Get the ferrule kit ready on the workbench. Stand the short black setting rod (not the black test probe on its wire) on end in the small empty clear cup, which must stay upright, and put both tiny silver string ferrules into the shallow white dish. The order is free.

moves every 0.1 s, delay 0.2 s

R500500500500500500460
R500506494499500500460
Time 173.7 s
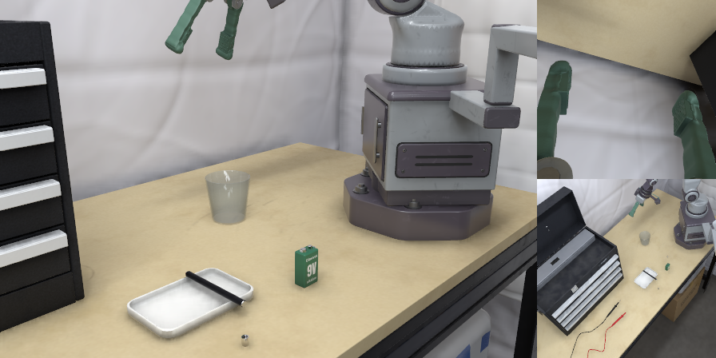C518 R472516465460591509444484419100

R499516485497499499460
R499524477495499499460
R499528471492500498463
R499527470490500497500
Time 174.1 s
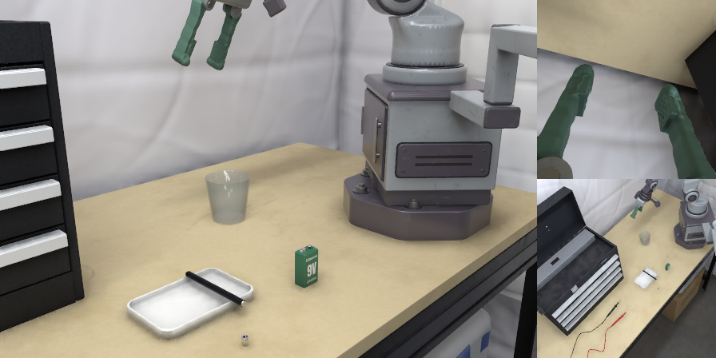C518 R472522459461592505445481419043

R499522475491501498500
R499517480492501498500
R500515482492501497500
R500515480490501496500
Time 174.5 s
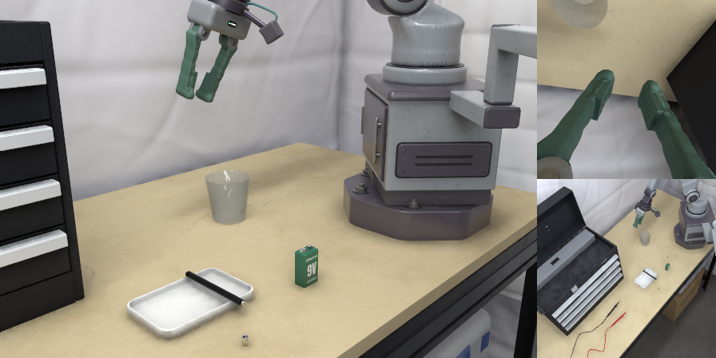C518 R471533447464593492443472423026

R499518475488501493500
R499521471486502491500
R500522469485503489500
R501520470486503489500
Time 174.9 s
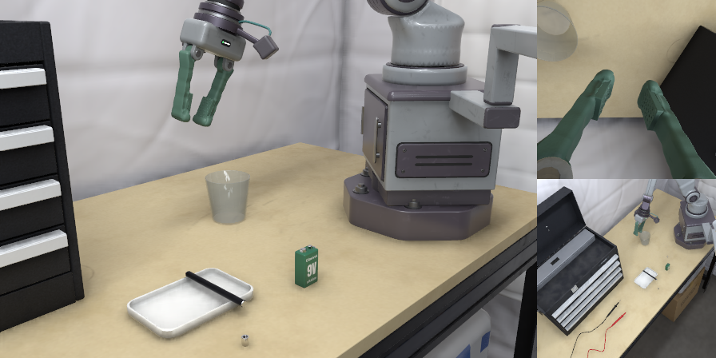C518 R471540437473594478439466429026

R501518470487502488500
R500518469488501487500
R501518470490500485500
R501518469492499484500
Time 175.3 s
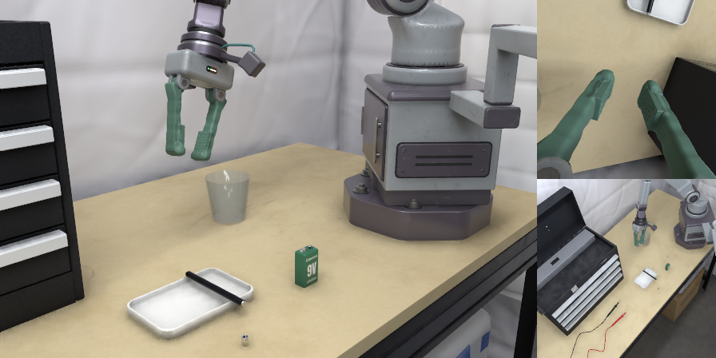C518 R471549424490591461430465437026

R501519467494498484500
R502520467497496484500
R503521468501495485500
R503521471504494486500
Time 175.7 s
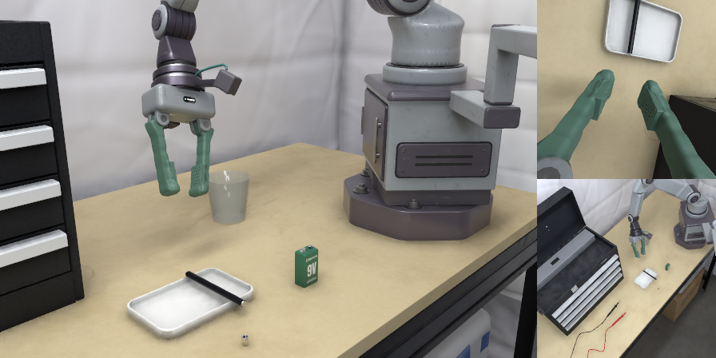C518 R473559407517587454426481436026

R504521479506495488500
R504519487507496490500
R502511494
R500503498501500499500
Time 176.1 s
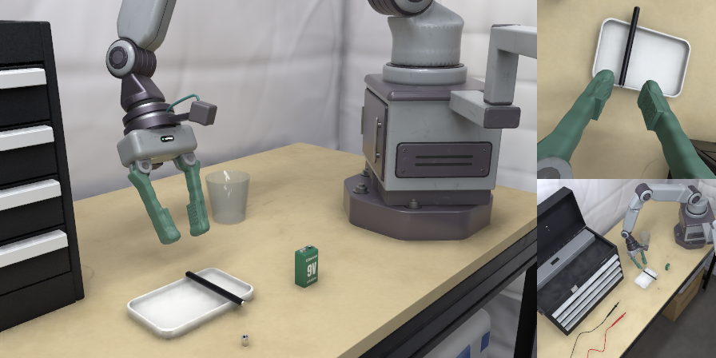C518 R474567400535586463429498430026

R500500500
R500500500
R500502499
R503510498
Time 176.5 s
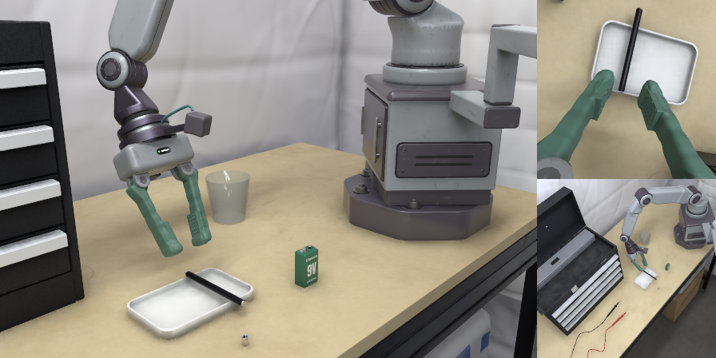C518 R475568399535586464429500430026

R505518496
R505519496
R504516496
R503513498
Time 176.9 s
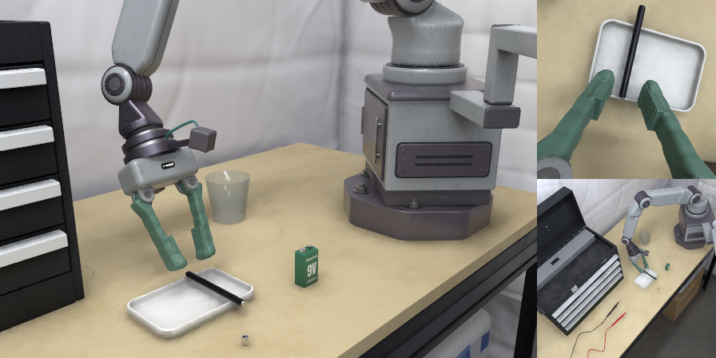C518 R476574398535586464429500430026

R502509499
hold
hold
R500500500501500501474
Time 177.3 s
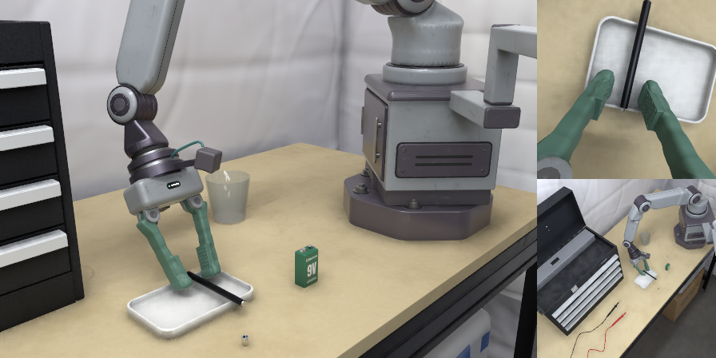C518 R477578397535586464429500430026

hold
R500500500500500500500
hold
hold
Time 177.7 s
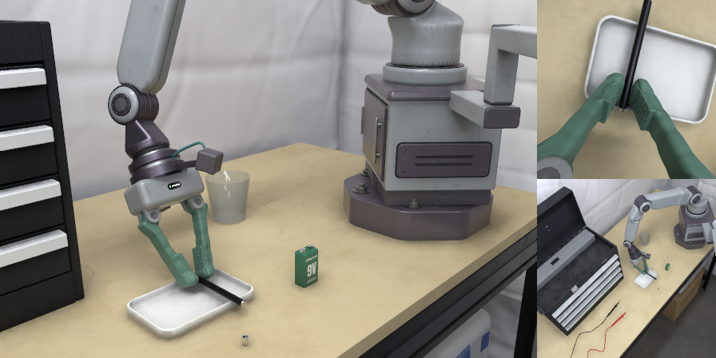C518 R477578397535587465429500430006

hold
R500490501501502503500
R500480504502504506500
R499475508505507509500
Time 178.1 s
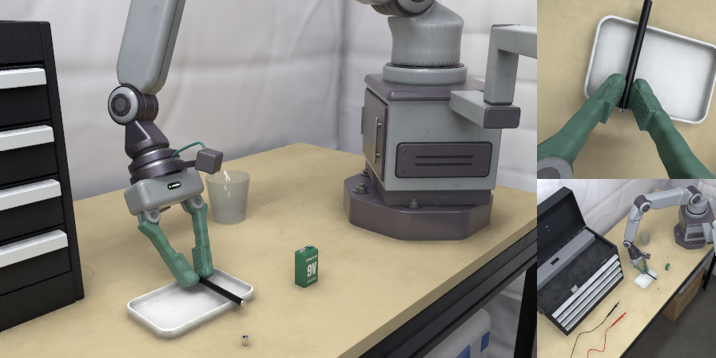C518 R477576397533588465428499430006

R499474511507508512500
R500475514508508513500
R501477518509508514500
R501478520510508514500
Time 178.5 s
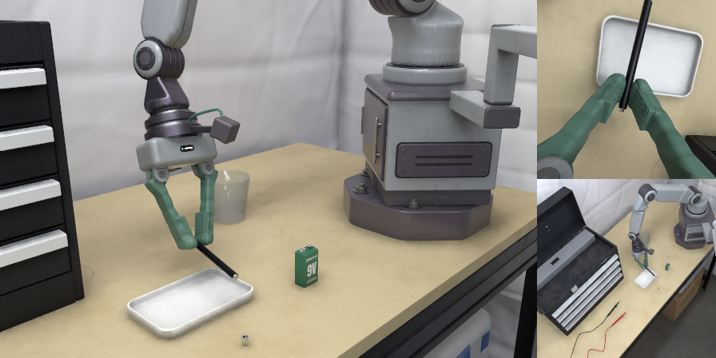C518 R477564403510595471421490440005

R502479521510507513500
R502481523511506512500
R502483524512506513500
R502484524512506513500
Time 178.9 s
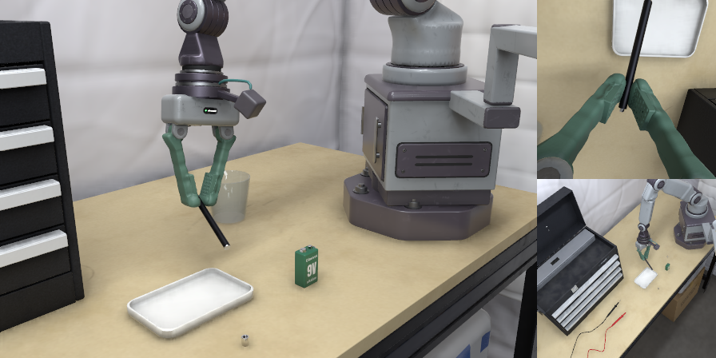C518 R477556411490598484418483446005

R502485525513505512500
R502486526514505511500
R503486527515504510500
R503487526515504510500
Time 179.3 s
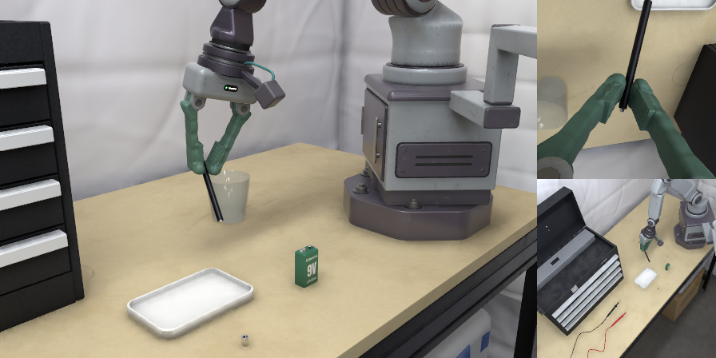C518 R478548424469595507417477449005

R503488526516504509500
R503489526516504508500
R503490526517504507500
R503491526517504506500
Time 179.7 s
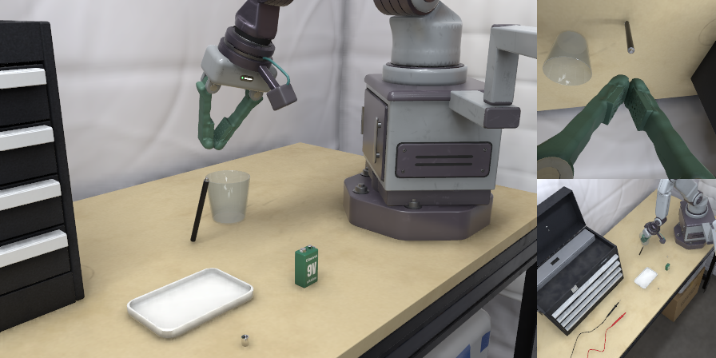C518 R479543434459587528417478449000

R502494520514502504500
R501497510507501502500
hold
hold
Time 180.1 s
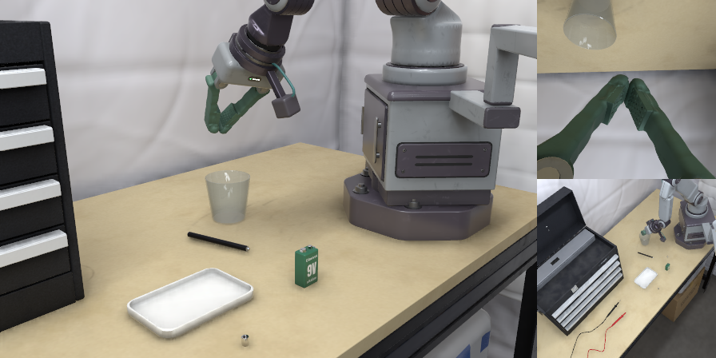C518 R480540442455577545417482448000

R500500500
R500500500500500500516
R498504498500500496500
R495510495499500490500
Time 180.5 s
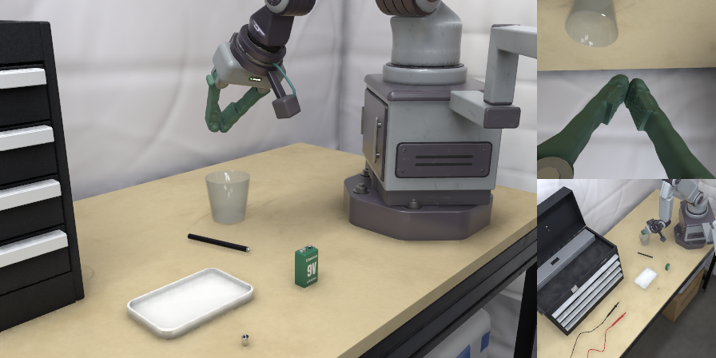C518 R480540442455577545417482448003

R494514493498499485500
R494516492496498484500
R495517492493497484500
R496518492492496484500
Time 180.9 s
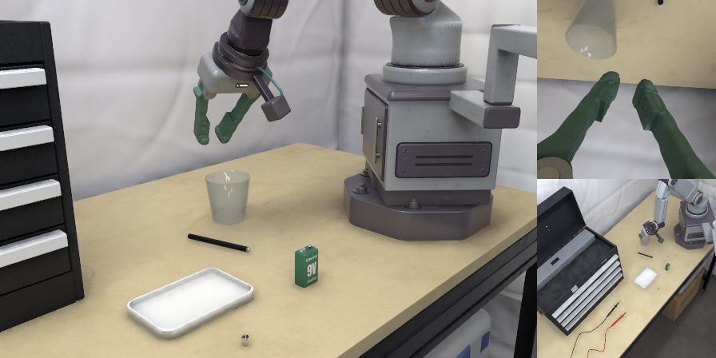C518 R477547439473587541415498447016

R497518491491495486500
R498518491490493487500
R499518492489492488500
R500519492488491490500
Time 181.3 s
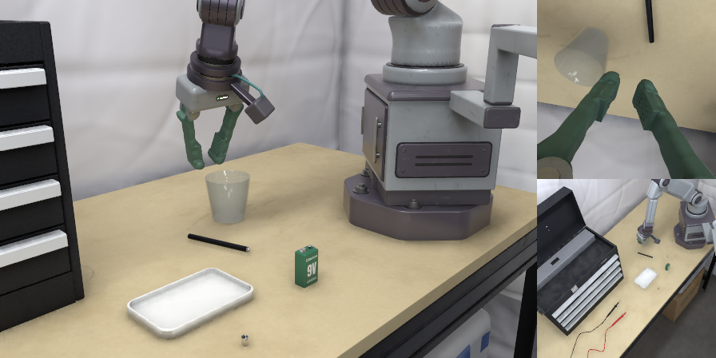C518 R476555435490596527421508439016

R502520492488490492500
R503521492488488493500
R504520494490488495500
R505518495492488497500
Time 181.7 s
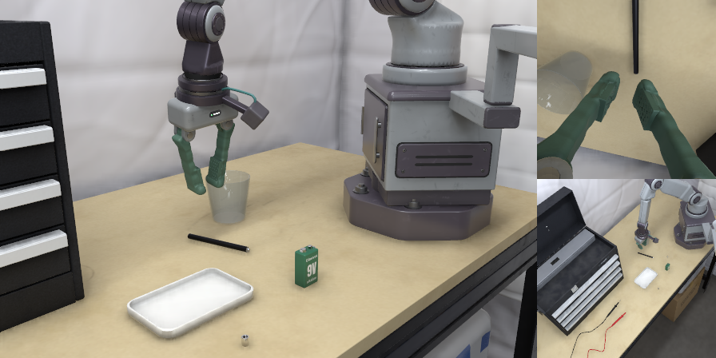C518 R477564432498600509432505427016

R506517496494488498500
R506517497495487499500
R506515498497487500500
R504509500498492501500
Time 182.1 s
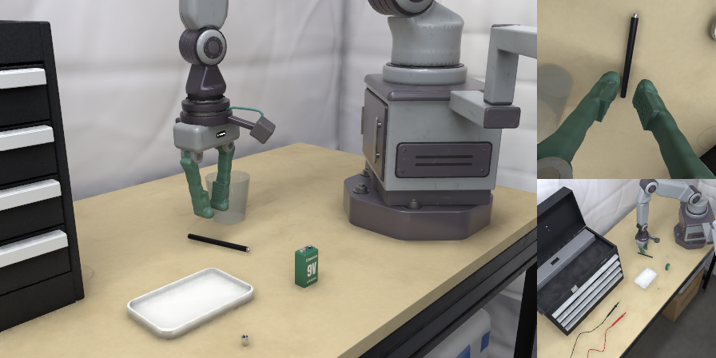C518 R479570430500600501445501417016

hold
R500500500500500500500
hold
hold
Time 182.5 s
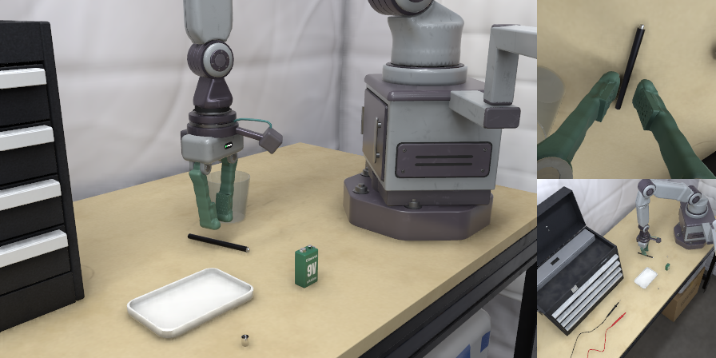C518 R480573430499600500451499413016

R499507500
R499515500
R500516500
R500514499
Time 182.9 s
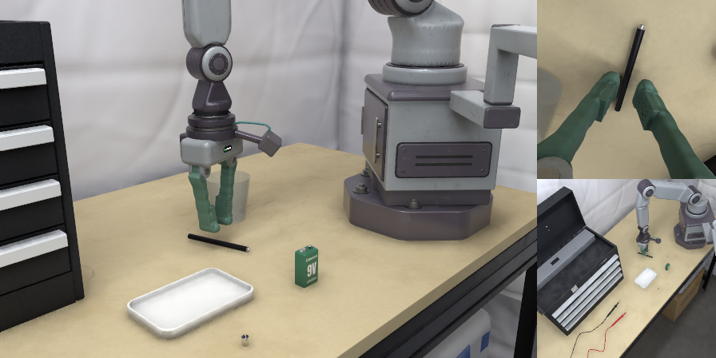C518 R479577430500600499451499413016

R500510499
R500507500
R500505500
R500504500
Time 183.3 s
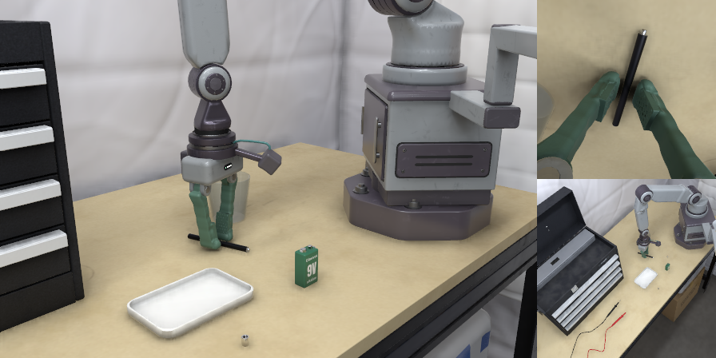C518 R479580430499600500451499413016

R500506500
R500507500500500500492
hold
hold
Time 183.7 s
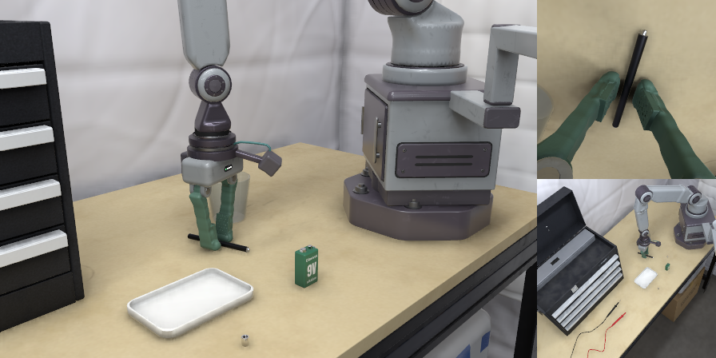C518 R479580430499600500451499413016

hold
R500506500500500500497
hold
hold
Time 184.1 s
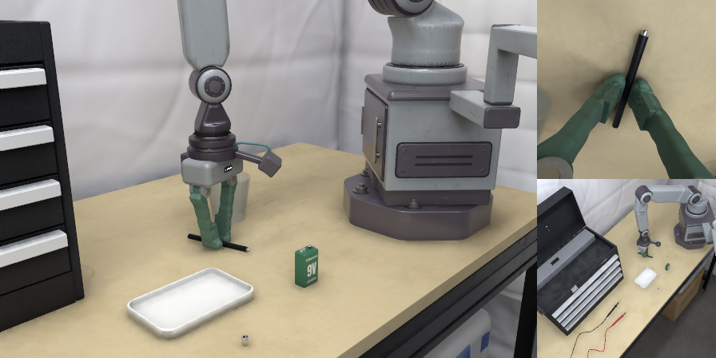C518 R479581430499600500451499413006

R500504500
R500503500
R500500500
R500498500
R500495500
R500493501
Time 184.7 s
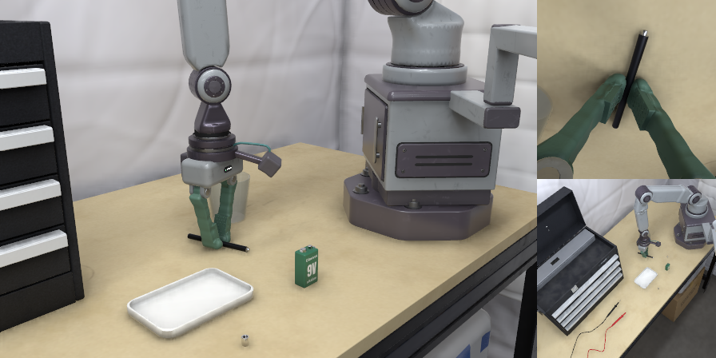C518 R479580430499600500451499413005

R500491501
R500490499
R500490496
R500490491500501501500
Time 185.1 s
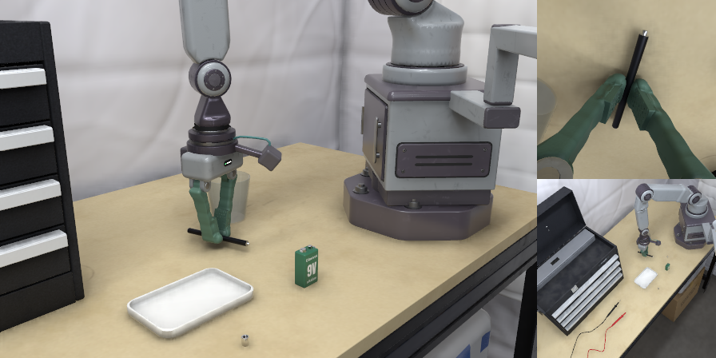C518 R479577430499600500451499413005

R500495483500503500500
R500500475500505499500
R499502470500506499500
R499502468500507500500
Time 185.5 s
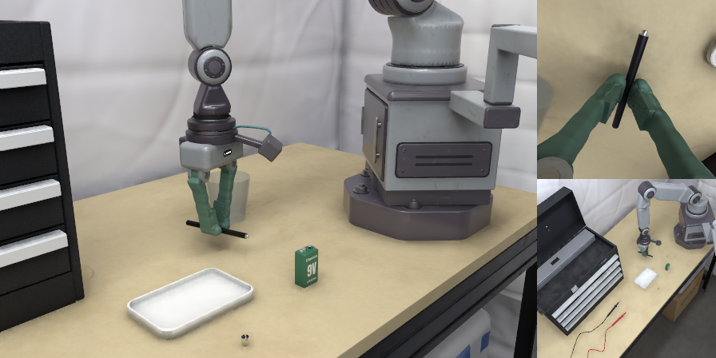C518 R479575425499600500448499415005

R500501466500508500500
R500500466500508500500
R499498467500508500500
R499497468499508501500
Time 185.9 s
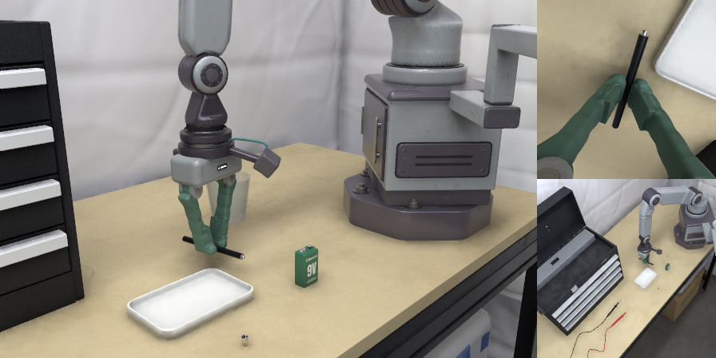C518 R479575408500600500438500422005

R499499471499507501500
R500503475499506500500
R500507484
R500508493500501500520
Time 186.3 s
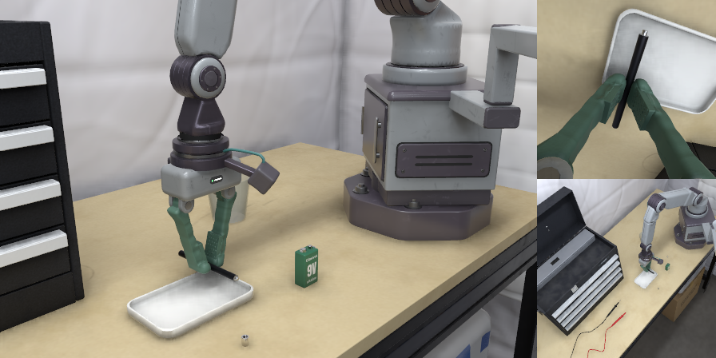C518 R479575397499600499430499428005

R500506498
hold
hold
hold
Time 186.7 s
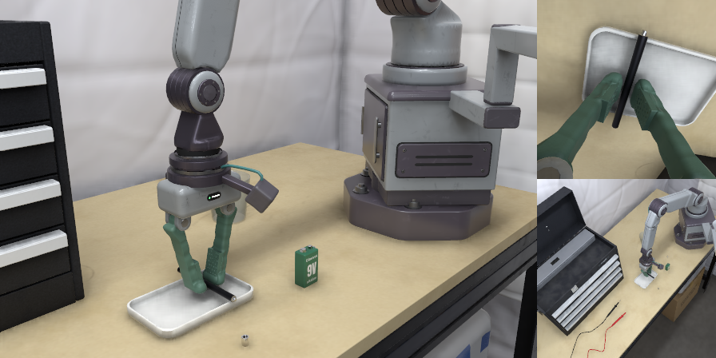C518 R479578394499600500429499430026

hold
R501490500503501500500
R502481499506502502500
R504479496510503505500
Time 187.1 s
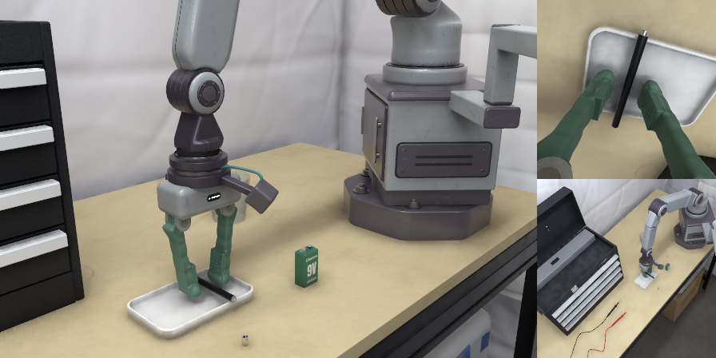C518 R480576394499600501429500430026

R507482494513502507500
R508486492514500509500
R508490492513499511500
R508494491511498513500
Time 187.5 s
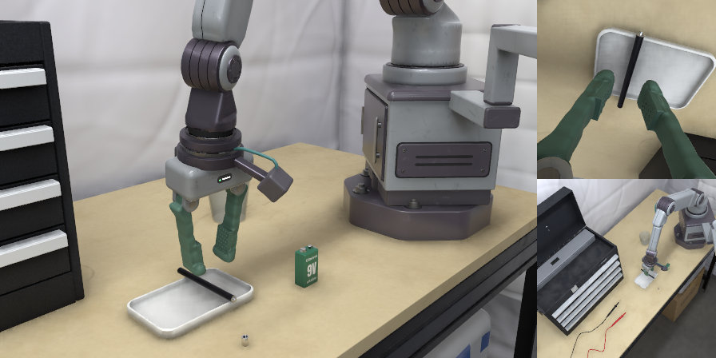C518 R483568391489598518427505432026

R508498491510498513500
R506503493509498512500
R503506496507498511500
R501505498504499507500
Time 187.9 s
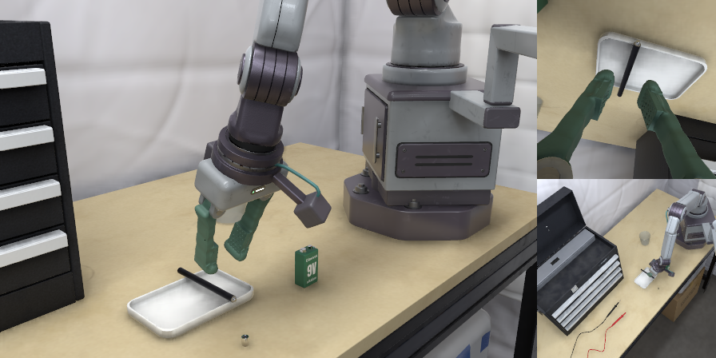C518 R486567388469589533429501430026

hold
hold
hold
R499509502
R497518504
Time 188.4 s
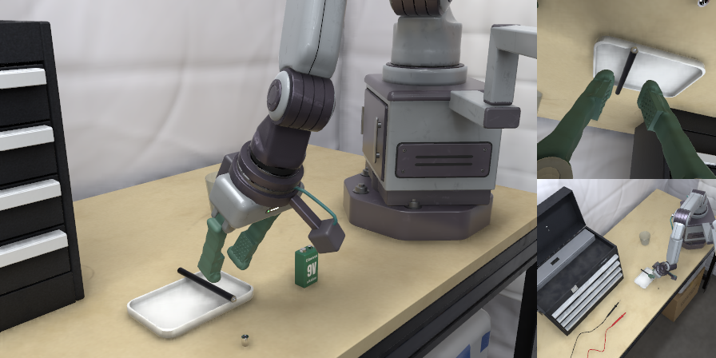C518 R486568387465587535429500430026

R497519504499500500500
R497516504
R498512503
R499508502
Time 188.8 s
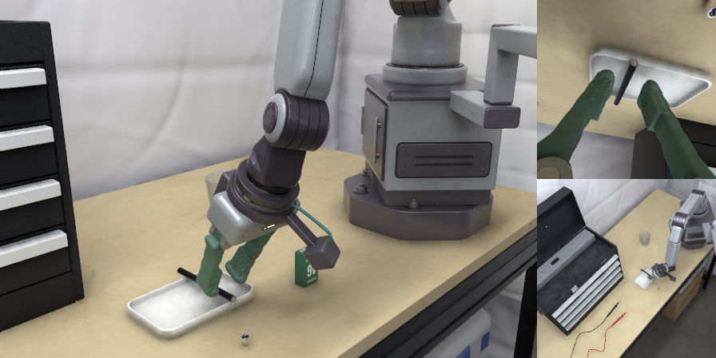C518 R485575389465587535429499430026

R499504500
hold
R500500500
R500500500500500500474
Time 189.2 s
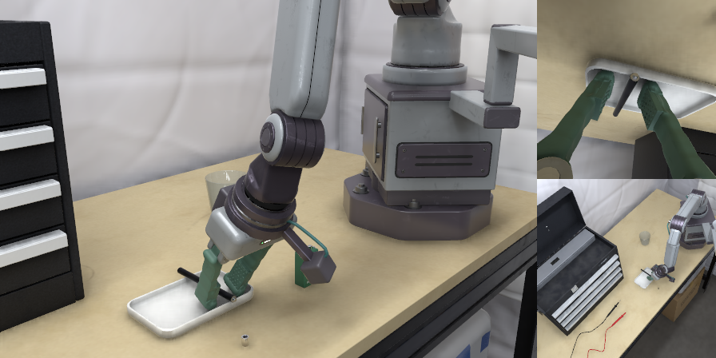C518 R484578389465587534429499430026

R500500500
hold
hold
hold
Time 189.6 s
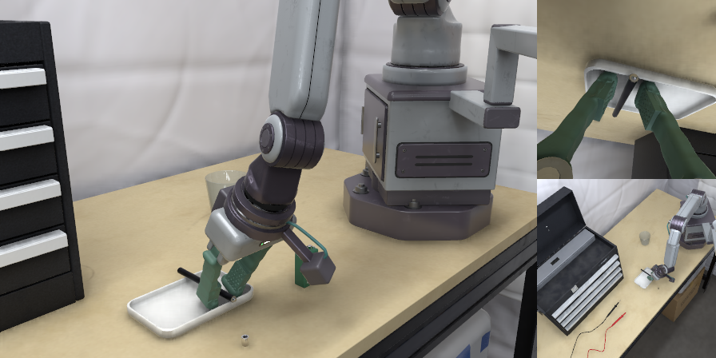C518 R484578389465587534429499430007

hold
hold
hold
R500489502497498499500
R500478504493497498500
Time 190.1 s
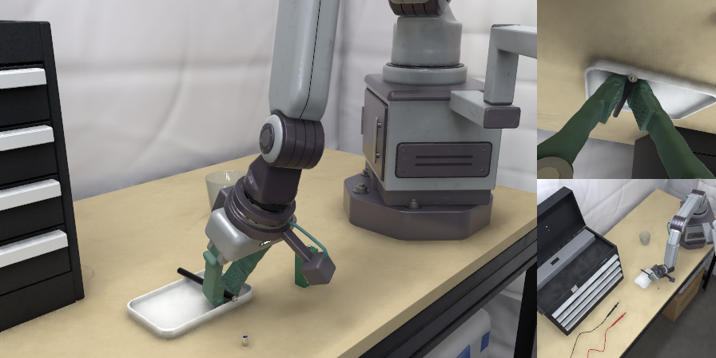C518 R484578389465587534429499430005

R499474509488497495500
R499473515485498493500
R500475518484500492500
R500477520484501491500
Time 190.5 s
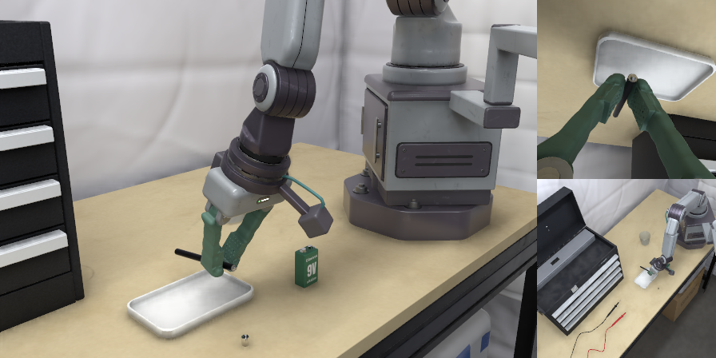C518 R484567393470594518432492427005

R500480521485503491500
R500482522485504492500
R501484522485505491500
R501485522485506491500
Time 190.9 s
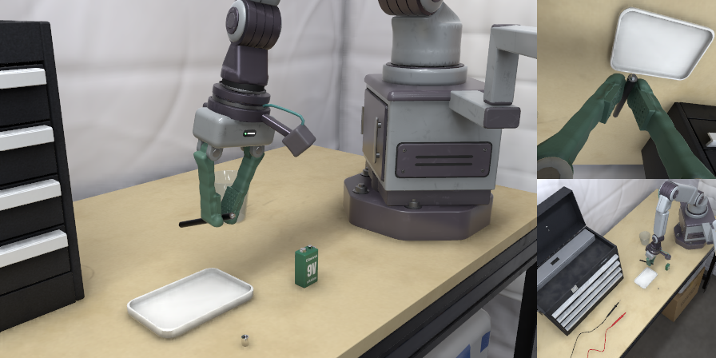C518 R484558402483598495428484433005

R500486523486507491500
R500487523486508491500
R500488523486508491500
R500489523486508491500
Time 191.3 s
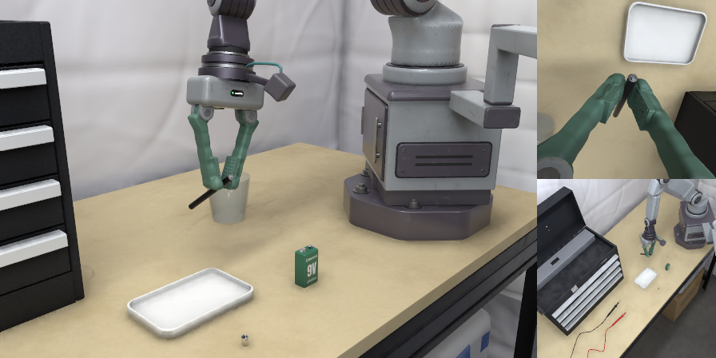C518 R484551412495596474419481445005

R500489523487508491500
R499489523487507491500
R499490524486507491500
R499491524486507490500
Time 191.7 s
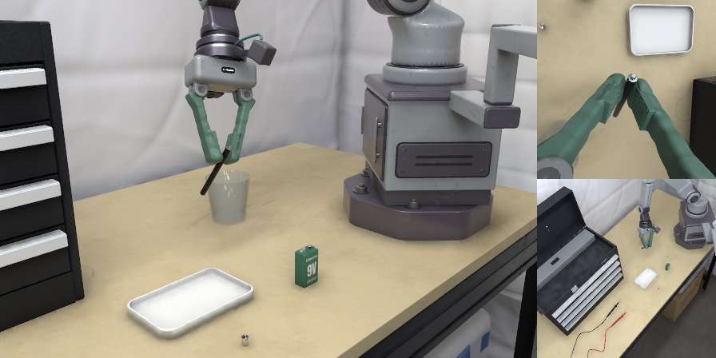C518 R483545424505588452410483460005

R499491525486506490500
R499492526486505490500
R499492528485504491500
R499492530485502491500
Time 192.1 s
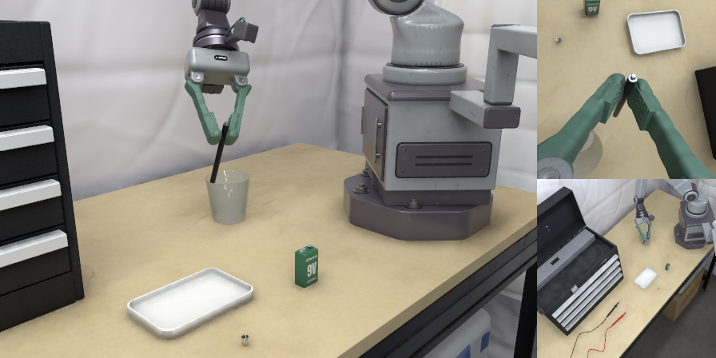C518 R483542434511576436405489471005

R499493533485499490500
R499495534486496490500
R500500531489494491500
R500504526492494493500
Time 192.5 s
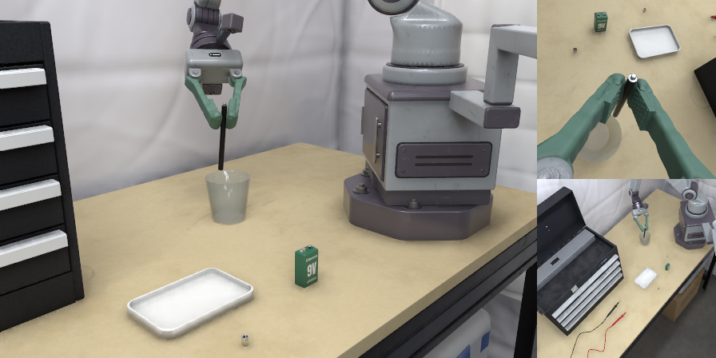C518 R482539450524555420405498470005

R500503515496497496500
hold
hold
R500500499500500500500
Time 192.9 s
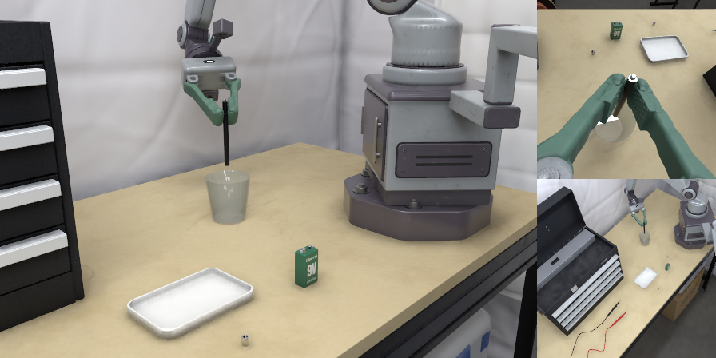C518 R482540456530550418406502466005

R500502500
R499510500
R499520499500500499500
R500526499
R500527500500500500500
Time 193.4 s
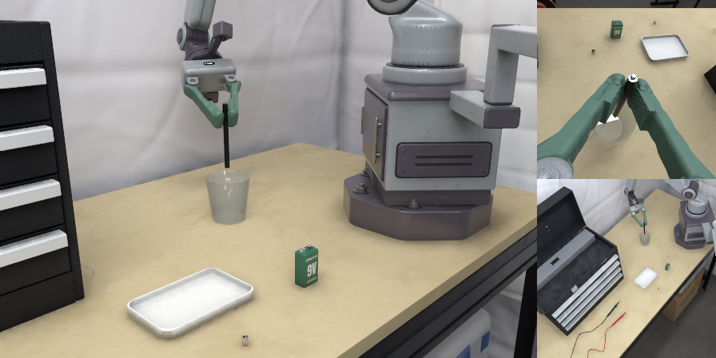C518 R482543456530549418406502466005

R500525500
R500522500
R500518500501500501500
R500515500
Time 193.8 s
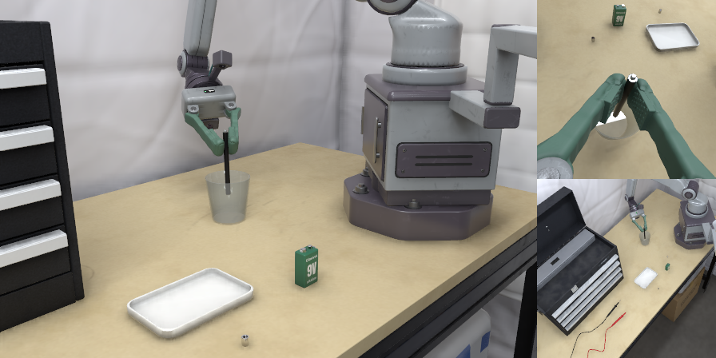C518 R482554455531548418406502466005

R500511500
R499508500
R500505500
R500501500
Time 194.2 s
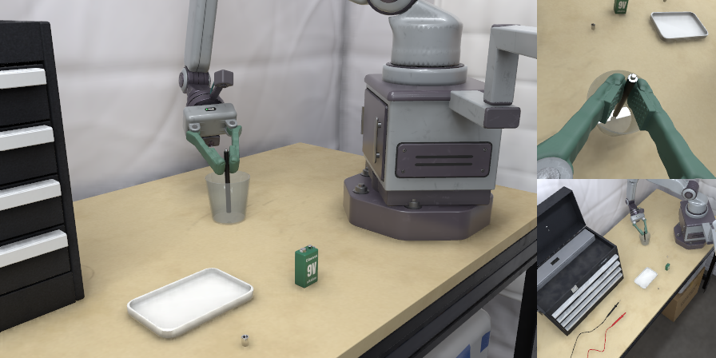C518 R482561455530549418406502466005

hold
hold
R500500500500500500520
hold
hold
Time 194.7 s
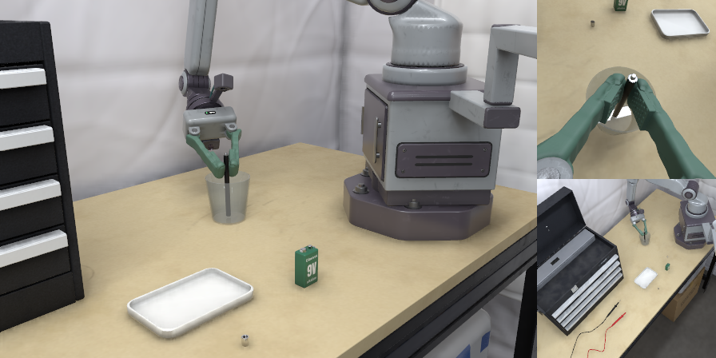C518 R482561455530549418406502466010

hold
hold
hold
hold
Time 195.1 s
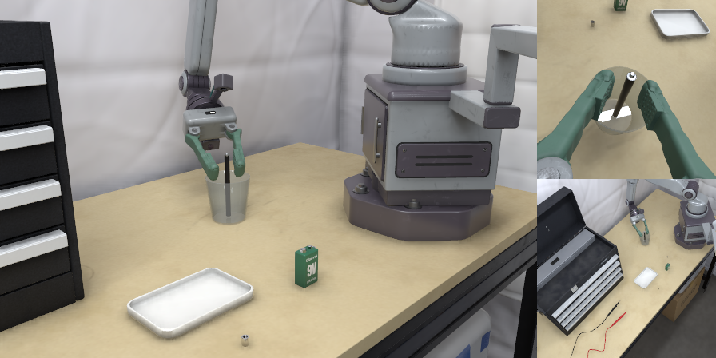C518 R482561455530549418406502466026

hold
hold
hold
R498488508501499501500
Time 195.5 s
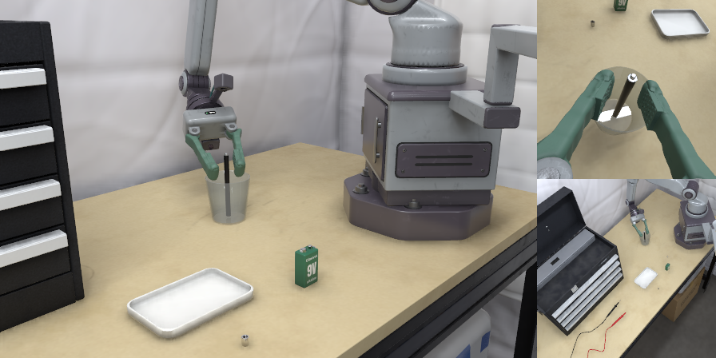C518 R482561455530549418406502466026

R496475515503497503500
R499464513507494505500
R505458504510492506500
R516467487511491507500
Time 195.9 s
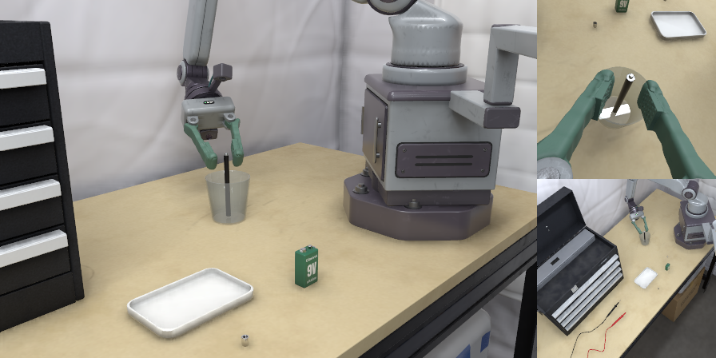C518 R481551460532555423408500462026

R525482473510490508500
R529499464510490508500
R530512461511490508500
R530521462512490508500
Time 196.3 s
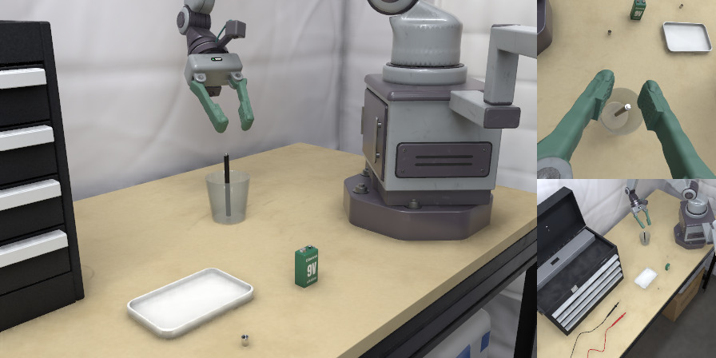C518 R489542452534569436413496451026

R528526464512490508500
R526528468511490507500
R522527473509491506500
R518525478508493506500
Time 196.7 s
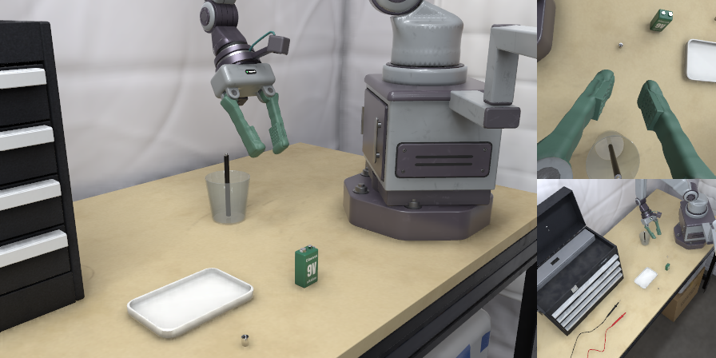C518 R503553434532584457423496436026

R514522482507495505500
R512520486506495504500
R510520488505495504500
R509520489505496504500
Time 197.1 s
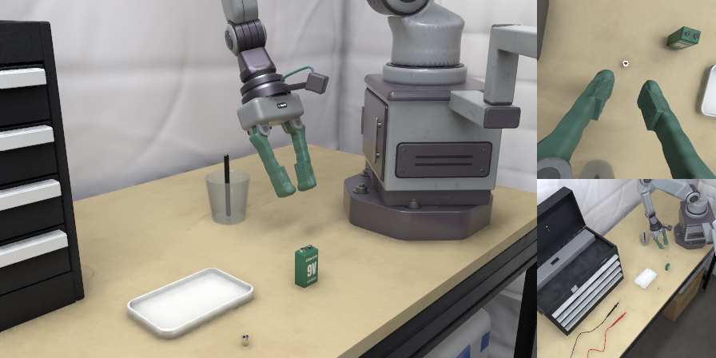C518 R510562427530590468429498429026

R507519491504497503500
R503512496502498502500
R500504499
hold
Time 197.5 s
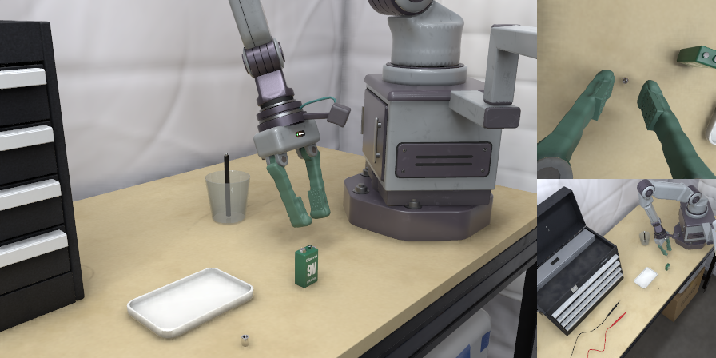C518 R513571423527593476434500425026

hold
R501507498
R502515497
R502516497
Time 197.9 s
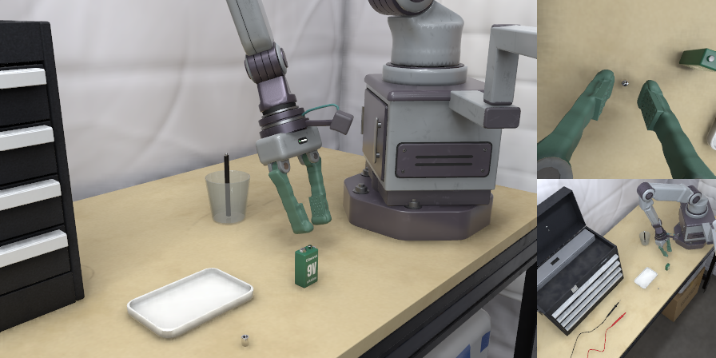C518 R513571422526593476434499425026

R502513498
R502510498
R501508498
hold
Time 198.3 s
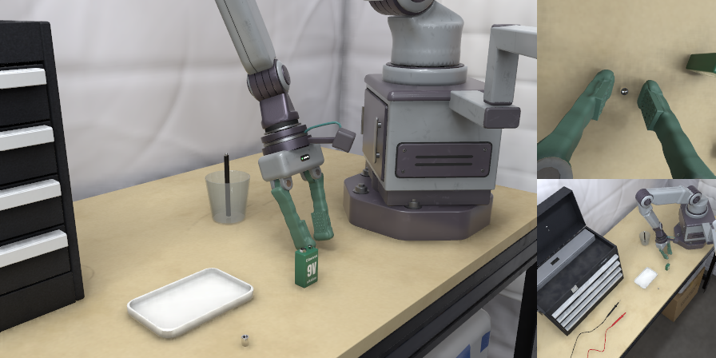C518 R515578421526593476434499425026

hold
hold
R500500500500500500474
hold
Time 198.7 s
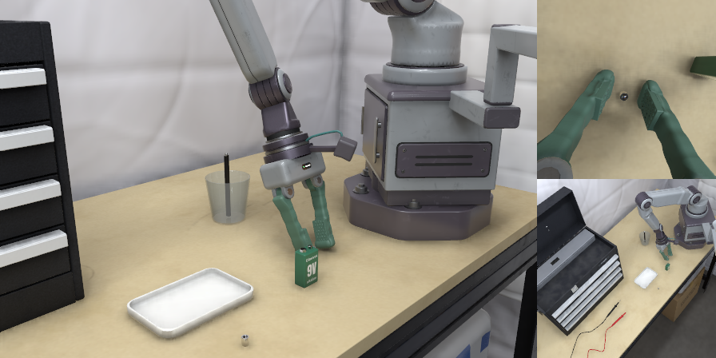C518 R515579421526593476434499425026

hold
hold
hold
hold
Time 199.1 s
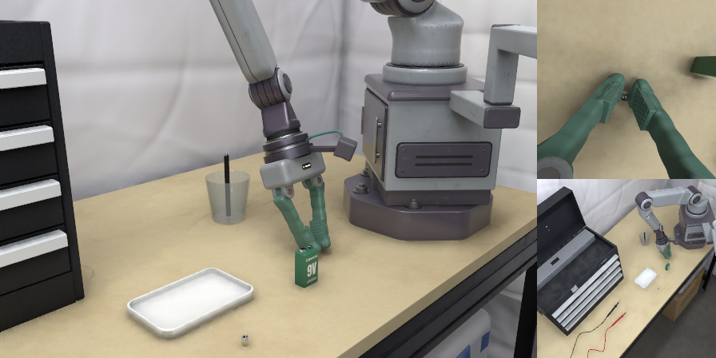C518 R515579421526593476434499425006

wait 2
R497492498500504501500
R493484494501507501500
R486483488501511501500
R480485483500515502500
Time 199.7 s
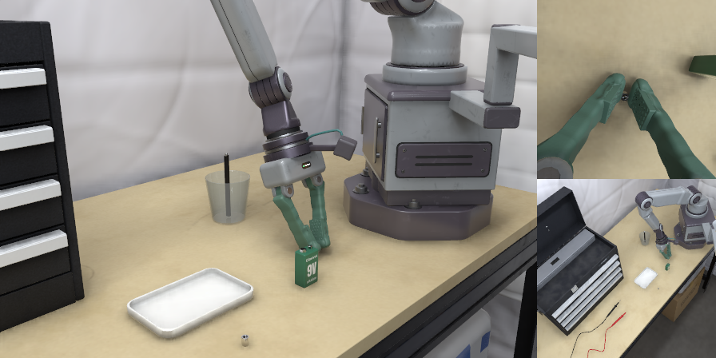C518 R513576420524594475430499429006

R475489479500517502500
R474493478500517501500
R474496478500517501500
R473497478499517500500
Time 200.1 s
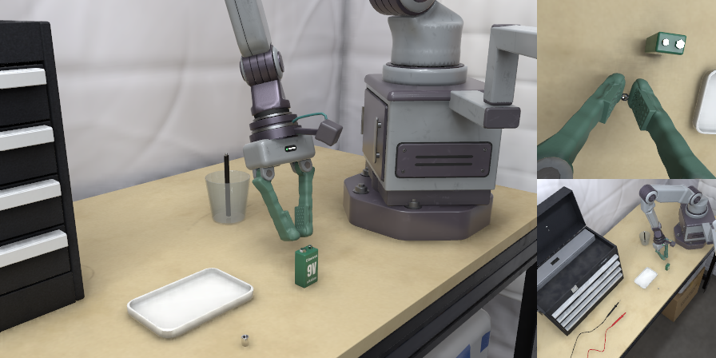C518 R503571411516594471415498447006

R474498478499517500500
R474499478499517500500
R474500478499517499500
R475501480499517498500
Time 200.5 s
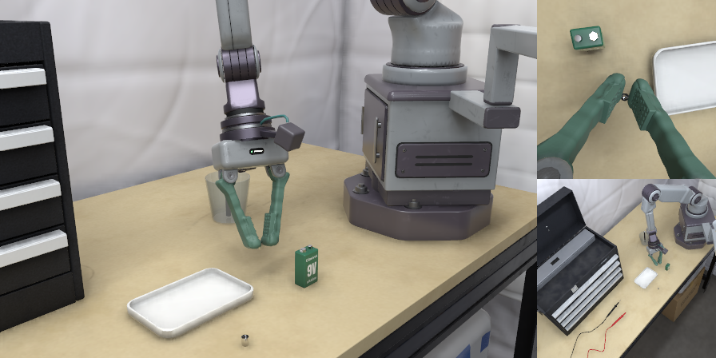C518 R492570401508594467405498470006

R478502483499515499500
R482503485499512499500
R490502491499507500500
hold
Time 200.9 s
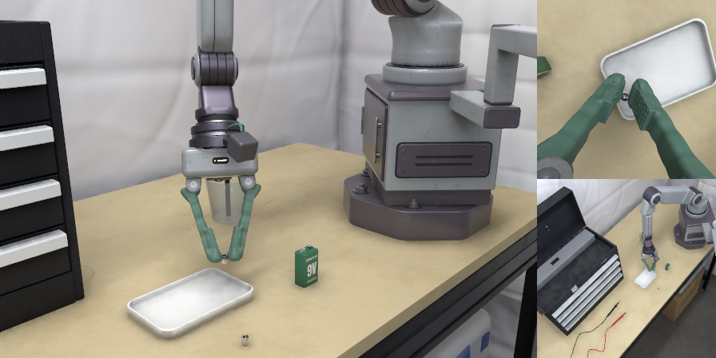C518 R484571394503593465401500490006

hold
R500500500
R500501500
R500507499
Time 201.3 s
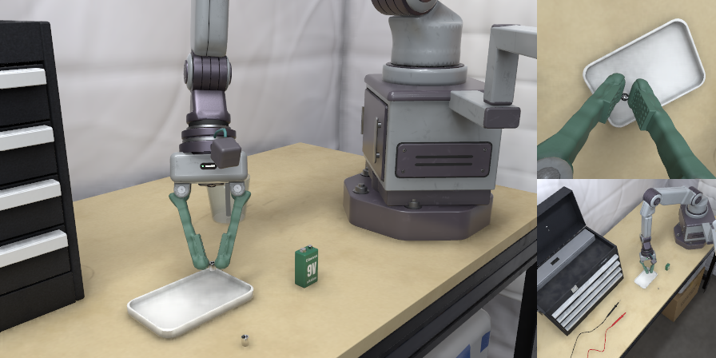C518 R482571393502593464400499494006

R499512499500500499500
R499513499
R500511500
R500508500
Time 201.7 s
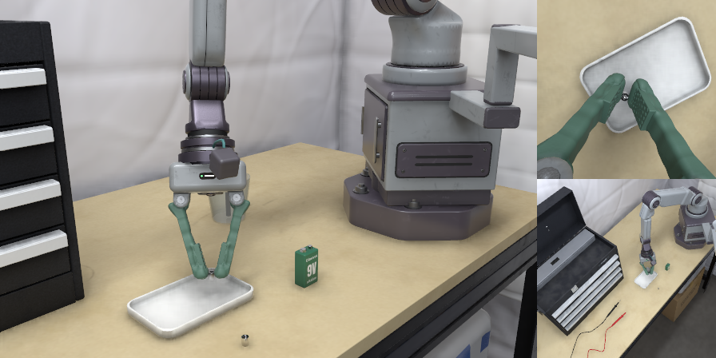C518 R482575392503593464400500494006

R500506500
R500504500
hold
hold
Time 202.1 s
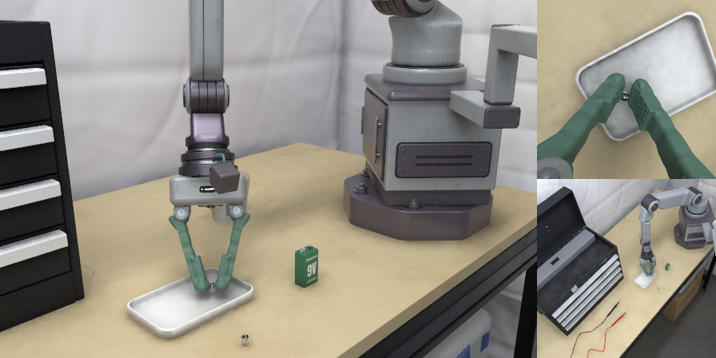C518 R482578392502593464400500494006

R500500500500500500512
hold
hold
hold
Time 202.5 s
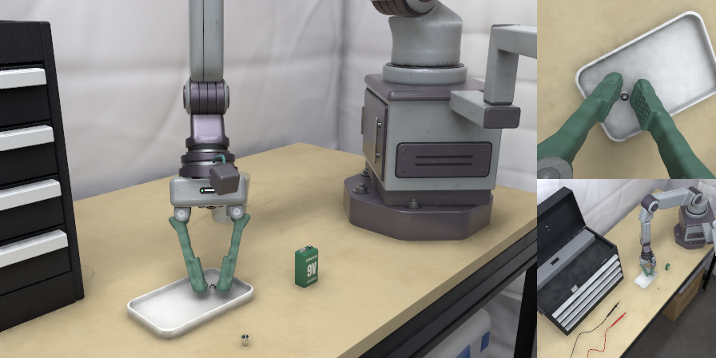C518 R482578392502593464400500494018

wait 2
R502487496499503501508
R505475491497506501500
R511474479496507501500
R517480466495506501500
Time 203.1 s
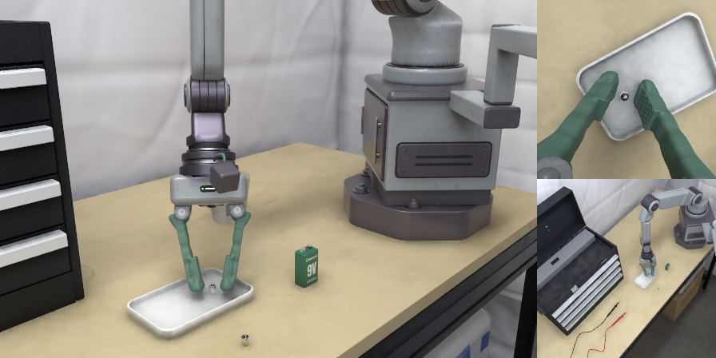C518 R483573390500592462400499498026

R519489460494505500500
R518497462495505499500
R513506470497505499500
R508512480498504499500
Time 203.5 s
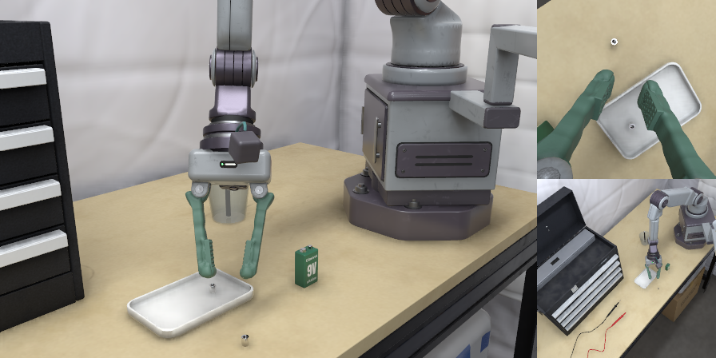C518 R490567377496590456400499506026

R503509490
hold
hold
hold
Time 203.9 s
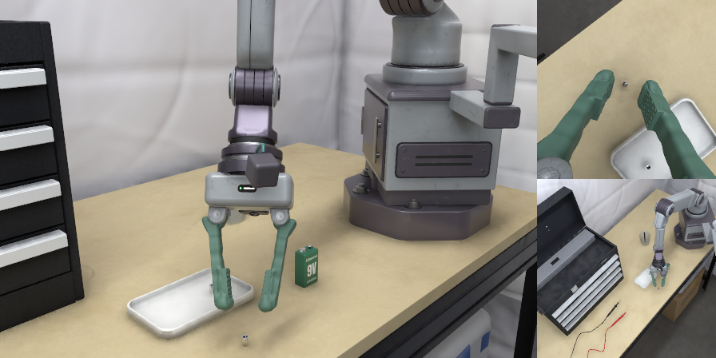C518 R493571369495589454401500511026

R499508498
R499515496
R499516496
R499514497
R500511497
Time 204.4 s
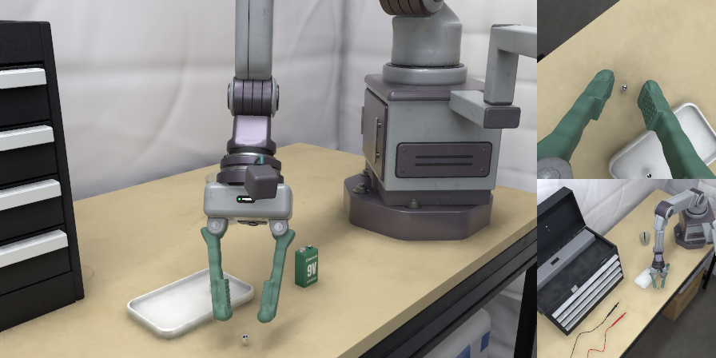C518 R492575368495589454401500510026

R500507498
R500503499
R500501499499501501500
hold
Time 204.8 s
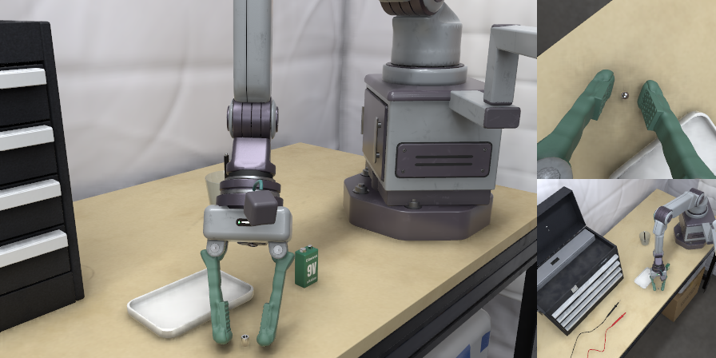C518 R492579367495589454401500510026

R500500500500500500474
hold
hold
hold
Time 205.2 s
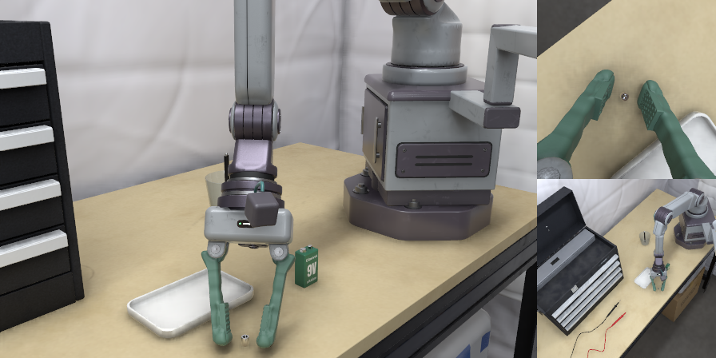C518 R492579367495588454401500511018

hold
hold
hold
hold
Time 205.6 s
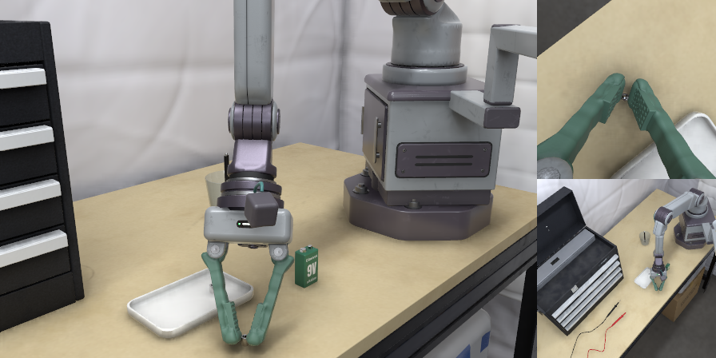C518 R492579367494588453401500511006

R498491503499503500500
R495482506499506500500
R490481512499511500500
R485484518500515500500
R482489522500516500500
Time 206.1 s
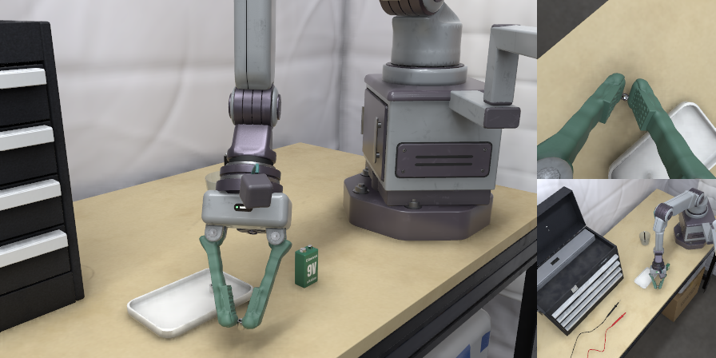C518 R490573370490588453402500520006

R481494524501516500500
R480498525501517499500
R481500524501517499500
R483502521501514500500
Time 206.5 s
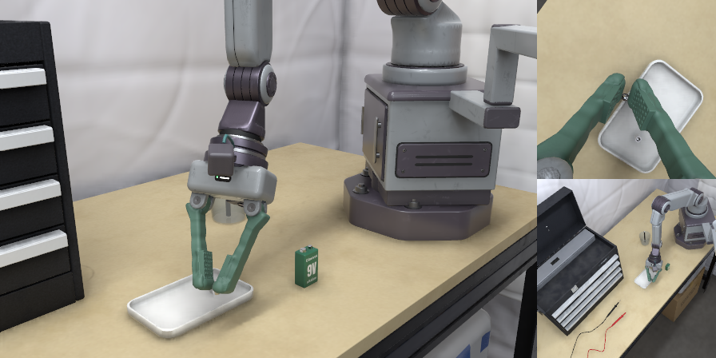C518 R480570381478588458412501547006

R486504517501511500500
R492503510501507500500
R497501503
hold
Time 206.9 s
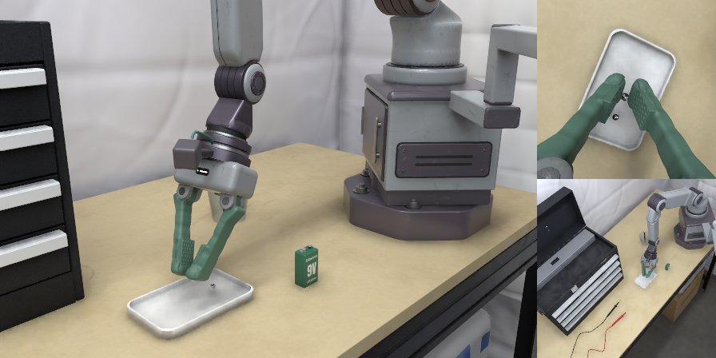C518 R475571387473589463419500559006

hold
R500506499
R500512499
R500513499
R500511499
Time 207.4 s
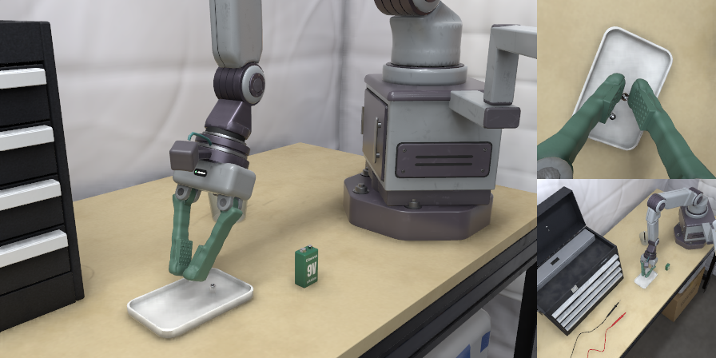C518 R475574387473589463419500559006

R500509500499500501500
R500506500
R500503500
hold
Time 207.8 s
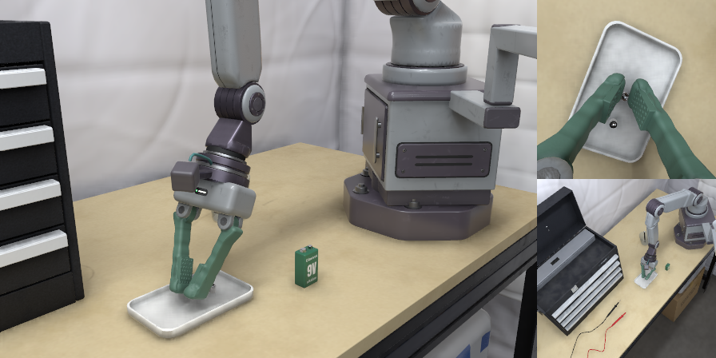C518 R475577387472588462419500559006

hold
hold
R500500500500500500512
hold
hold
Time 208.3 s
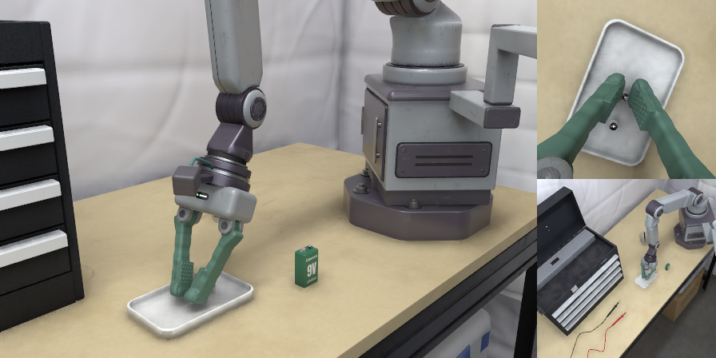C518 R475578387472588462419500559007

hold
R500495500
R501485501
R501474502499501502522
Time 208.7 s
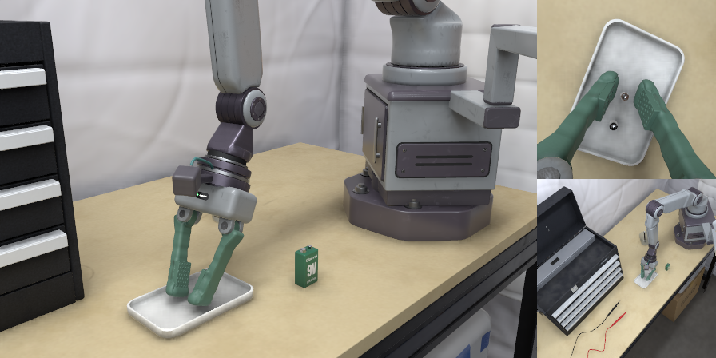C518 R475578387472588462419500559018

R501465502498501503500
R502461502497500503540
R502461502497500504540
R501466502497500504540
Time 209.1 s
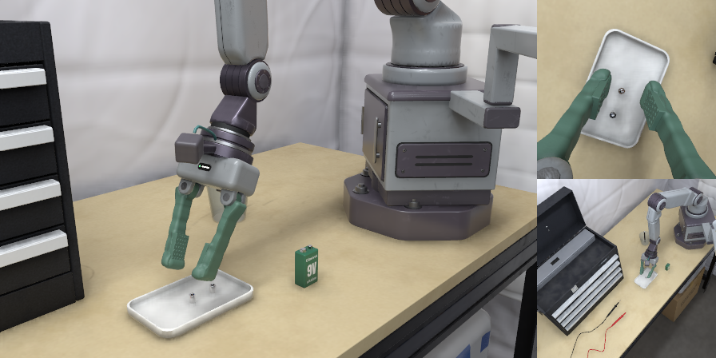C518 R476565388469586460420499559046

R500474501497500503526
R500483501498500502500
hold
R500499500
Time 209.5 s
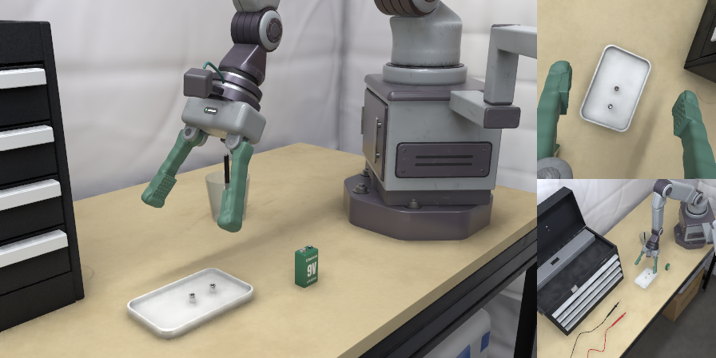C518 R476552389465583457420497560100

R500500500
hold
hold
hold
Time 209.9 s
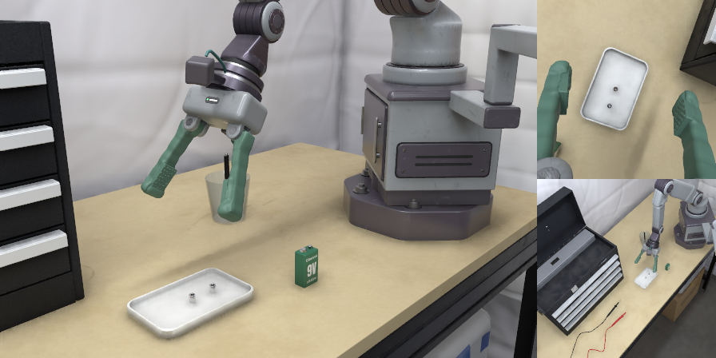C518 R476551389465583456420497560100

hold
hold
hold
hold
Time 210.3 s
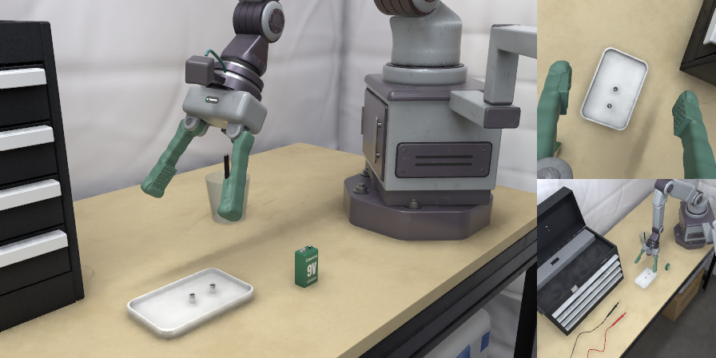C518 R476551389465583456420497560100

hold
hold
hold
hold
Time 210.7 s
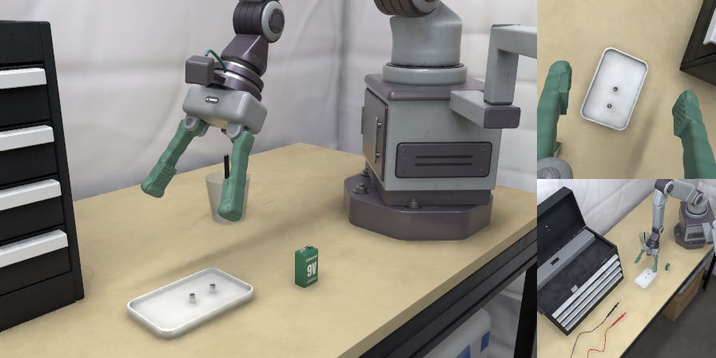C518 R476551389465583456420497560100

done
